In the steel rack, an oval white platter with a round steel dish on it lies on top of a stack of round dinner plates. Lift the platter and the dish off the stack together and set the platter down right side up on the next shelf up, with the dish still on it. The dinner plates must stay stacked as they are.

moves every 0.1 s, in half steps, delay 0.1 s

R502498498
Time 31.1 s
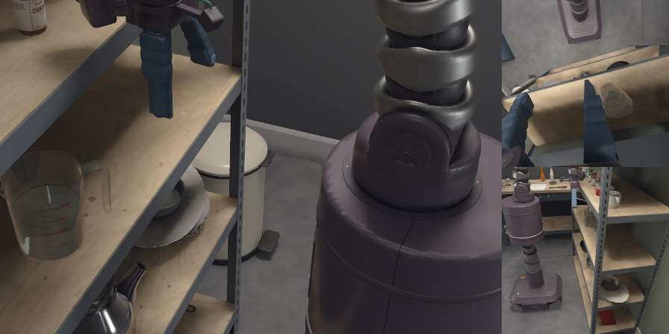C538 R474677510501600500457500410116e512554507

R504498501500498500500
R510496503500494502497
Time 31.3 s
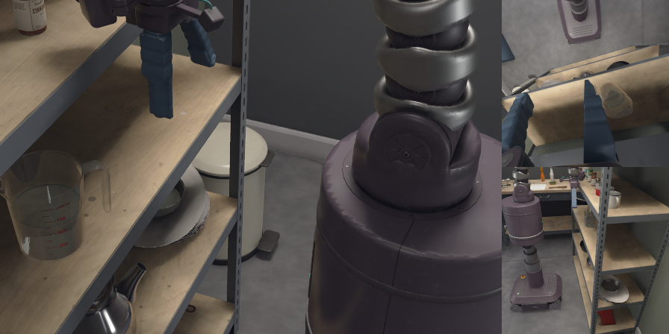C538 R474677510501600500457500410116e512554507

R519496511501486504500
R532498519501476508491
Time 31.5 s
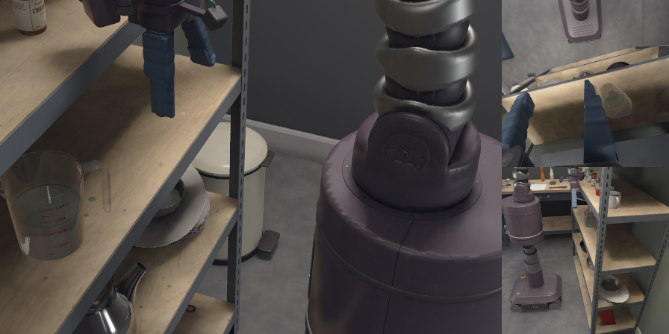C538 R474677510500600500459500409115e513554507

R543502528499466510500
R547506541500458512491
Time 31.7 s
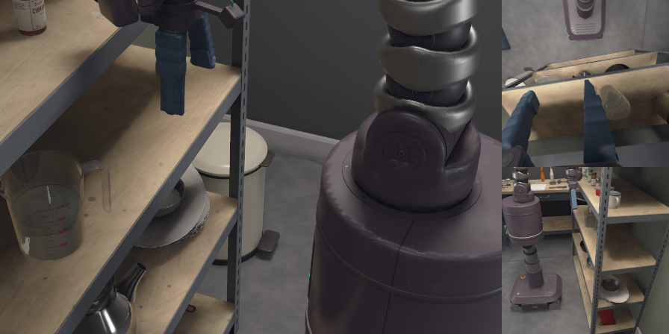C538 R479678513496600500471498404106e518554509

R545514555502450516500
R546526561501448518490
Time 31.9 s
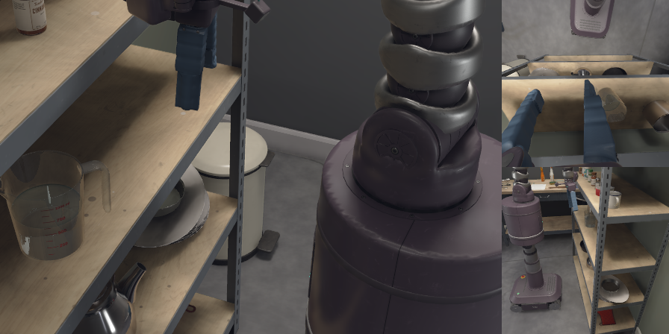C538 R483679518491600499488498401096e528555515

R540538572503448519500
R531548581507452519490
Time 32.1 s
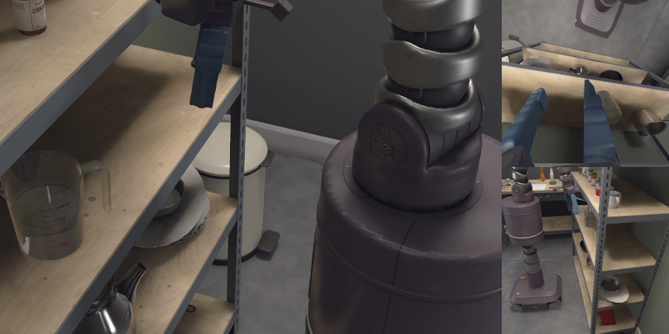C538 R488683525483599496508497400086e539560522

R521556584511458520500
R511560582513462522488
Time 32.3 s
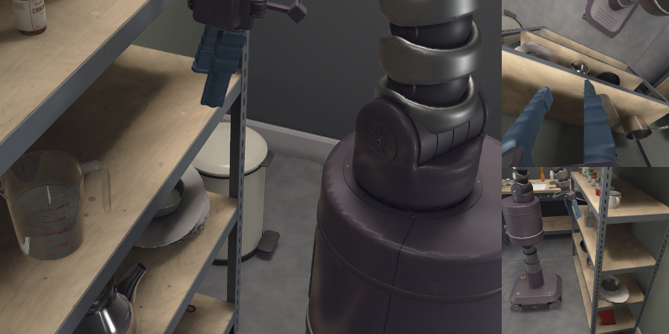C538 R490689535476597495526501404077e549568531

R506564584517466523500
R506570584523470523485
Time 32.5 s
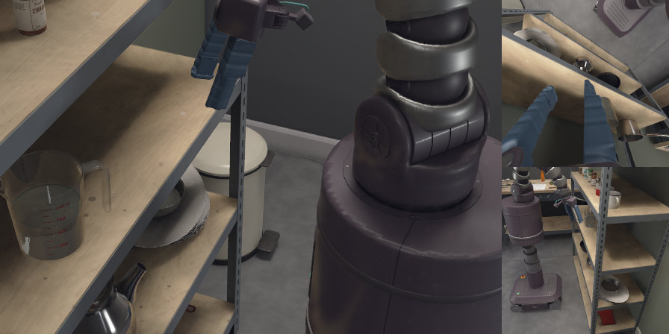C538 R491696544468595494540508408065e557578538

R503570581529474526500
R501570579535476527482
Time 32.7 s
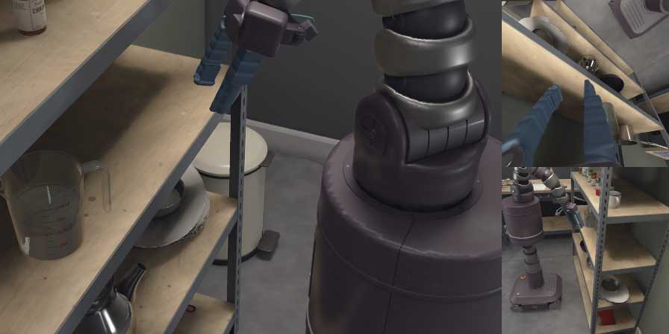C538 R492704553460592498548519414052e563588544

R500554559533482523500
R498528530522490515500e450490539
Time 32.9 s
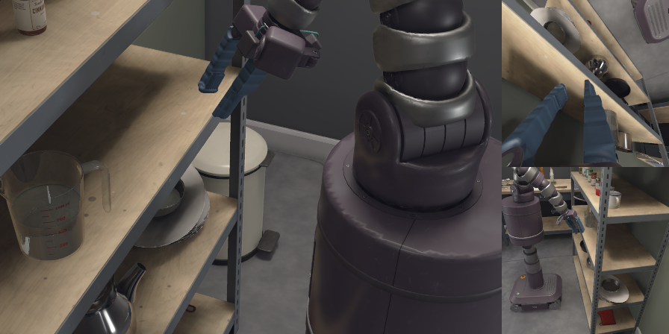C538 R492712562451587505552534422037e568597548

R496514512515496510500e436478527
R500512512513498508500e441490520
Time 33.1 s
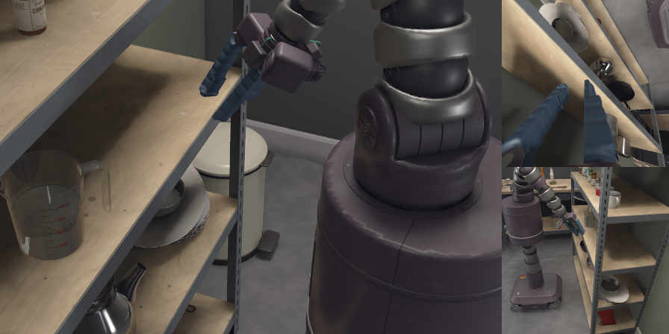C538 R491715564446584509553541426037e565597552

R504512515511498506500e455502516
R500512514511496508500e472514514
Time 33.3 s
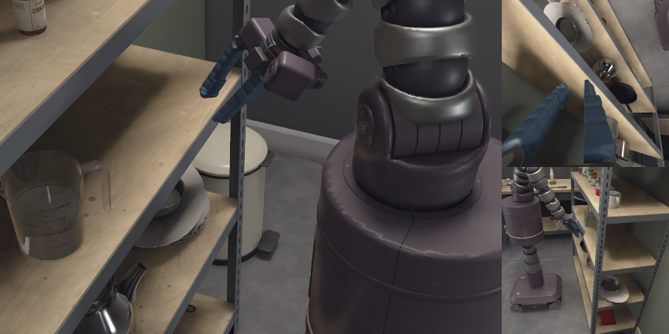C538 R492717565445582512552545428037e558596554

R500512512511496508500e482518510
R503512510511498506500e493526509
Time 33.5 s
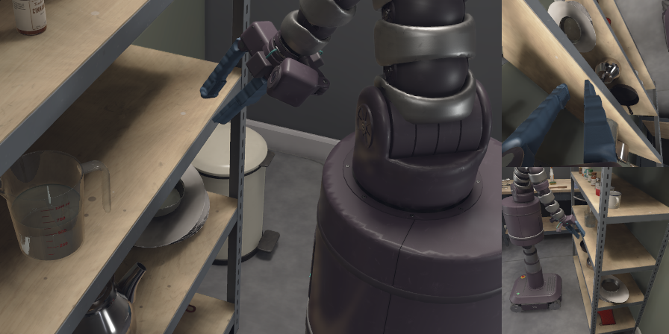C538 R492718567442580514552550431037e555598555

R502512512511498506500
R502520514519498511497e506548517
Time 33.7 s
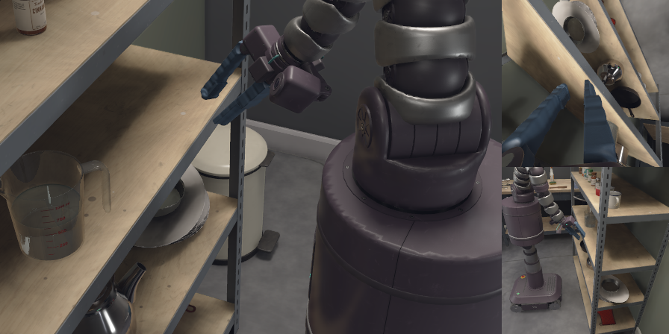C538 R492720569440579517552553433037e554600556

R502534527534498517500
R508544531546498521500
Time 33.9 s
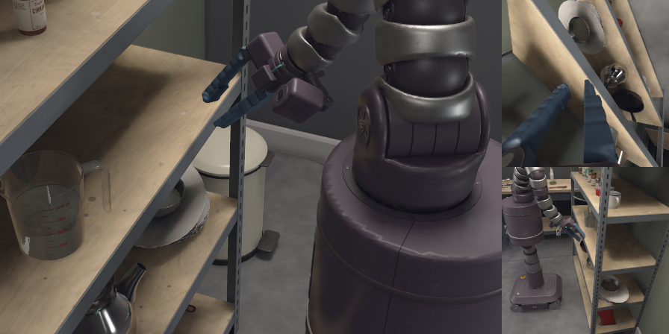C538 R492723571436574523550561438034e555605558

R509546525548502519500
R510538518546508519500
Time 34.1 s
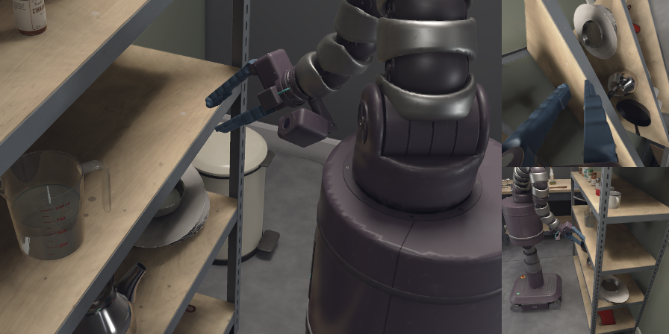C538 R492728575431564533545574450034e552617560

R509528509540510516500
R509520505535508511500
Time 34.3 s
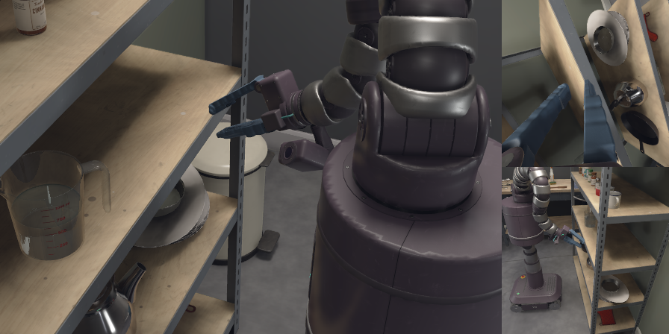C538 R493733577429553545539584462034e551632561

R506510503523506507500e567584499
R502504498514506504500
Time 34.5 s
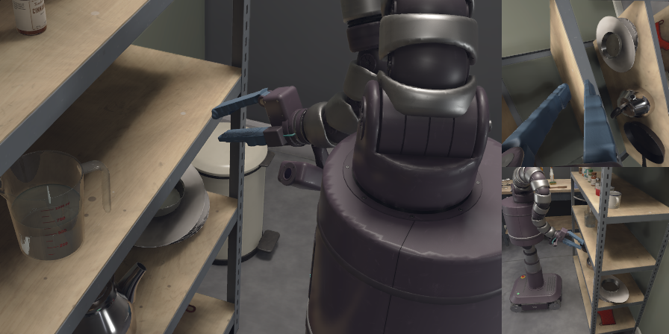C538 R493735578428546552535589471034e551644560

R506500497
hold
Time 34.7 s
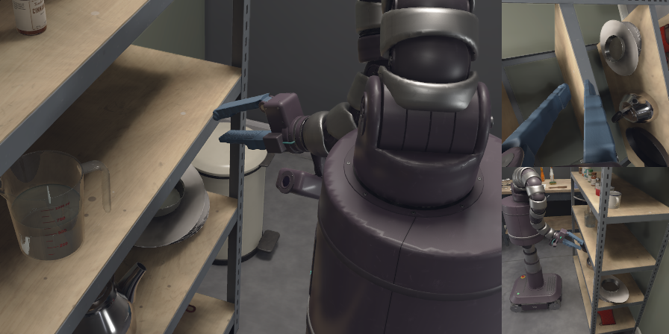C538 R494735578429542556533591474034e559650560

hold
hold
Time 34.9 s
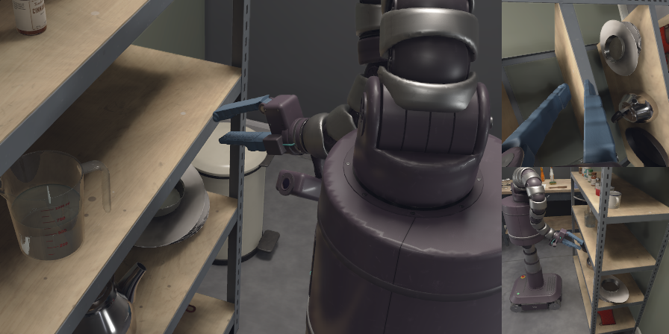C538 R494735578429542556533591474034e559651560

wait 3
R499494496
hold
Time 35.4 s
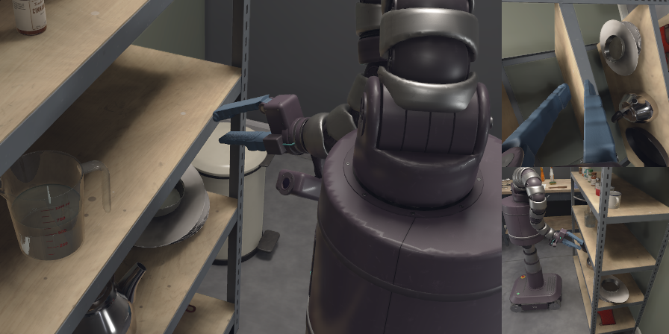C538 R494735578429542556533591474034e559651560

R501496496
hold
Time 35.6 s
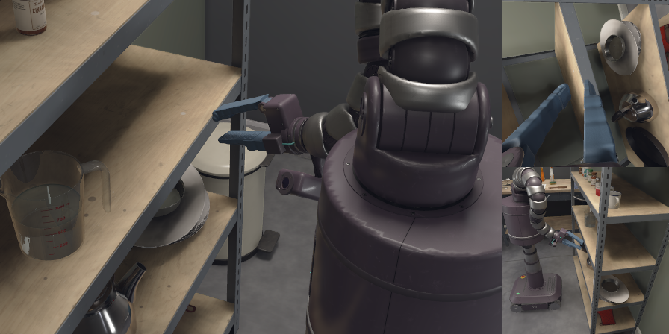C538 R494735578429543556533591474034e559650560

hold
R500498498e504504501
R500504498e504510501
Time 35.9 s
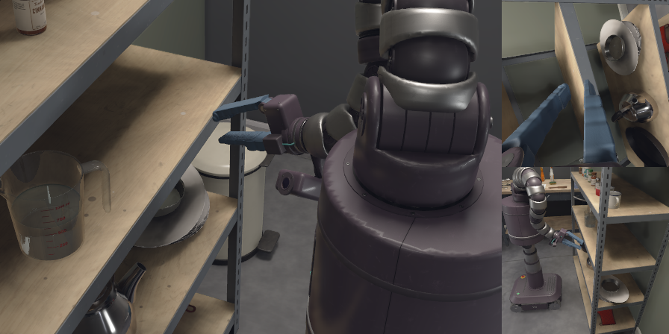C538 R494735578429542556533591474034e559650560

R500512498e500516500
R500520498e500524502
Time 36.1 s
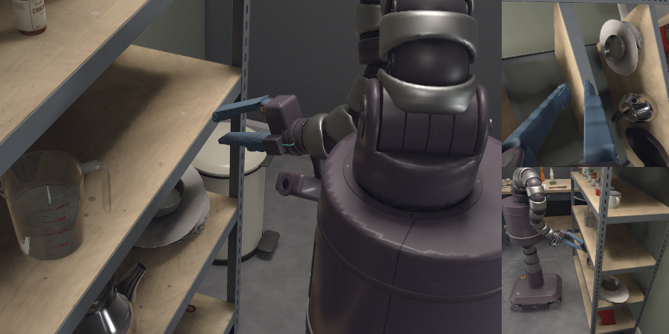C538 R494736578429542556533591474034e559651560

R502530498e500534500
R502538498e500542500
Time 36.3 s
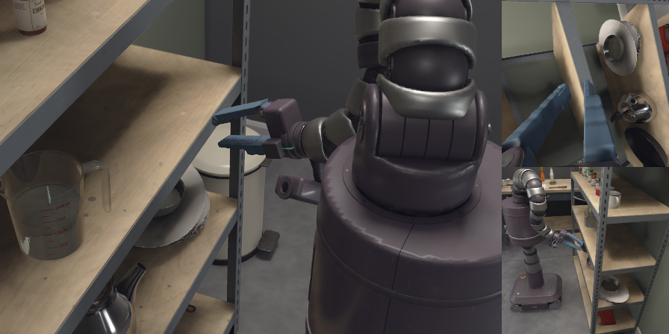C538 R494738578429542556533591474034e559654560

R500542498e500548500
R501544496e500548500
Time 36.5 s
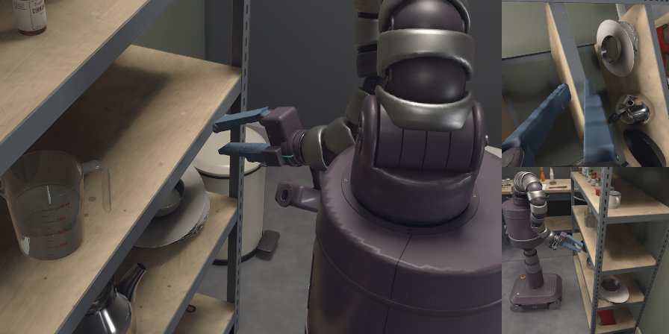C538 R494743578429542556533591474034e559658560

R501542496e500544500
R502538498e500542500
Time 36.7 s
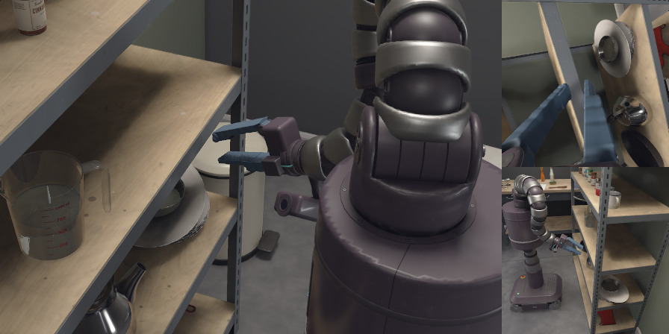C538 R494748578429542556533591474034e559664560

R500536498e500542500
R500536498e500540500
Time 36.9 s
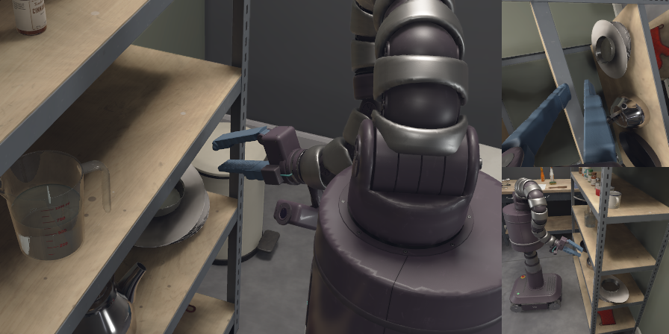C538 R494753578429542556533591474034e559669560

R500532498e502534502
R502536498e500540500
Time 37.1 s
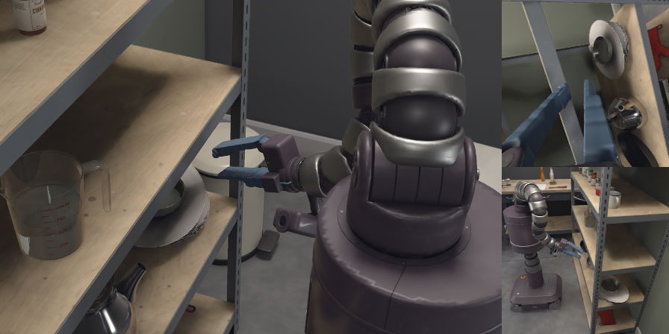C538 R494757578429542556533591474034e559673560

R500542498e500546500
R500536498e502542500
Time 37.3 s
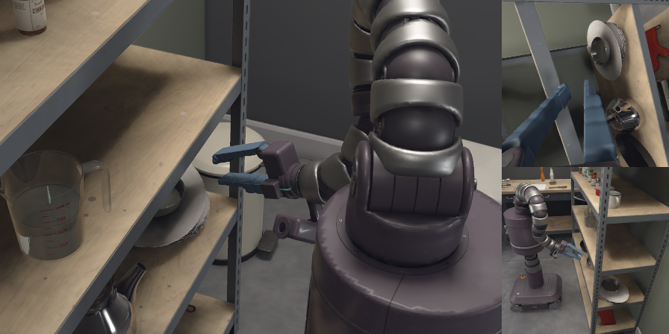C538 R494762578429542556533591474034e559677560

R500532498e502534502
R502538498e500540500
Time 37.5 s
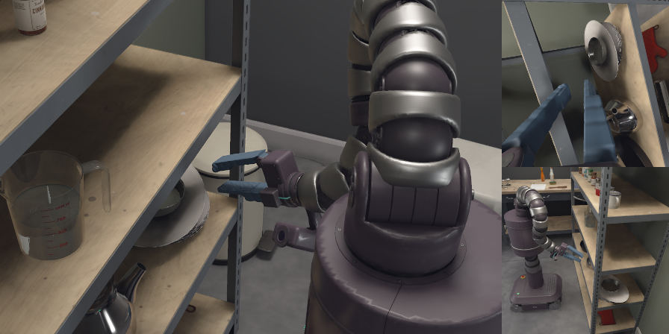C538 R494766578429542556533591474034e559682560

R500530498e500532502
R500530498e500534500
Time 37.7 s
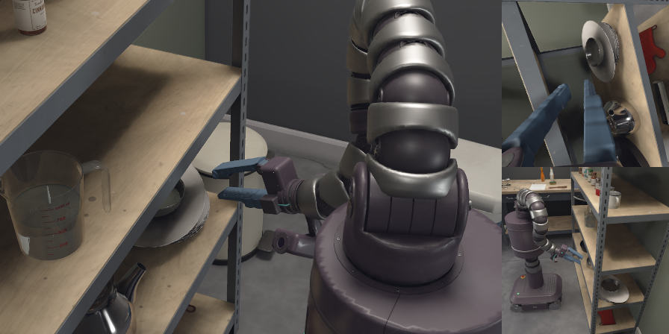C538 R494769578429542556533591474034e559686560

R500540498e500544500
R500544498e500548500
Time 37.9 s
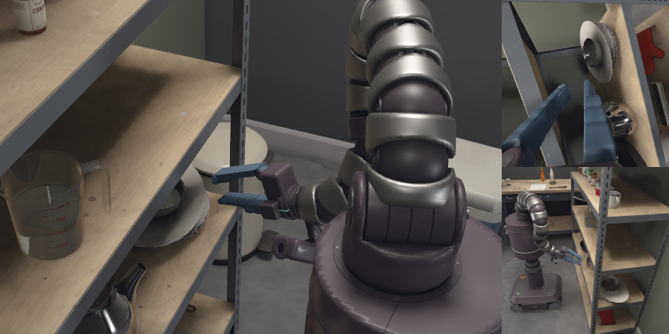C538 R494774578429542556533591474034e559690560

R502534498e502540500
R502534498e500538500
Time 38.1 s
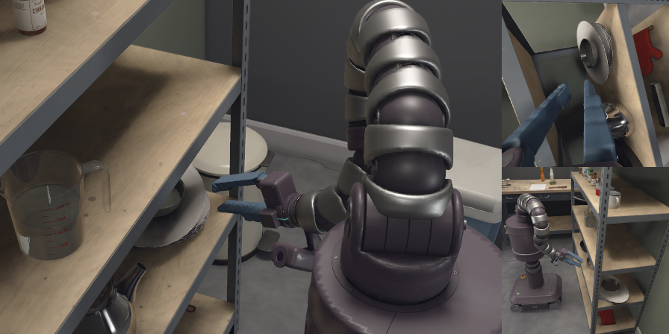C538 R494779578429542556533591474034e559695560

R500540498e500544500
R500540498e500544500
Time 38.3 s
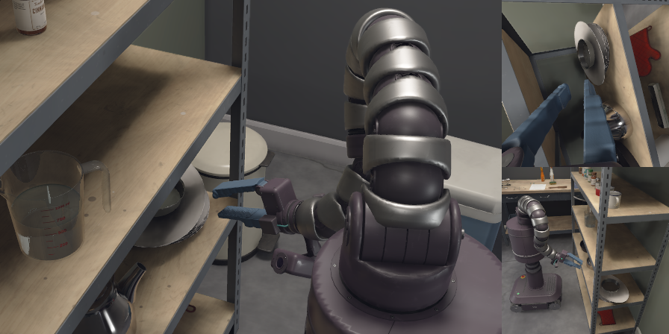C538 R494783578429542556533591474034e559699560

R500530498e500534502
R500532498e500536500
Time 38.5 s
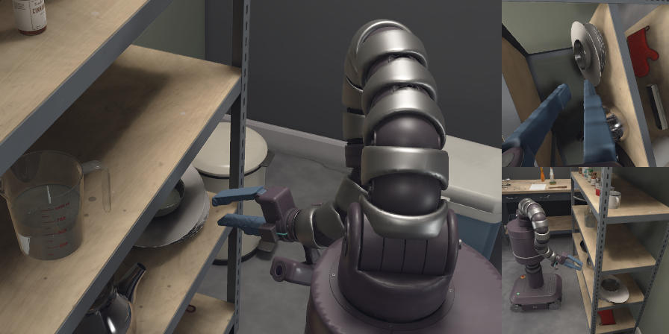C538 R494788578429542556533591474034e559704560

R500538498e500542500
R500536498e500538502
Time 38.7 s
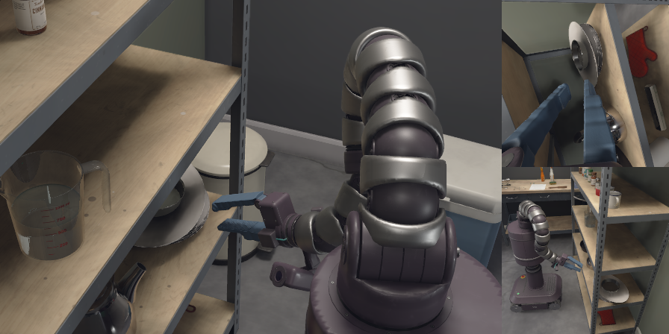C538 R494792578429542556533591474034e559708560

R500536498e500540500
R500540498e500544500
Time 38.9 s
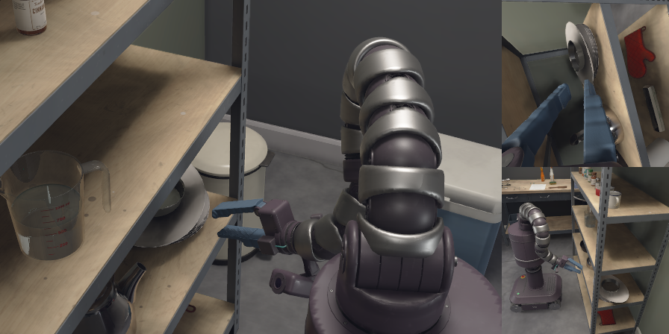C538 R494796578429542556533591474034e559712560

R502536498e500542500
R502530498e502534500
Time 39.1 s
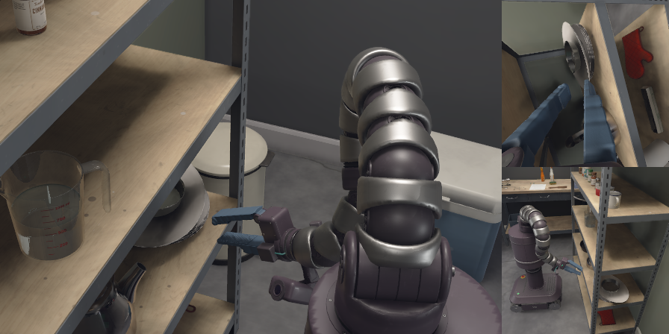C538 R494801578429542556533591474034e559717560

R500522498e502526500
R500516498e498520500
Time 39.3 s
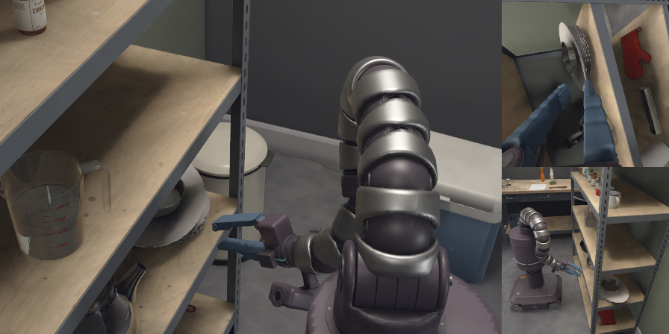C538 R494805578429542556533591474034e559721560

R500506500e502512500
hold
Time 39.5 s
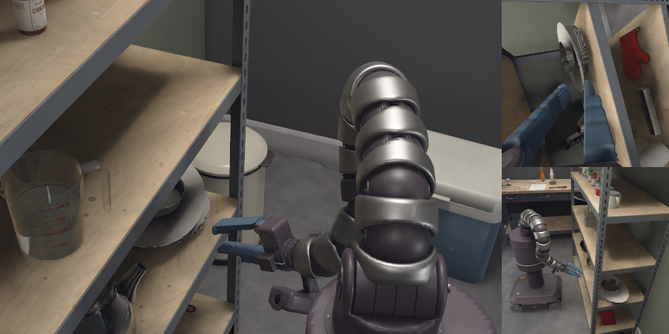C538 R494807577429542556533591474034e559723559

hold
hold
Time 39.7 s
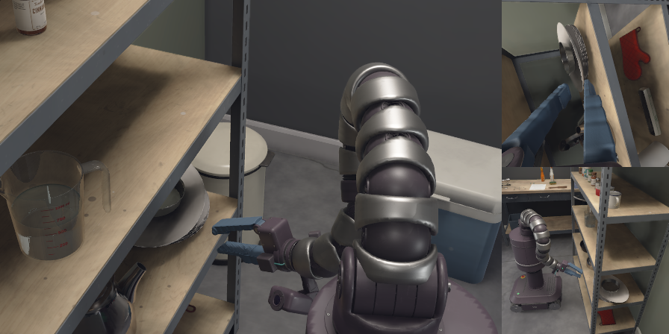C538 R494807578429542556533591474034e559723560

hold
R490502499500504502500
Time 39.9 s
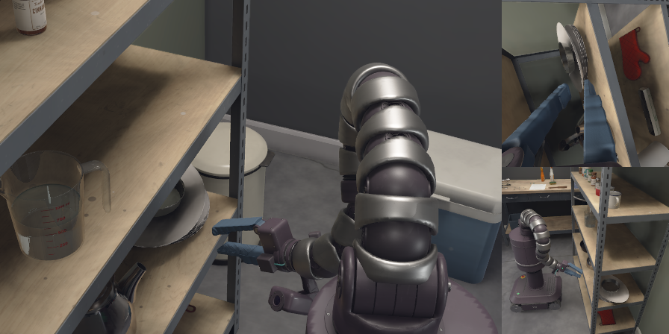C538 R494807578429542556533591474034e559723560

R478506499502508502500
R462512501504514503500
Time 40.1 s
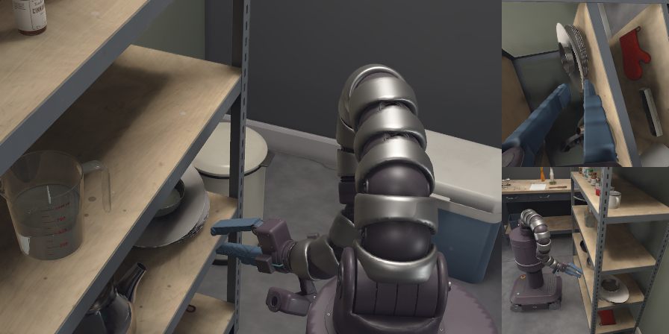C538 R493808578429542556532591473034e558724559

R449518503503520505500
R447522501503520505500
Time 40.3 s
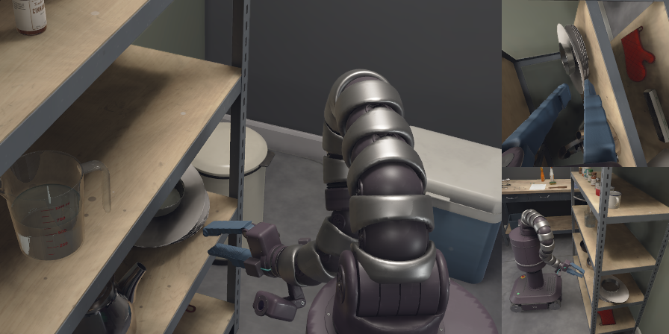C538 R488810578432540562529591472034e552727558

R452518499505520505500e420544469
R458516500503518505500e420538465
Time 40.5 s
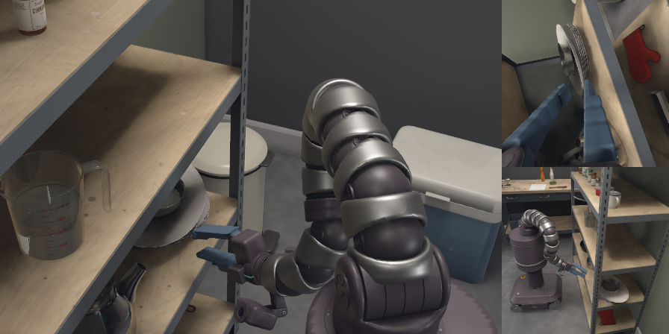C538 R482812579436538567526592471034e543732556

R462516501503516505500e414524464
R463512503504516503500e415518458
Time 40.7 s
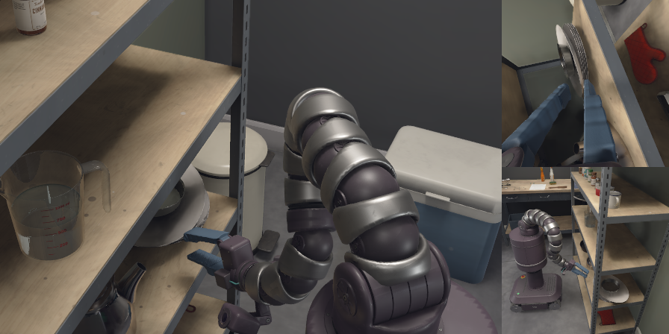C538 R477815579440537571522593471034e535736552

R465510505504514503500e421508459
R468506512502512502500e437500463
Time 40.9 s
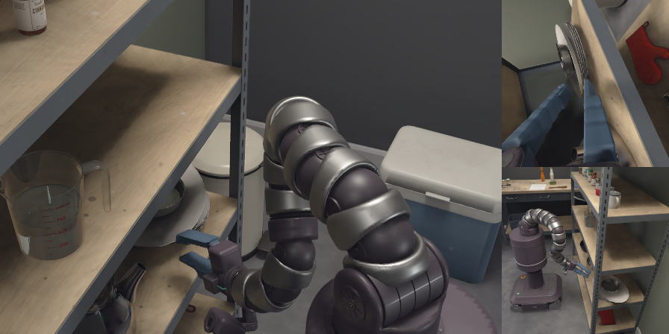C538 R473816579444535575520594471034e526738548

R471504520e445496476
R474502527500504500500e456490486
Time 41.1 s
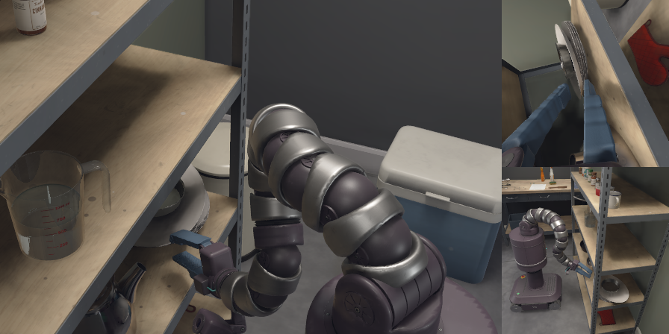C538 R470818581446534577518594470034e519738544

R475498533502502500466e467488493
R482496528
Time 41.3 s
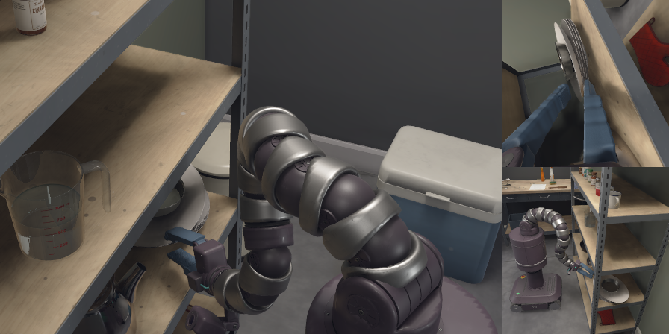C538 R468818584446534577517594471034e514737543

R485496520
R492492511
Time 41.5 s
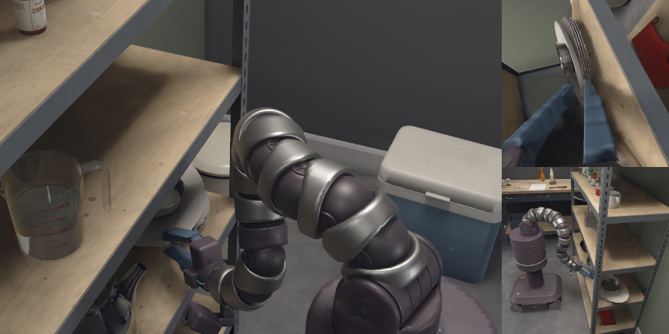C538 R465818587446534577517594471015e512737543

R497490504
R508490503500498498500
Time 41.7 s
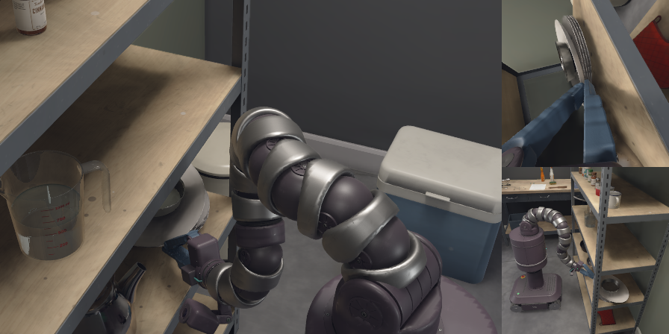C538 R464818588446534577517594471000e511736543

R516492502500492500500
R528492502498486500500e591502543
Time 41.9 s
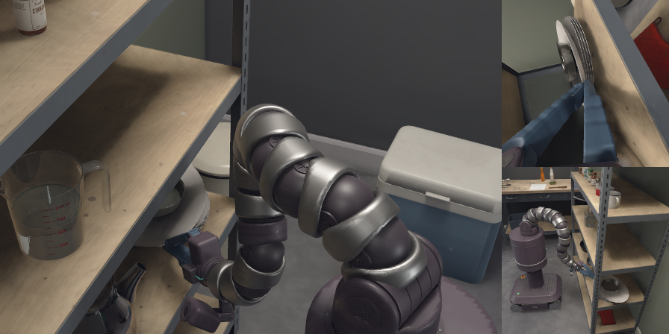C538 R465817589446534577518594471000e512735544

R540492502498480500500e628502552
R548490505500474500500e648502553
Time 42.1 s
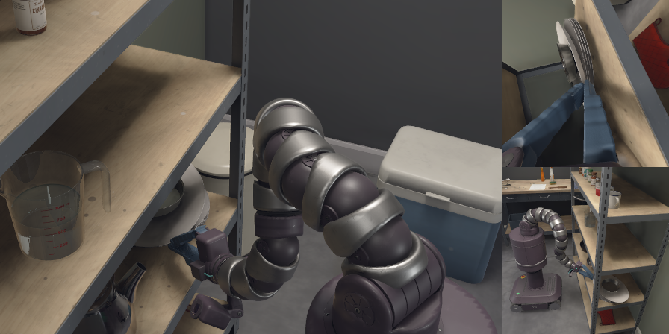C538 R468816589442534574520594472000e521735548

R550488505500470502500
R550488505500470502500
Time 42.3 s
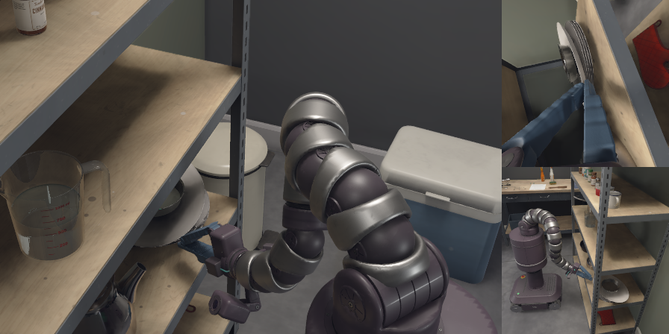C538 R473815590435534568522594474000e536735554

R549488509500470500500
R549492511500470500500
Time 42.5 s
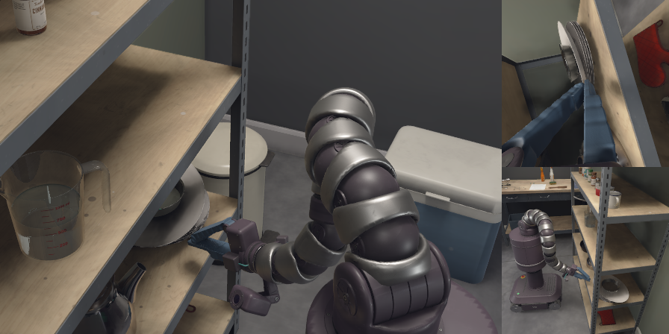C538 R478814591428534561524594476000e550735558

R551494511498470500500
R549496513498472500500
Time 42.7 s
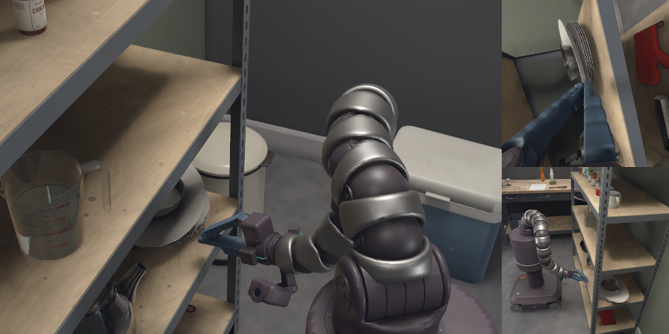C538 R484814592422534553526594479000e560733562

R548498517500472500500
R540500514500474500500
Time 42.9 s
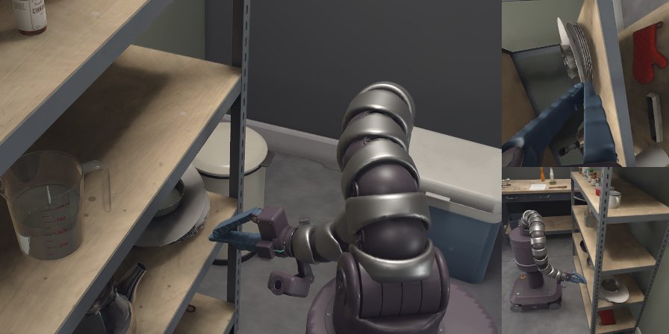C538 R489814594417534544528594482000e569731565

R535500513498478498538
R523506509498486498500
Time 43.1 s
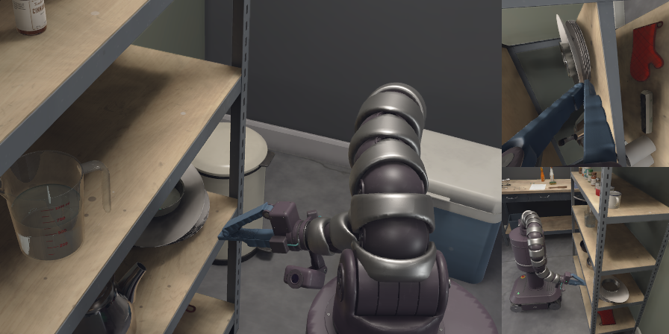C538 R493814596413533536530594485000e575731568

R512512502
R503512496500508498500
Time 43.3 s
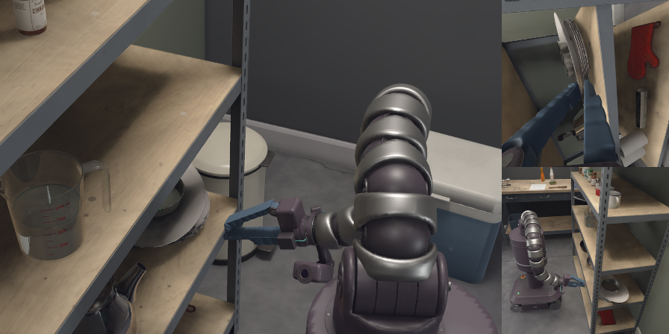C538 R496816597411534531531594486020e577731570

R497506492502518498507
R494500487500526498500
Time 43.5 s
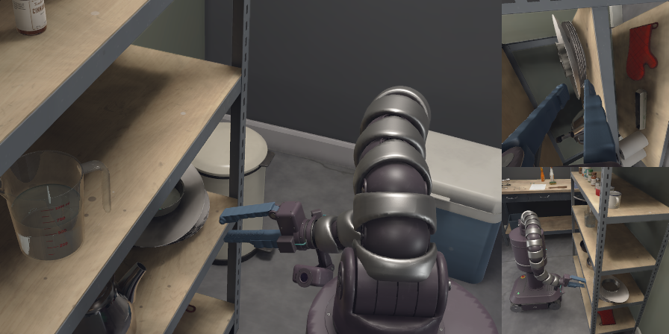C538 R496817597413534535531594485038e577732570

R492498483500532498500
R492496483501534496500
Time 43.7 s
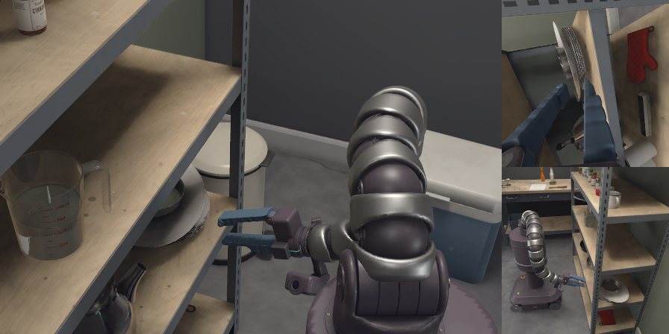C538 R495817595417535544530594481037e576733567

R493496481500536498500
R495494481500534498500
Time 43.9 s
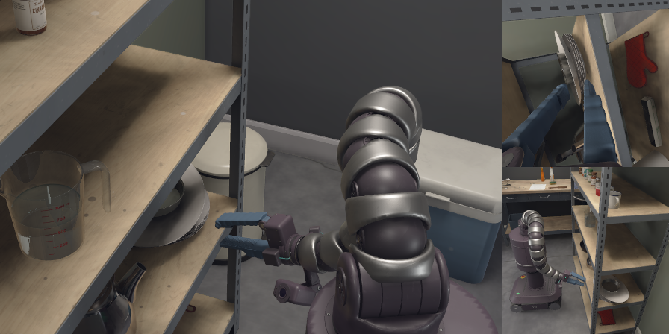C538 R494817593425537555529593477037e573733562

R497496481500532498500
R496496485502524498500
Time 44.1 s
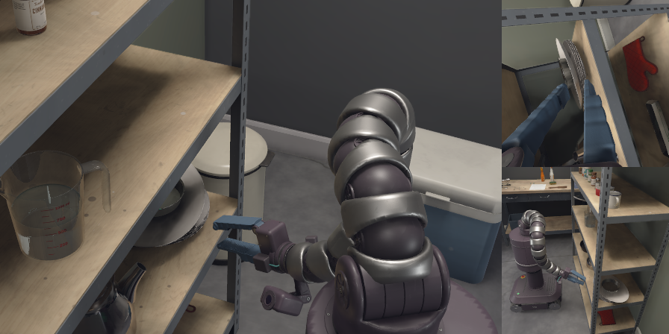C538 R493817591433538564526593473037e569735558

R498498488502516500500
R501496496502508500500
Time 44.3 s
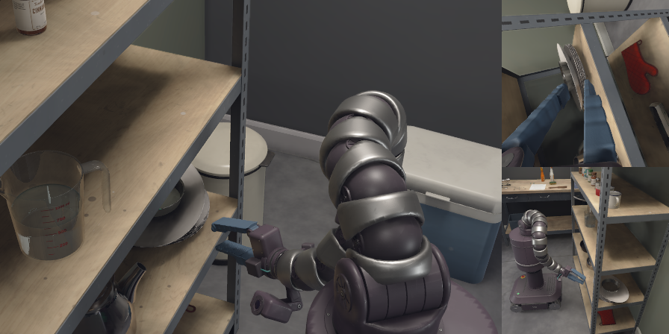C538 R493817590438538568525592472037e564736555

hold
hold
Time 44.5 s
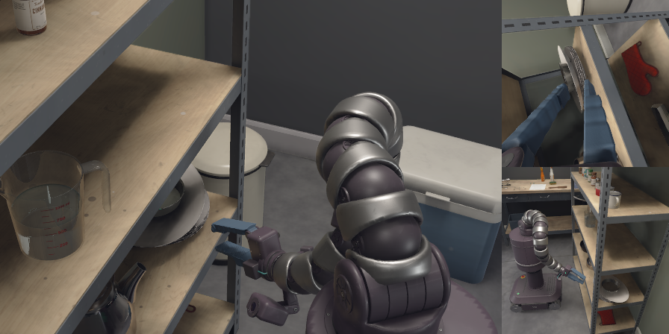C538 R493817589441538571524593471037e563737554

R500496498
hold
R493496495
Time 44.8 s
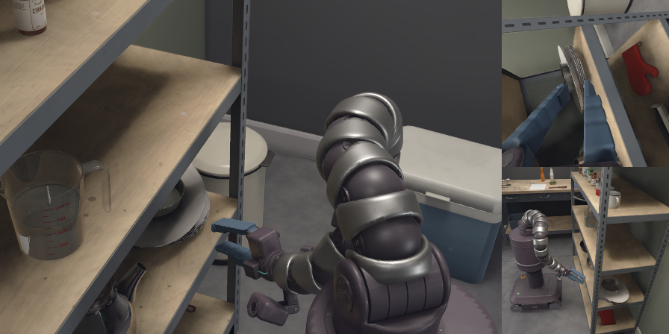C538 R493817589440538571524593471037e563737554

R485498492500502502500
R468498485502506502500
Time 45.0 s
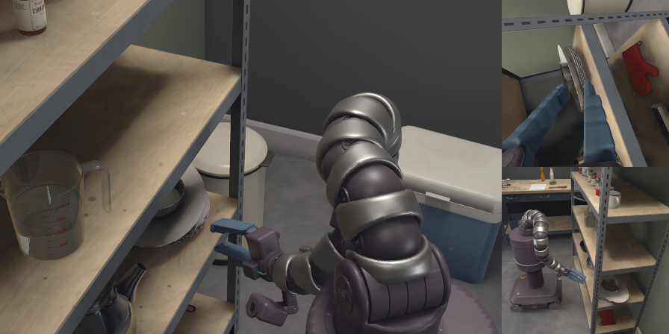C538 R492817589440538571524593471037e562737554

R450496479502508502497
R441496474501508504500
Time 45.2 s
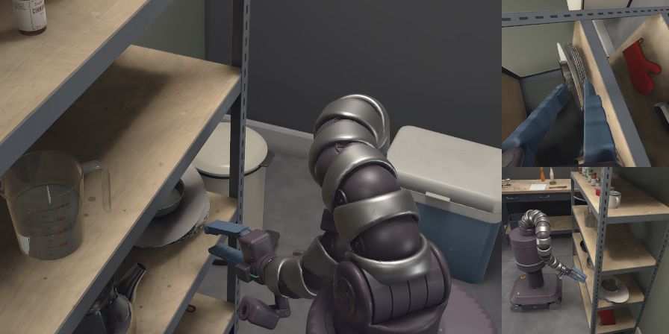C538 R488817587442537572523593471037e557738553

R437496471501508504500
R437498471502510502500
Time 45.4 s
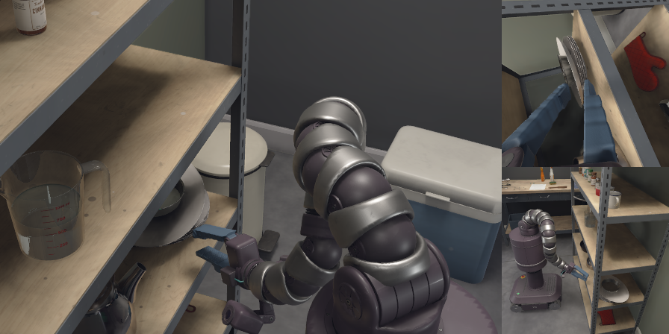C538 R481817584443536574520593470034e546739551

R437498473502510502500
R446496484501508504500e385492456
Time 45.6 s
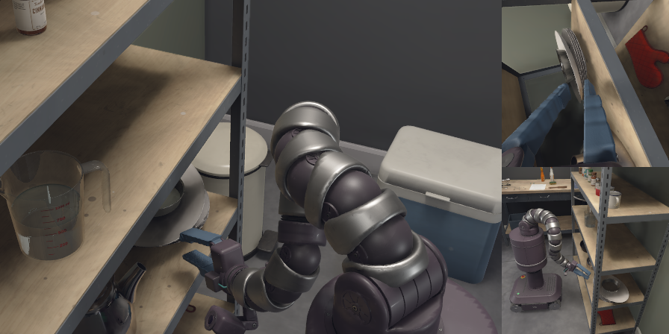C538 R474817581445536576519593470034e534739547

R456496498502506502500e408490463
R468498512
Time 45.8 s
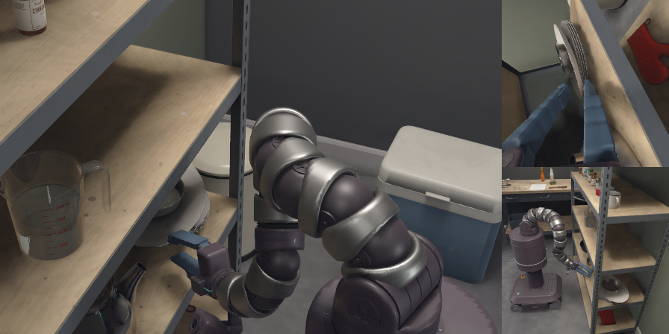C538 R468817580446534577516594470034e521738542

R475498523
R480498527500502500500
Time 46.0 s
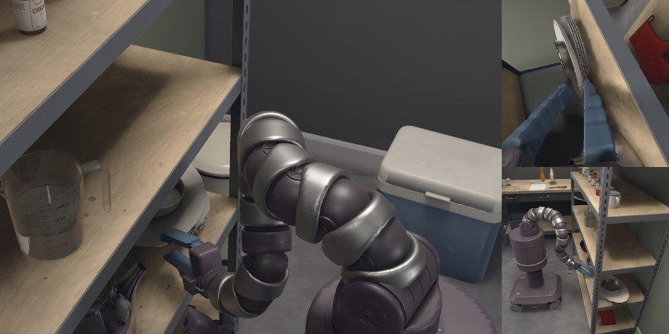C538 R465818582447534578516594470034e515737540

R484498526
R489498519
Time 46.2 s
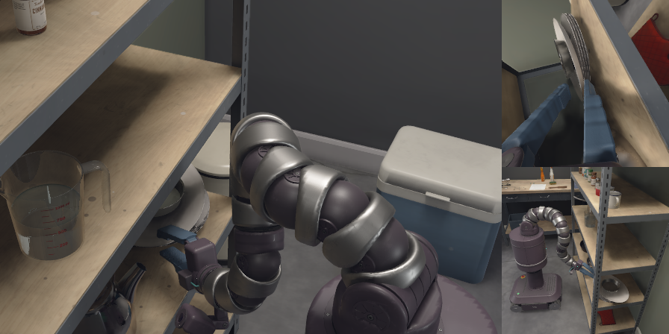C538 R463818585447534578516594470034e511736539

R492498511500500500466
R496494501
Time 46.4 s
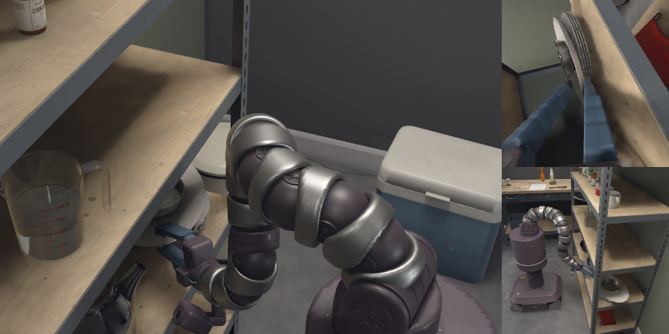C538 R462818588447534578516594470034e509735539

R502490500
R502488500
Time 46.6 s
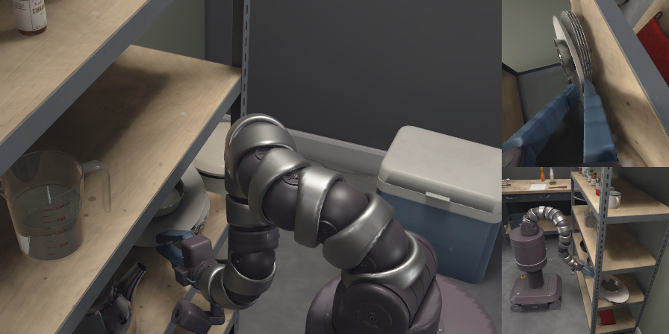C538 R461818588447534578516594470004e509735539

hold
R500490498502500500500
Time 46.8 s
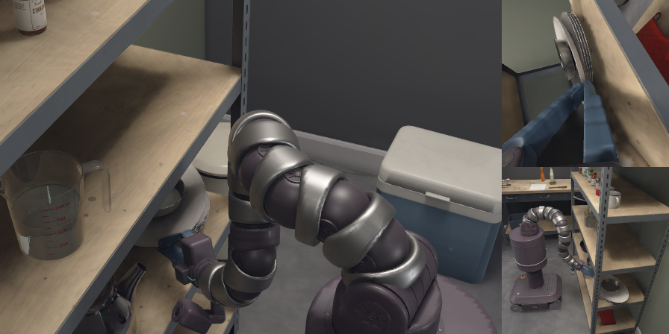C538 R461817588447535578516594469001e510734540

hold
hold
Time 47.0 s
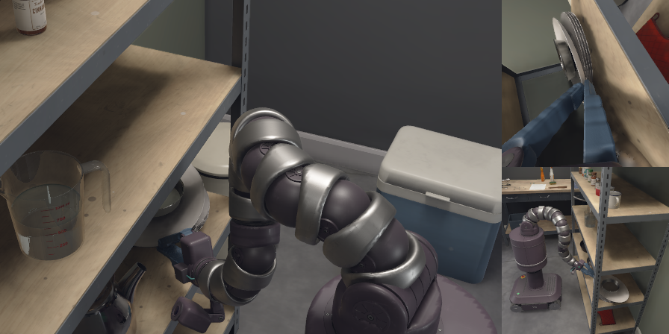C538 R461817588448536577517593468000e510733540

hold
R508494501506496501500
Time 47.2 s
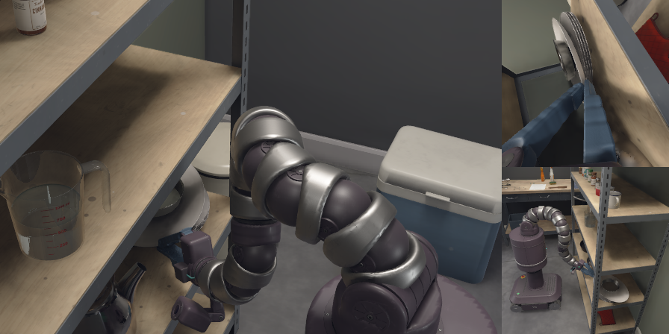C538 R461817588448536577517593467000e511732540

R518492501506490501500
R534490503506484501500e595514540
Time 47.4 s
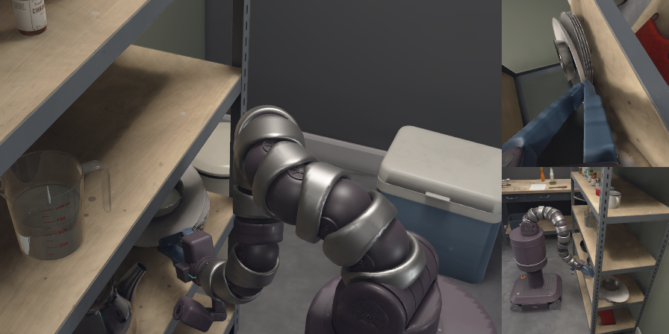C538 R462817588446537576518593468000e512733541

R546488504506480503500e627516544
R553484507506478503500
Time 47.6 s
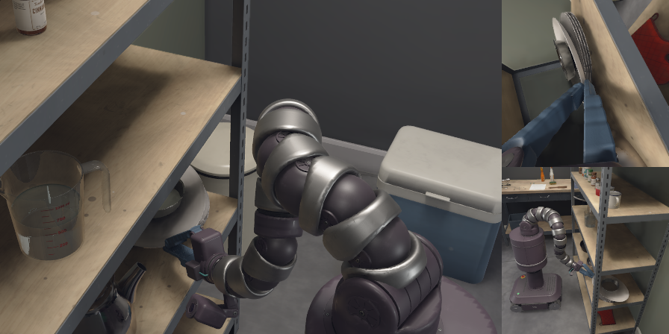C538 R465817588442537573519593468000e522733546

R553482507508476503500
R552484507508476503500
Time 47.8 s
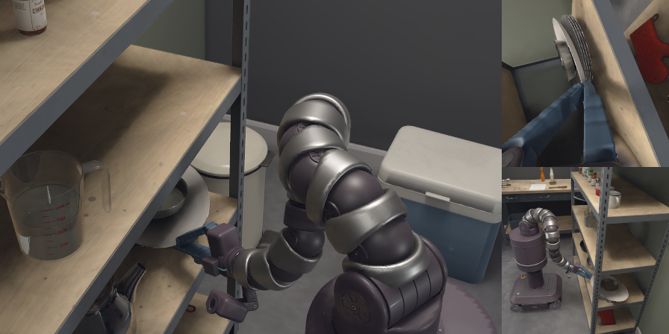C538 R471815588434537565522593470000e538733552

R548486507508476503500
R551484509506476501500
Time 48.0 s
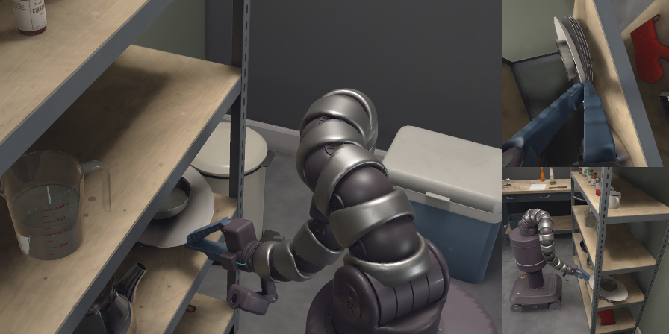C538 R475815589429536560524593473000e551733556

R549488509506476501500
R550488515508476503500
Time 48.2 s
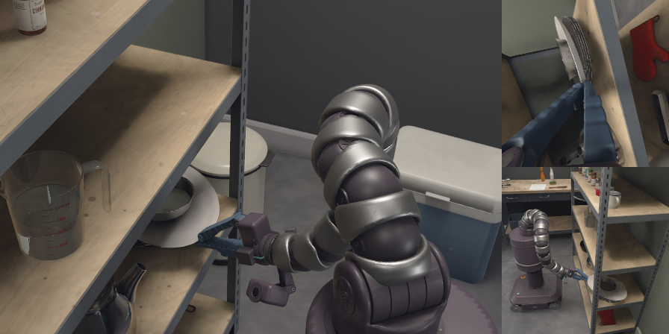C538 R482814590422537550528593476000e561731559

R548492517505476505500
R544494516506480503500
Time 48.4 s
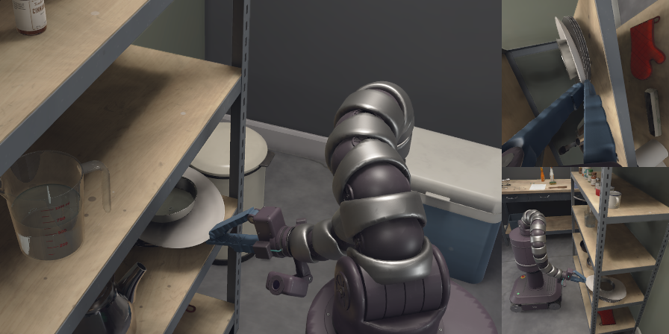C538 R486814592418536544530593479000e569729563

R536500515506484503532
R523506509506492503500
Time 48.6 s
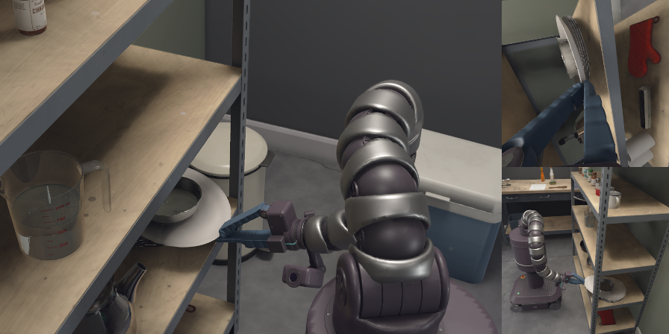C538 R492814594413536534532593482001e574728567

R510514501
R503514494502510500500
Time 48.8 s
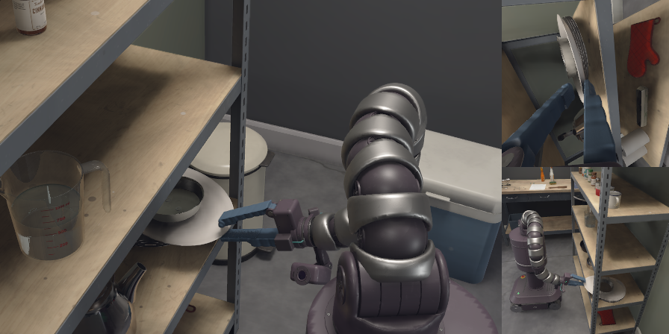C538 R494815595412535532531594484026e576730569

R499508494502520498500
R495500489503528496500
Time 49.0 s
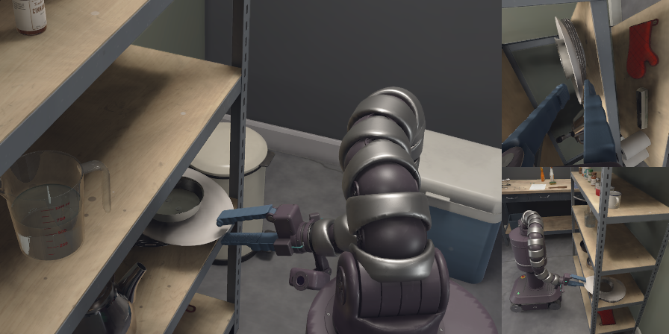C538 R494817594413534536530594483038e576732568

R496498487503532496500
R496496487500532498500
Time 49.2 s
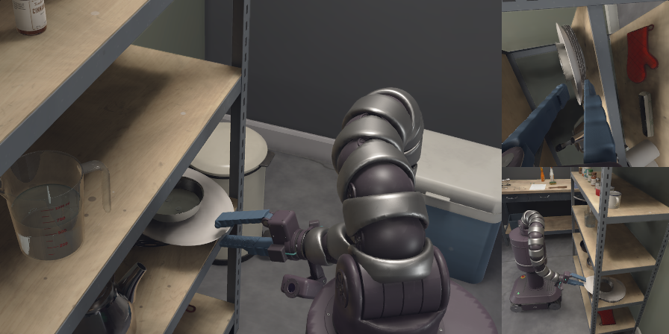C538 R494817593417535543530594481038e575733564

R496496485500534498500
R494494483500534498500
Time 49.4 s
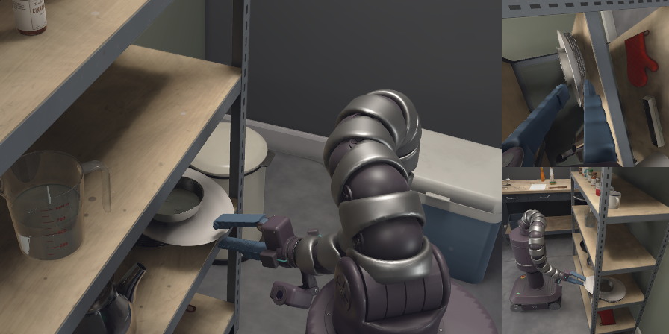C538 R493817592425536556528593477038e573734559

R496494485502532498497
R498496488502524498497
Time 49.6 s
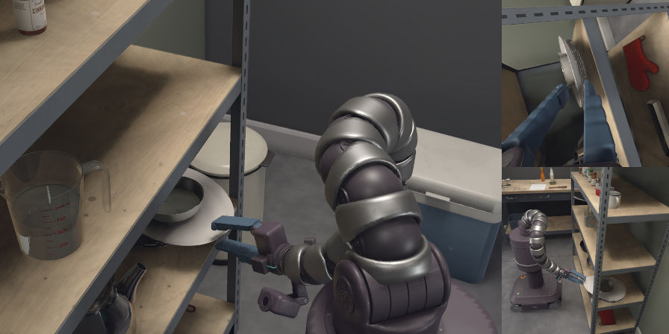C538 R492816590434537565526593473038e570735554

R499496492502516498500e469512490
R499496494500508500500
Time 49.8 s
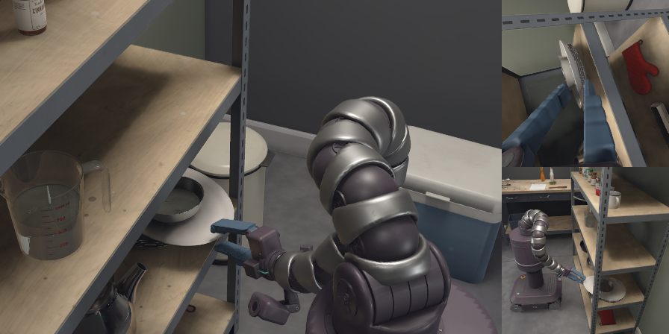C538 R492816589440537571524593472035e566737550

hold
hold
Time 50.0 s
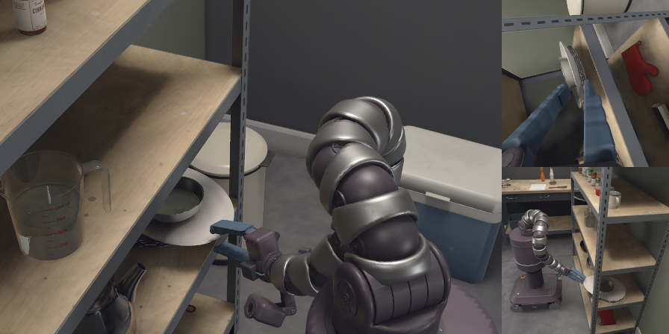C538 R492817589441538572524593470035e564737550

hold
hold
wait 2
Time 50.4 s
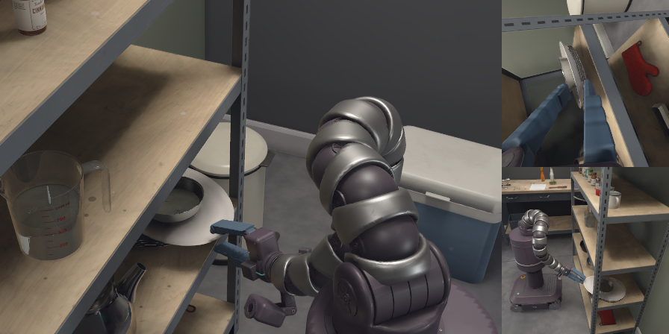C538 R492817589441538572524593471035e564737550

hold
R502494500
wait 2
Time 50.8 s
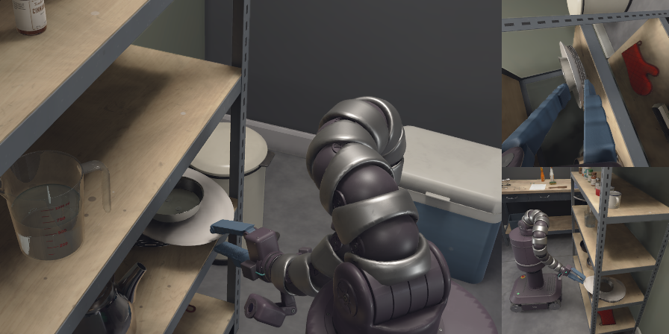C538 R492816589441538572524593471035e564737550

hold
R496498501
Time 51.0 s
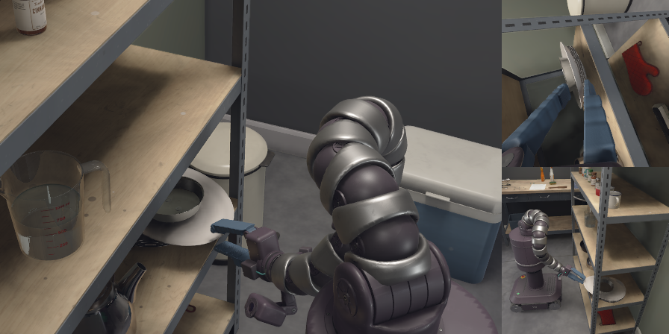C538 R492816589441538572524593471035e564737550

R493500507
R488502514
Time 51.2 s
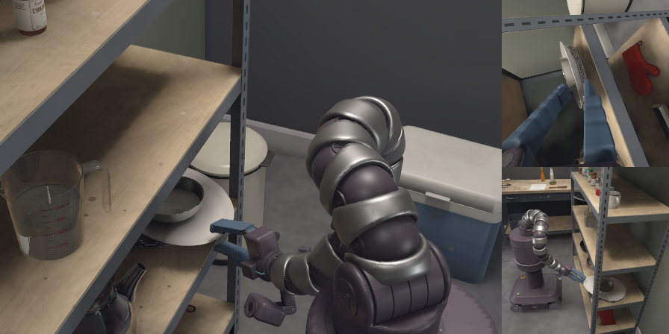C538 R491817589441538571524593471035e563737550

R483504520500500500497
R479504523
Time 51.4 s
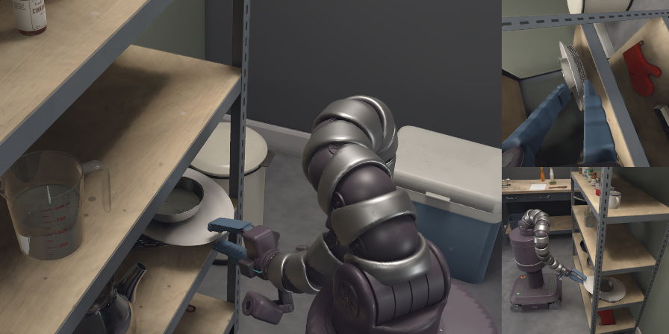C538 R490817591441537571524593471035e560737551

R478506525500502500496
R480506527
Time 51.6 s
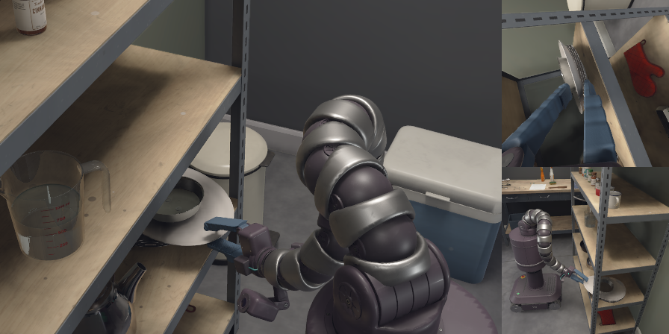C538 R487818594440537571523593471030e556736553

R480504527
R481504524
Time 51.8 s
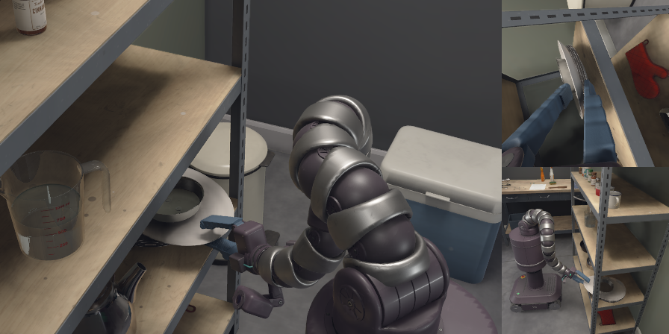C538 R485820597441537571523593471030e550736554

R481504522
R488502516502500498500
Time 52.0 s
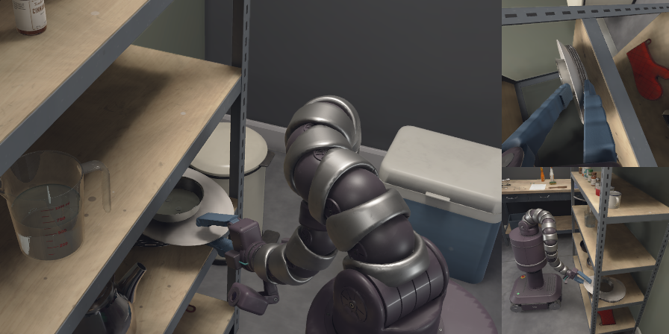C538 R483821600441538571523593471030e545735555

R491498509502500498470
R496494501
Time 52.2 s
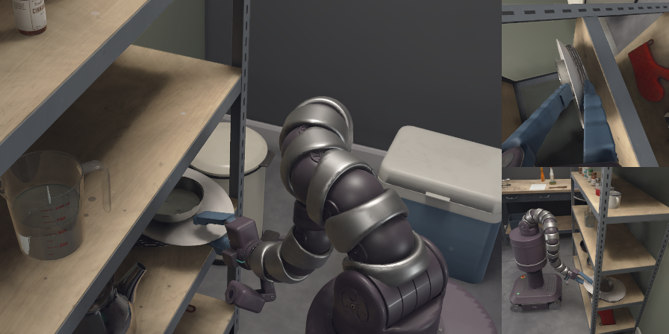C538 R482821602441537571524593472029e541735555

R500490500
R502490498
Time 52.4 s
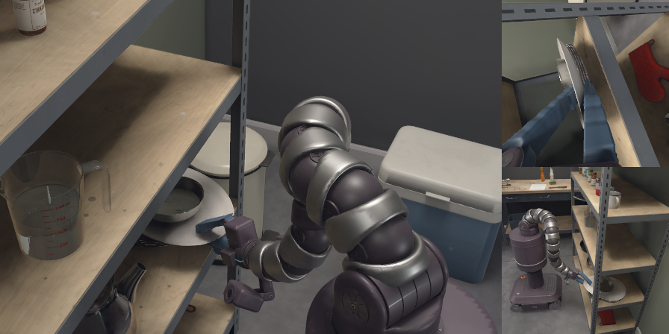C538 R481821602441537572524593472006e540735555

R502492498
R502494498498500502500
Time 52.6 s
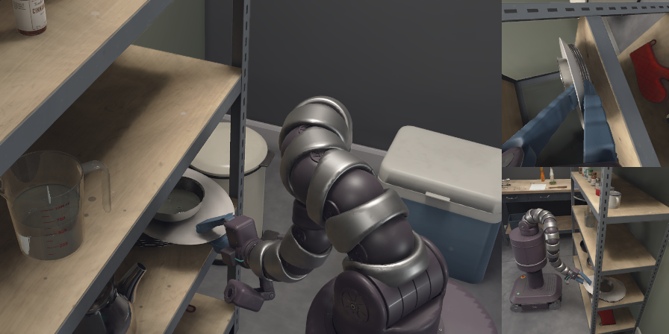C538 R481820602440536572524593473005e541735555

R502494500500498502500
R506492503503496505500
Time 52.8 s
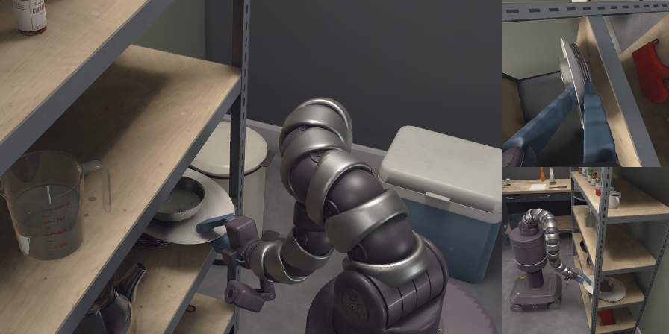C538 R481819602440535572523594474005e541736555

R508490503505494507500
R505484505509494511500
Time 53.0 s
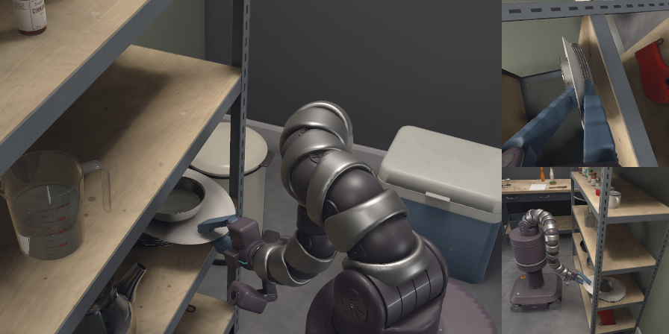C538 R482819603437531571522595478003e542738555

R503480505514494516500
R503478505516494516500
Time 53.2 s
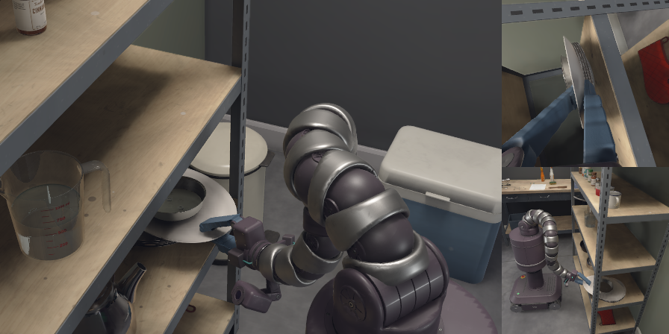C538 R482819603434527570519596480004e545740556

R505474507518494519500
R506476503520494519500
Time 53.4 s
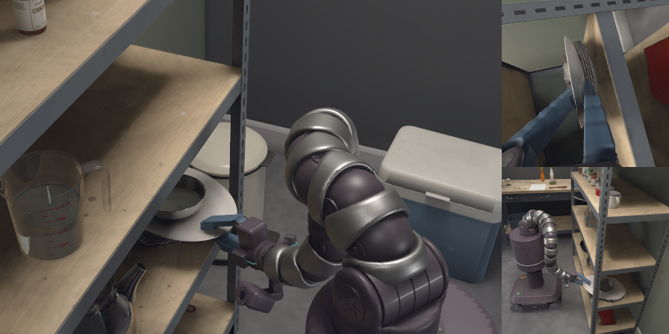C538 R483817604430521569515598485004e547742557

R506478499520494519500
R504474503520494519500
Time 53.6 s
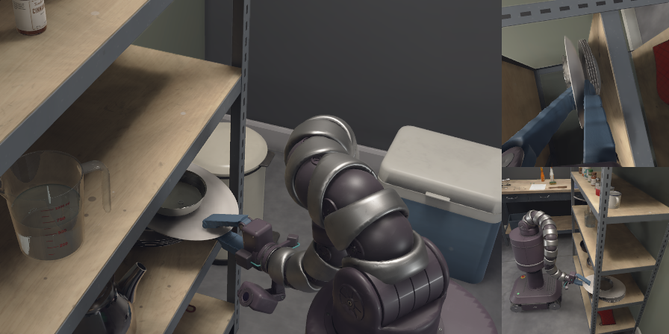C538 R483816604427514567510599490004e548746557

R504476503517496521500
R504480501514498516500e507540505
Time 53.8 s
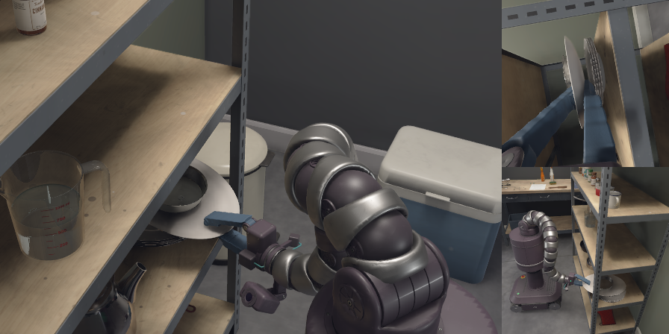C538 R483814605425506566505600496004e548750557

R504482501511498512500
hold
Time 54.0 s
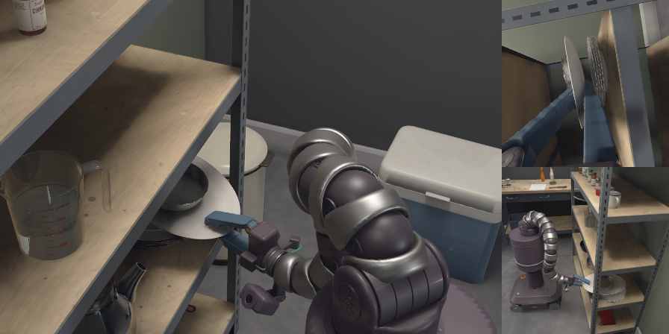C538 R484813605425503566502600498004e549754557

hold
hold
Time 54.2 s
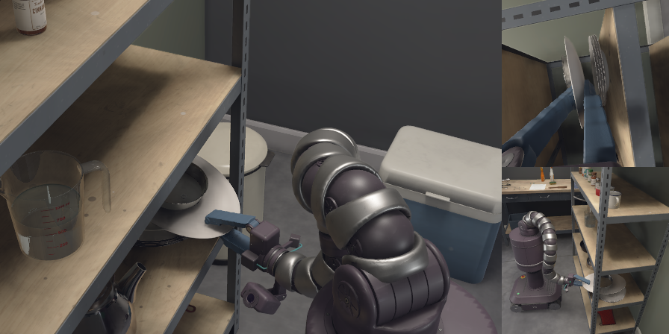C538 R484813605423501564501600499004e551754558

hold
R505488495505498505500
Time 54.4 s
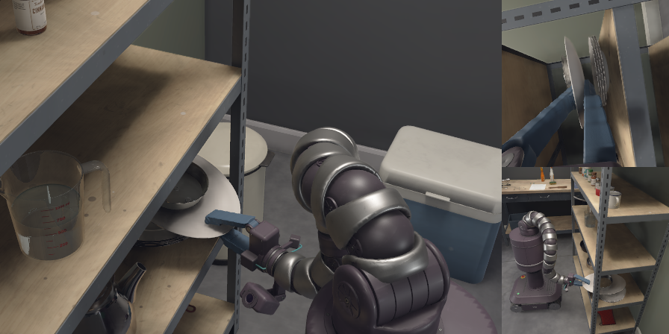C538 R484812605424502565501600499004e550754558

R512484488506496503500
R520476473504492501500
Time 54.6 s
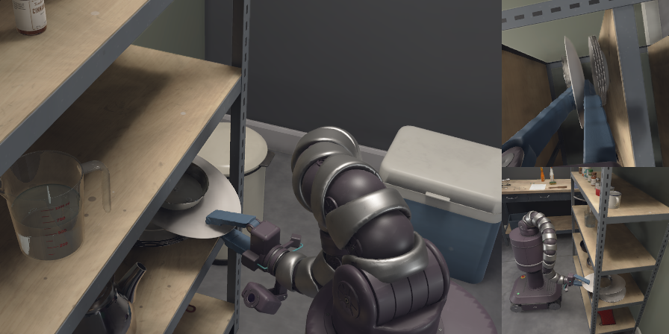C538 R484812604423503564502600498004e551754558

R532468460502488498500
R544460446503484496500
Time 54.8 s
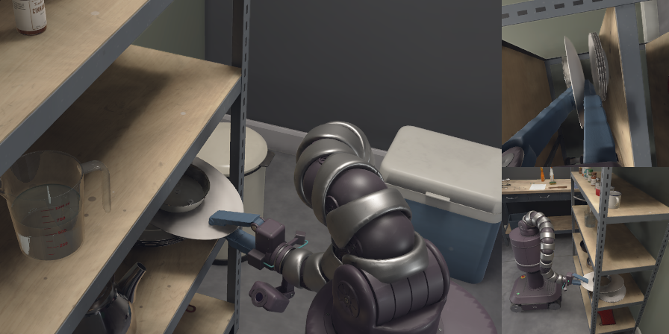C538 R487810601420506560505600498004e556750558

R551454436502480498500e633468502
R559450436502482502500e640472497
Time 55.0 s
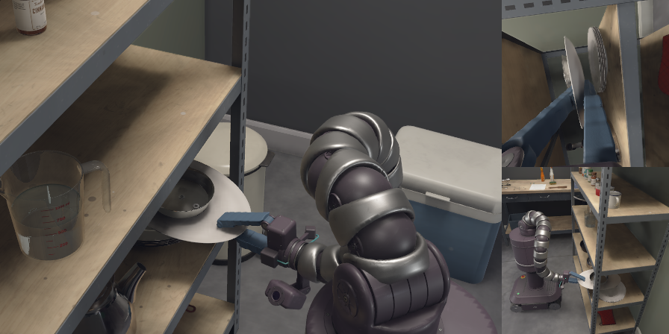C538 R491806595416510553510599497004e567743557

R572446421501478504500e644472484
R581440425505476507500
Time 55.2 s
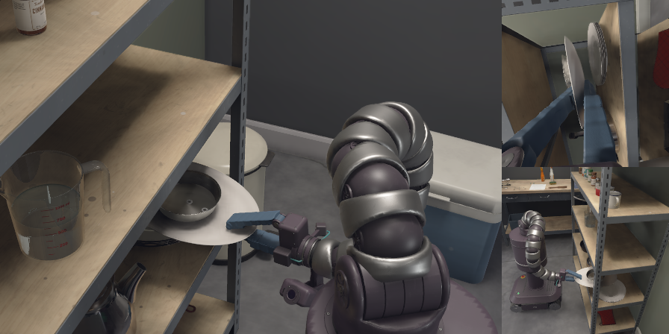C538 R497802588413512547512599497004e581739557

R575448438505482511500
R573446442503484510500
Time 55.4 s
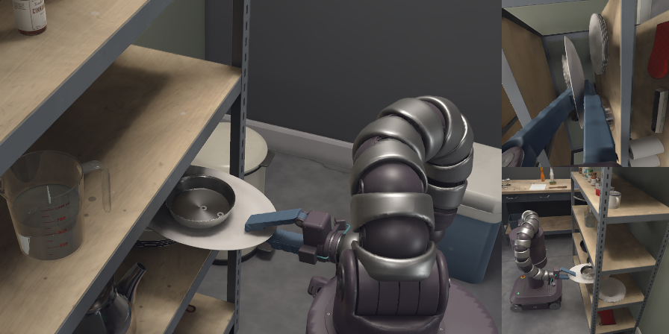C538 R506797581408513538513599499004e597733554

R577444442501486510500
R578444444501488510500
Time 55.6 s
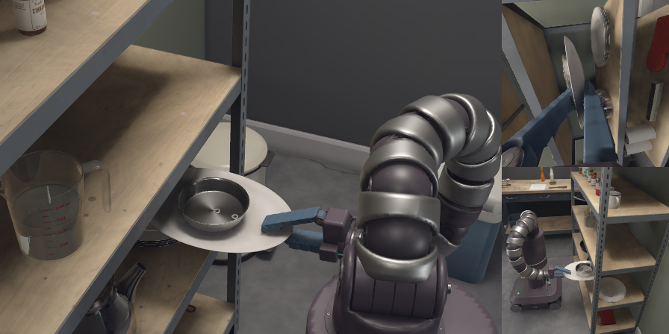C538 R512793577407513533513599499004e608728551

R576444450502488512500
R573442452502488512500
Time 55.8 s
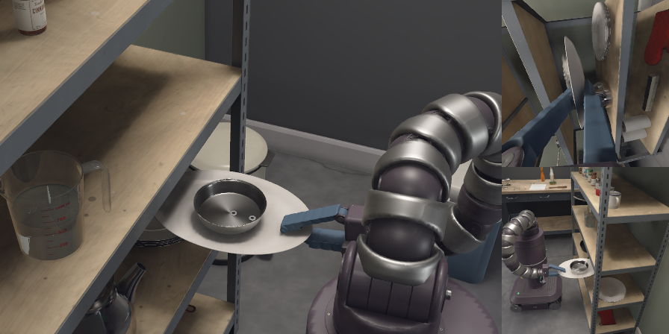C538 R524787570404513526514599500004e618723546

R573438456503488510500
R570434459501490510500
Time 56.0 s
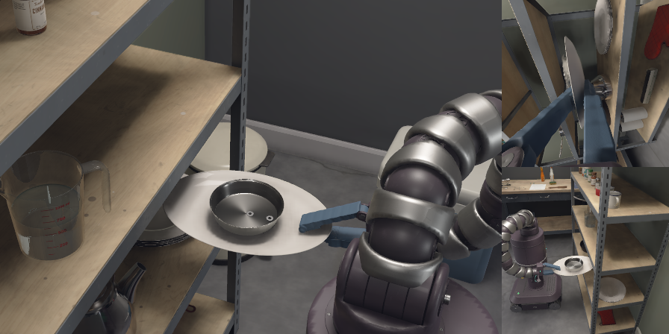C538 R532781565403513521513599501004e626718543

R568426463501490510500
R561418468500490512500
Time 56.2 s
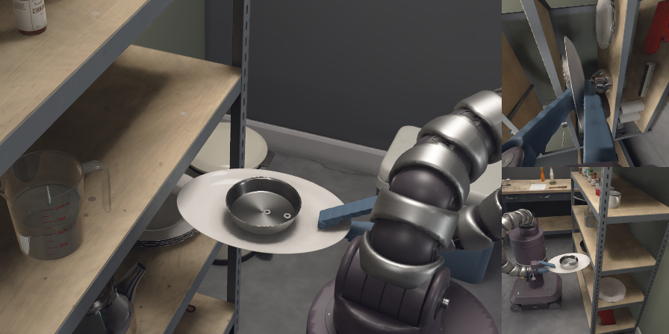C538 R541775561402513516514599501004e633710540

R554410471500490512500
R544406476501490510500
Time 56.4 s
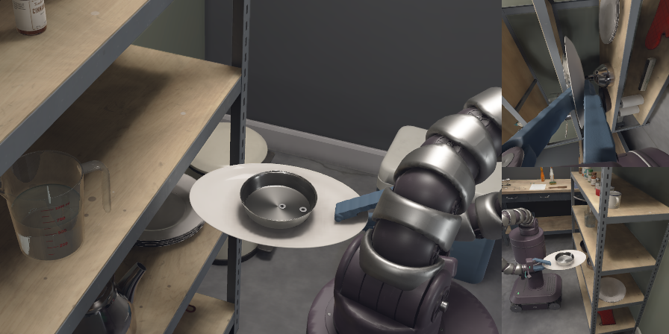C538 R548767558402513512513599502004e637702537

R530400484503492510500
R511398493500494512500
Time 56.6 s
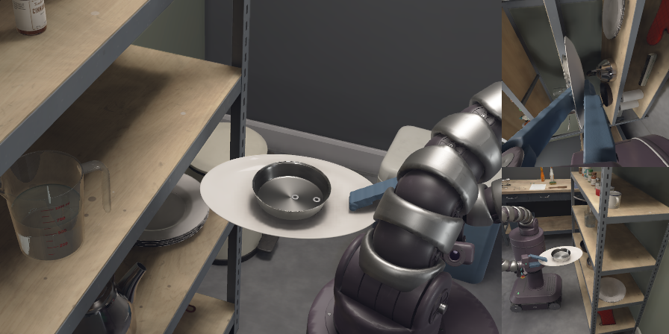C538 R553757556401514508514599502004e640693534

R497398504500494512500
R481404509
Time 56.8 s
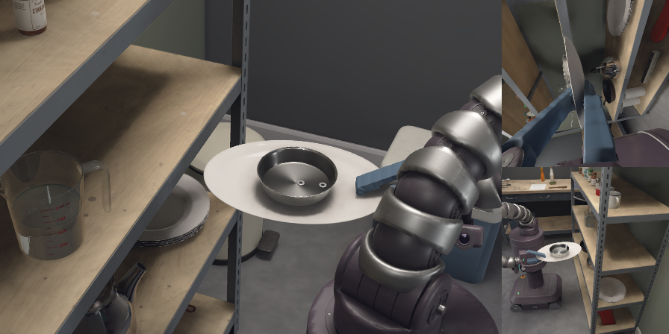C538 R554747555401514505514599502004e639683533

R468412514500496512500
R464430515
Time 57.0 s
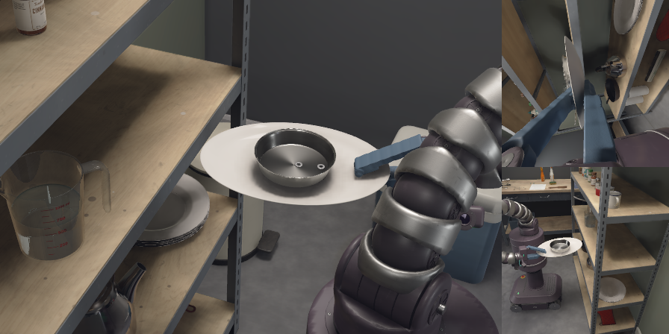C538 R551738557401514504514599503004e636674532

R465446517
R474464513
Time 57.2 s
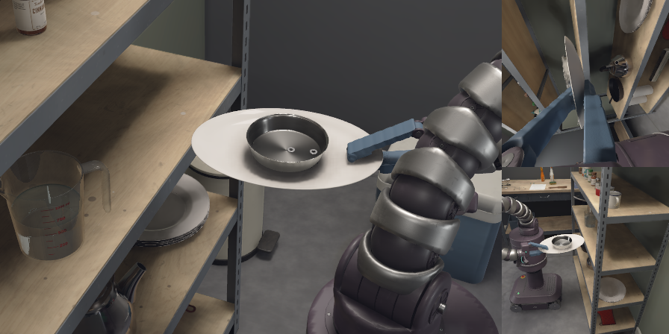C538 R547731558401513503513599503004e633669533

R485478506501498510500
R494488503
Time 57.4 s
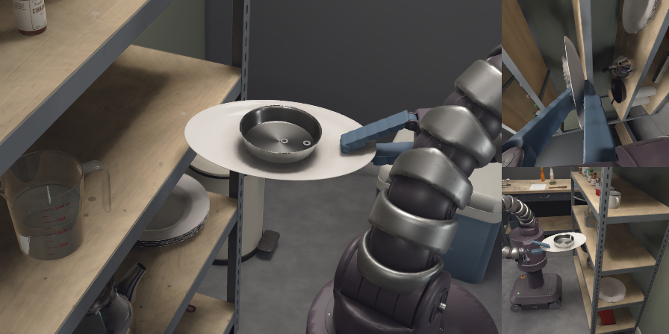C538 R545728560401512503512599503004e630666533

R498492502
Re496508516
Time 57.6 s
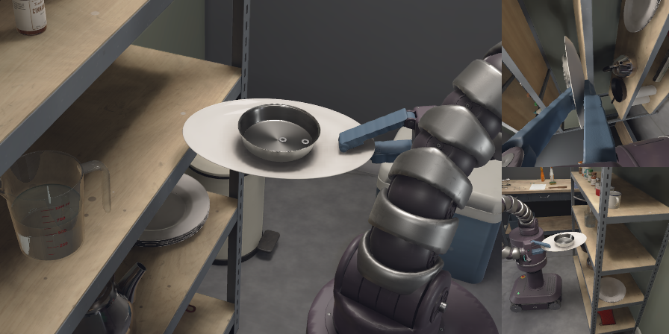C538 R544728560401512501512599503004e629666535

Re495508520
Re498510518
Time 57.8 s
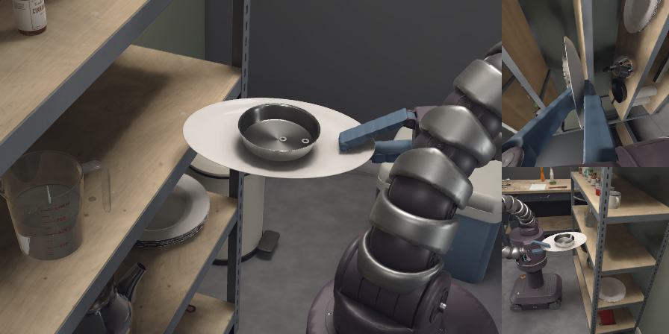C538 R544728560401512502512599503004e629665535

Re498512516
hold
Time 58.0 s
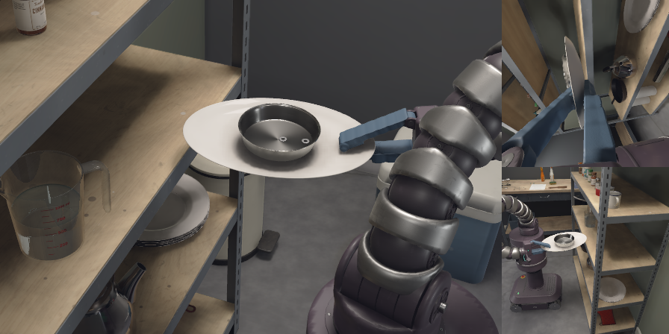C538 R544728560401512502512599503004e629665535

R498492498
R492488503
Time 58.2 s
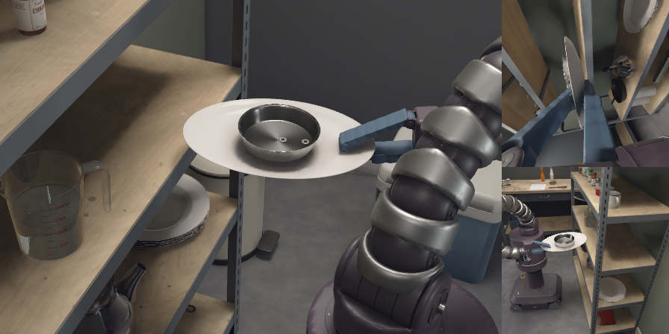C538 R544728560401512502512599503004e628665537

R481484507
R459478517500500512500
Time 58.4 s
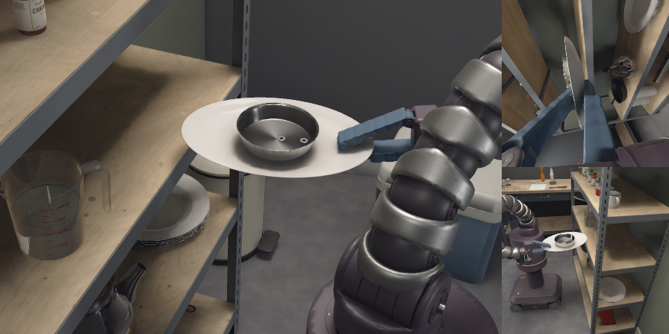C538 R543728561401512502512599503004e627665537

R440472526
R423472534498500512500
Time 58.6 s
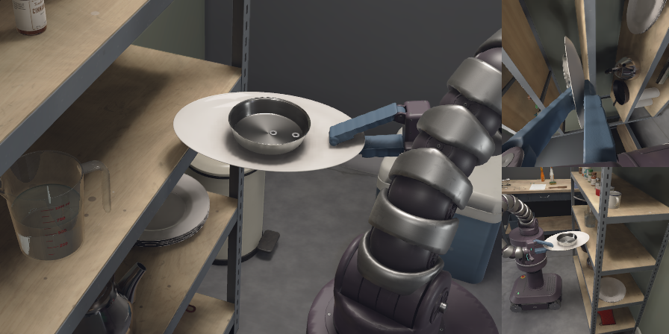C538 R538726563401511502511599503004e625664538

R412474536
R410478538
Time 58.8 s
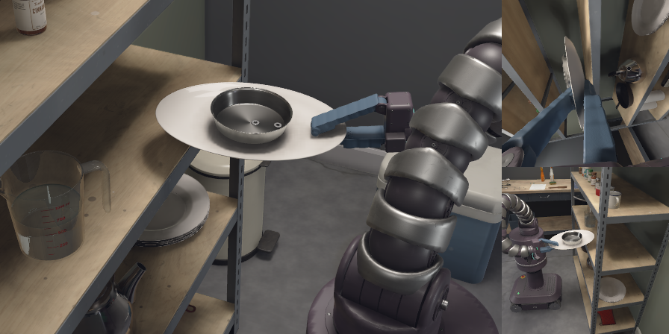C538 R529724567401510503511599502004e619663541

R410480540501500510500
R405486543
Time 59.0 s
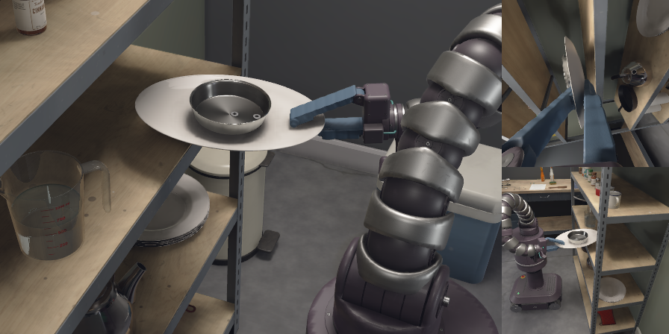C538 R519722572401510503510599502004e611662545

R407490542501502508500
R408492540
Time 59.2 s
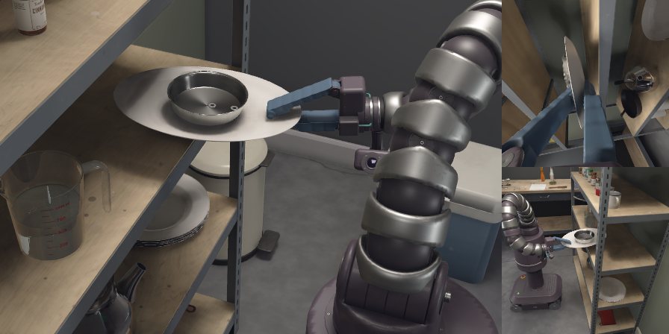C538 R511722575401510504510599502004e604662549

R405494541
R410498540501502510500
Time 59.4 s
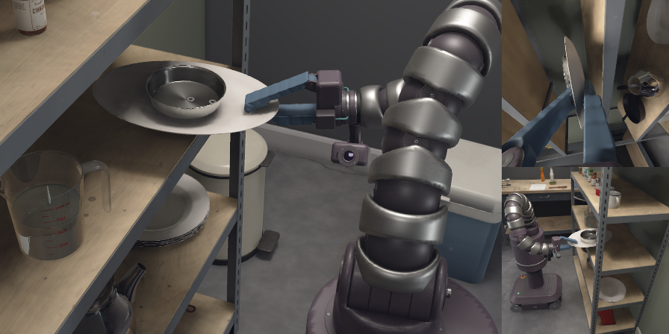C538 R501722580401510504510599502004e596662553

R410498540
R416496537501502508500
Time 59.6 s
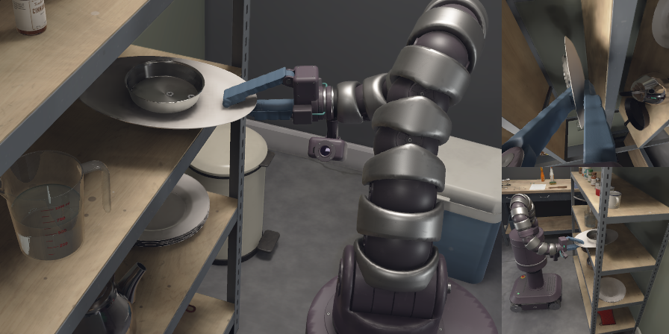C538 R488723586401510506510600502004e587664557

R418496537501502508500
R424498536
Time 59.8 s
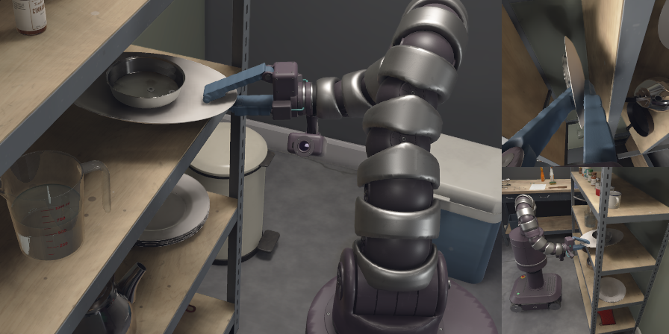C538 R478723590401510506510599501004e579665561

R433500533501502508500
R444502526501502504500
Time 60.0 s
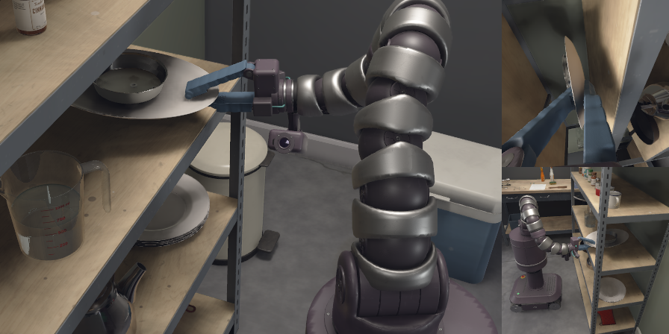C538 R470724594401510506510600501004e572667563

R455506518500502500500
R468510510499500496500
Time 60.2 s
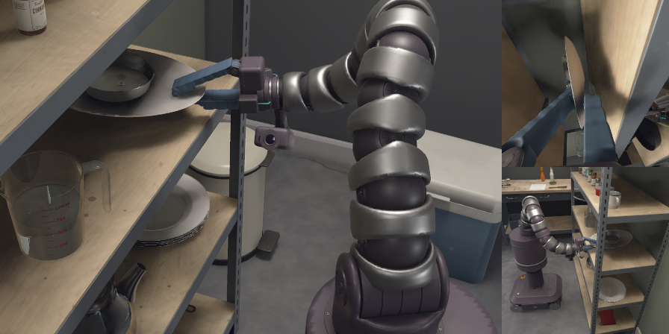C538 R464726597401512508512599501004e566667565

R479516505499500492500
R488516502499502490500
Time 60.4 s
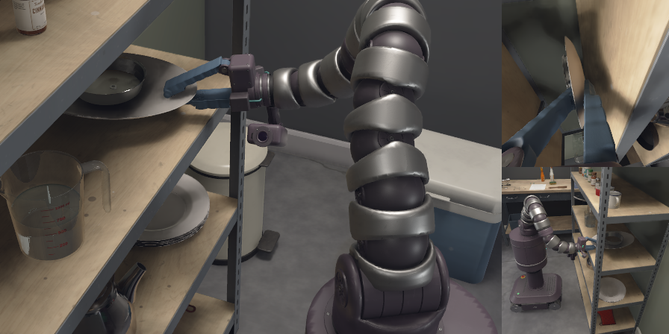C538 R462727598402516507516599500004e561666565

R492510497501500494500
R494502497500498498500
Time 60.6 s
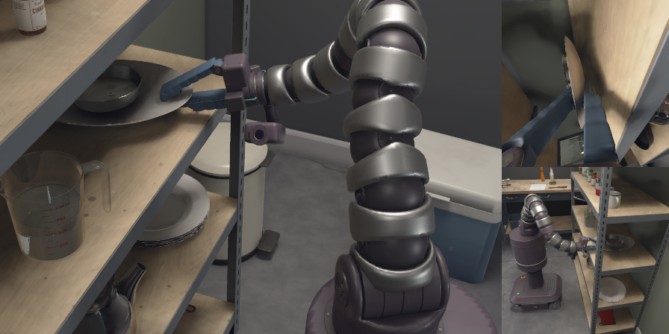C538 R460731598403525508525597500004e558663565

R498498500
R500494500501500508500
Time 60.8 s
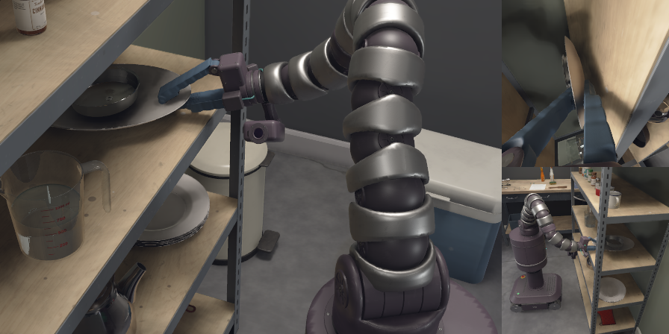C538 R459732598404528507528596500004e556662564

hold
hold
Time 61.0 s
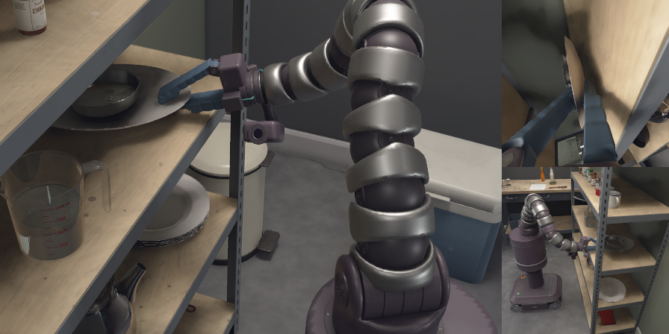C538 R459732598404527507527596500004e556662565

hold
hold
hold
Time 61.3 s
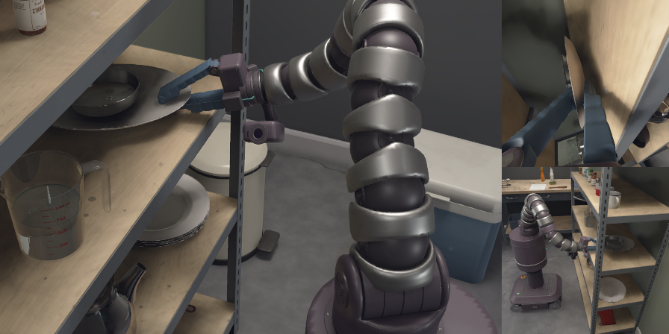C538 R459732598404527507527596500004e556662565

R501490496
hold
hold
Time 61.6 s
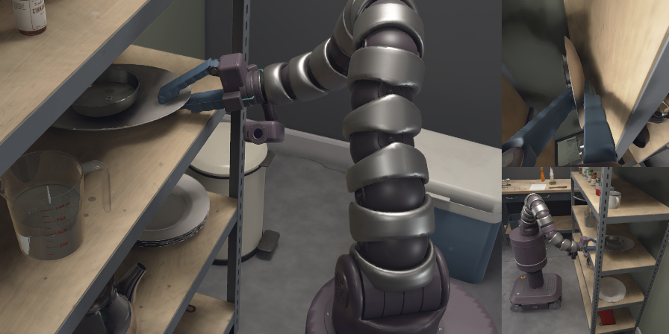C538 R459732598404527508527596500004e556662565

hold
hold
R500494498500500502524
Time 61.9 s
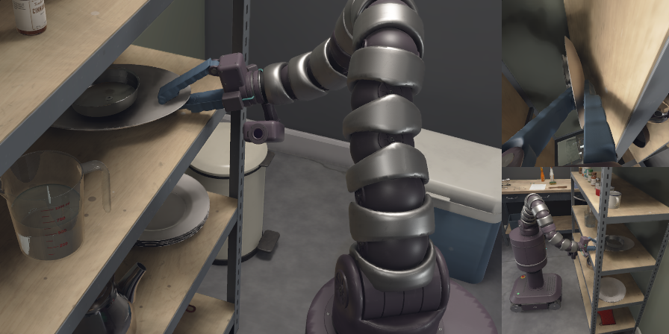C538 R459732598404527507527596500004e556662564

R500494498500500500500
R503494496500500498500
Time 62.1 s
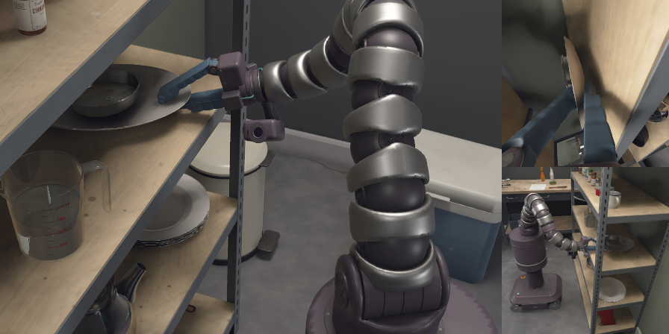C538 R459732598405529507529596499010e555661564

R505498497499500490500
R509498495497500479500
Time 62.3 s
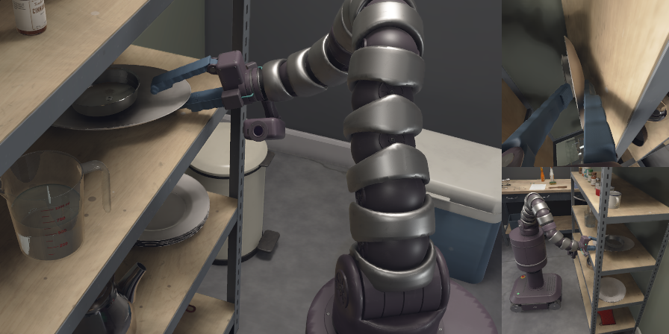C538 R460732598405531507531595499030e555660564

R511498495496500473500
R513500496496500469500
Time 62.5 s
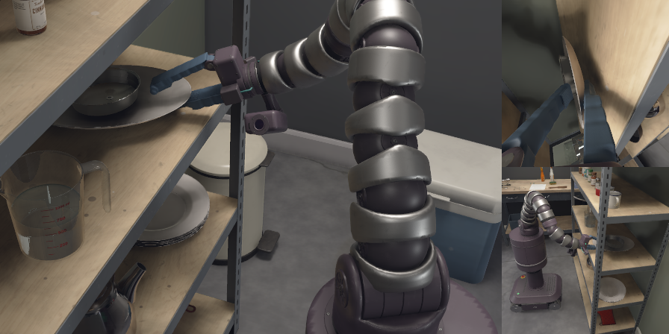C538 R460732598408539507539592498030e552656562

R514500498497500465500
R514500498497500465500
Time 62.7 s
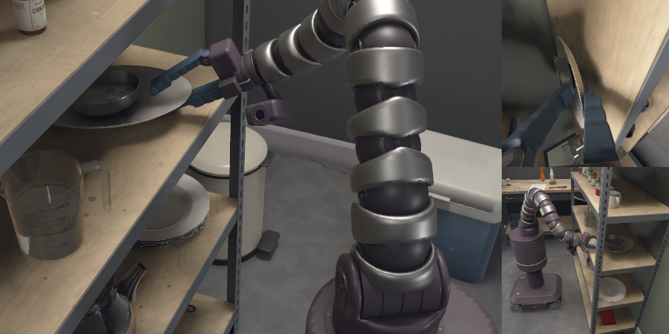C538 R462733598414550506550587497030e548650559

R519502495497500465500
R523500493497500467500
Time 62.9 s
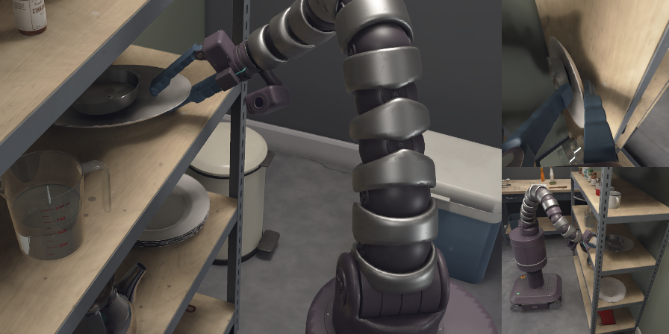C538 R463733598421561505561579496030e541644556

R527496494498502471500
R533496495499502476500
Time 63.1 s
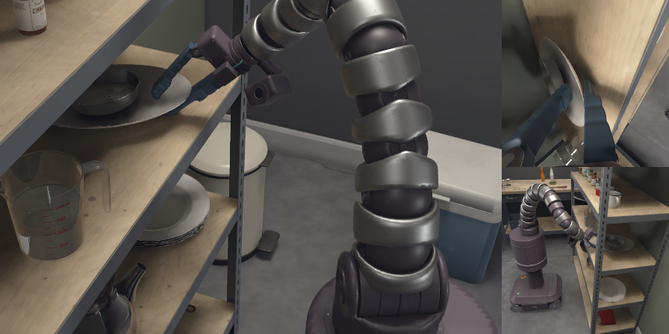C538 R466734597429570504570571495030e536640552

R535496495500500486500
R535496497
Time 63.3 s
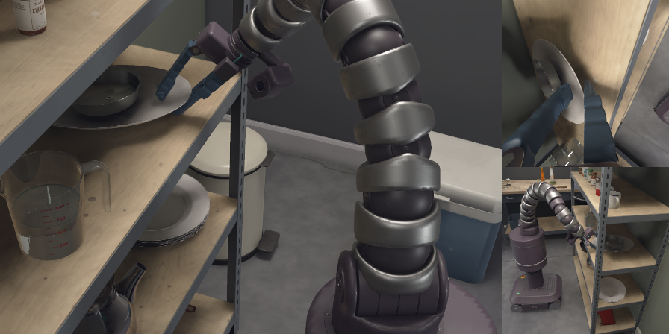C538 R470734597435576505576565495030e533637549

R537496495498500498500
R539496493
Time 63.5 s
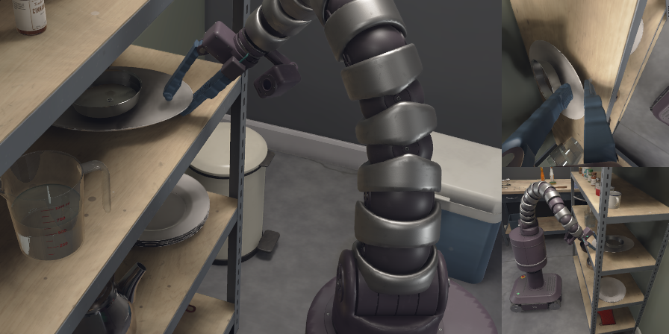C538 R473734597435576505576565495030e534636549

R537494495
R535494495
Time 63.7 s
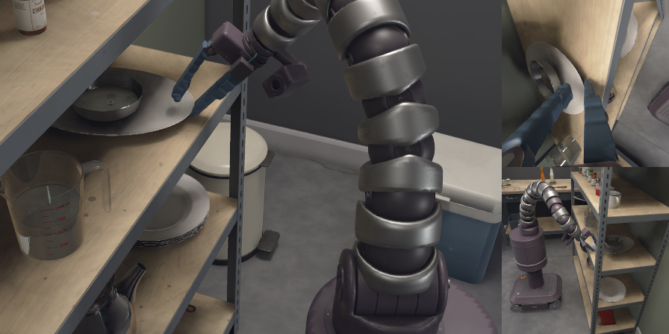C538 R478734597436577505576564494030e536636549

R535494495
R539494495e538492503
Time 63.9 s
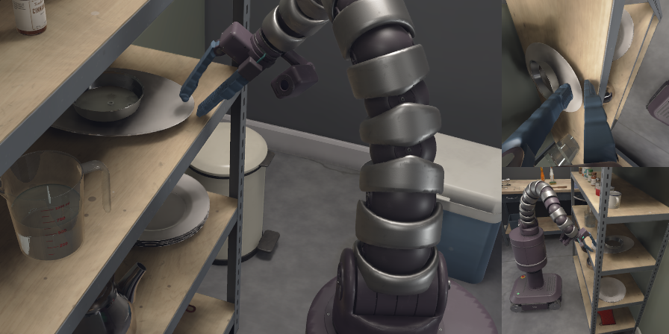C538 R481734597436577505576564494030e539635549

R549492495502498502500e548494505
R559490494501500506500
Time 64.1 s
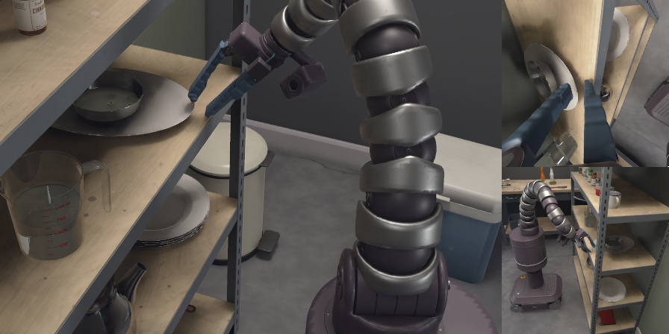C538 R486733596435576504576565494030e543634549

R570488494501500508500
R570488492499500506500
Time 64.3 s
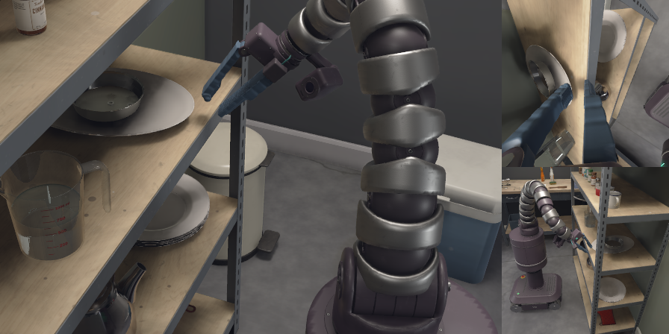C538 R493732596433574505574567495030e549634549

R553492493499500504500
R533494495
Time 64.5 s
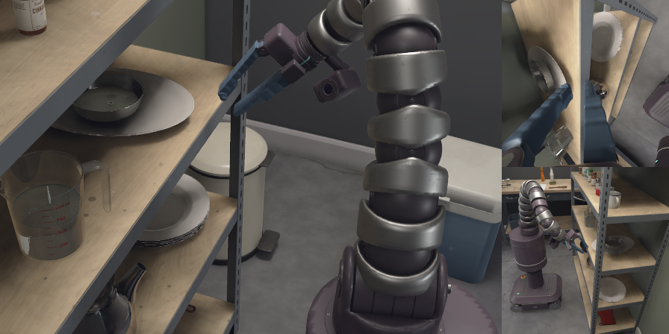C538 R498732595432573505573569495030e556633549

R515496496
R506496499500500500500
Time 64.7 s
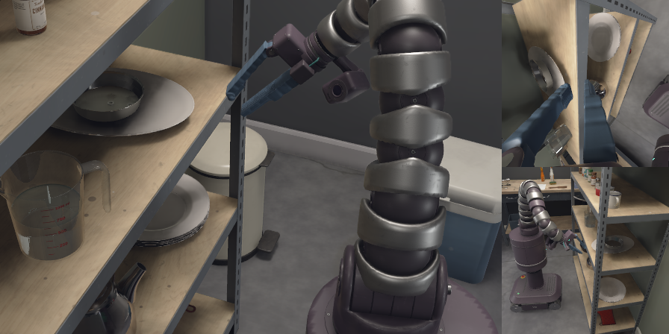C538 R503731595431572505572569495030e560633549

hold
hold
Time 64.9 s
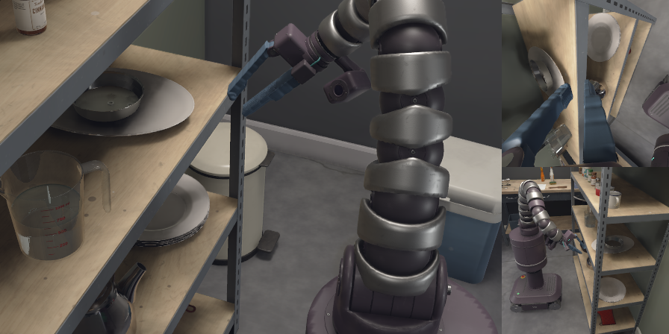C538 R503731595431572505572570495030e560633549

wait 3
R502498498
hold
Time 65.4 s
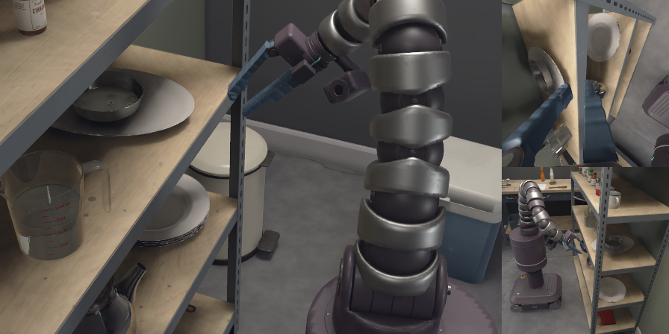C538 R503731595431572505572569495030e560633549

hold
hold
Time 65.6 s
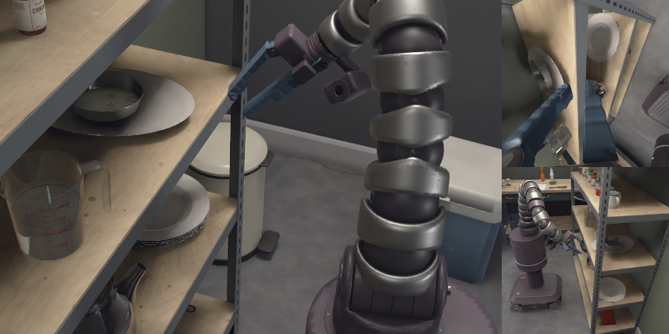C538 R503731595431572505572569495030e560633549

hold
hold
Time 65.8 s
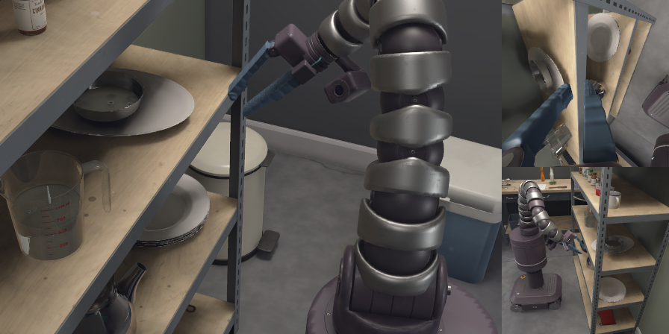C538 R503731595431572505572569495030e560633549

hold
hold
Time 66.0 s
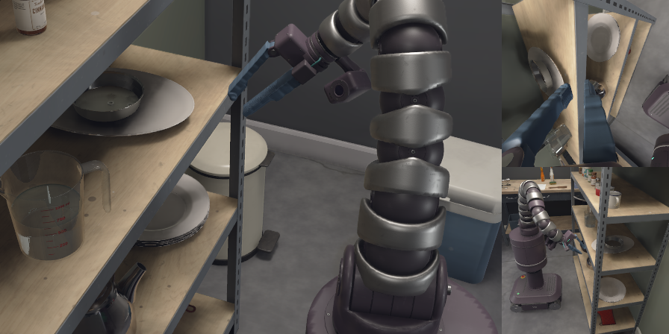C538 R503731595431572505572569495030e560633549

hold
hold
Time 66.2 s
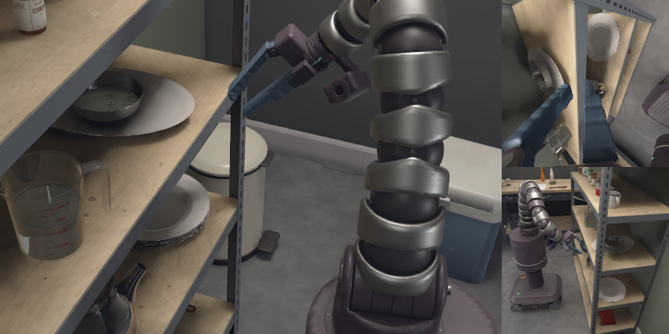C538 R503731595431572505572569495030e560633549

done
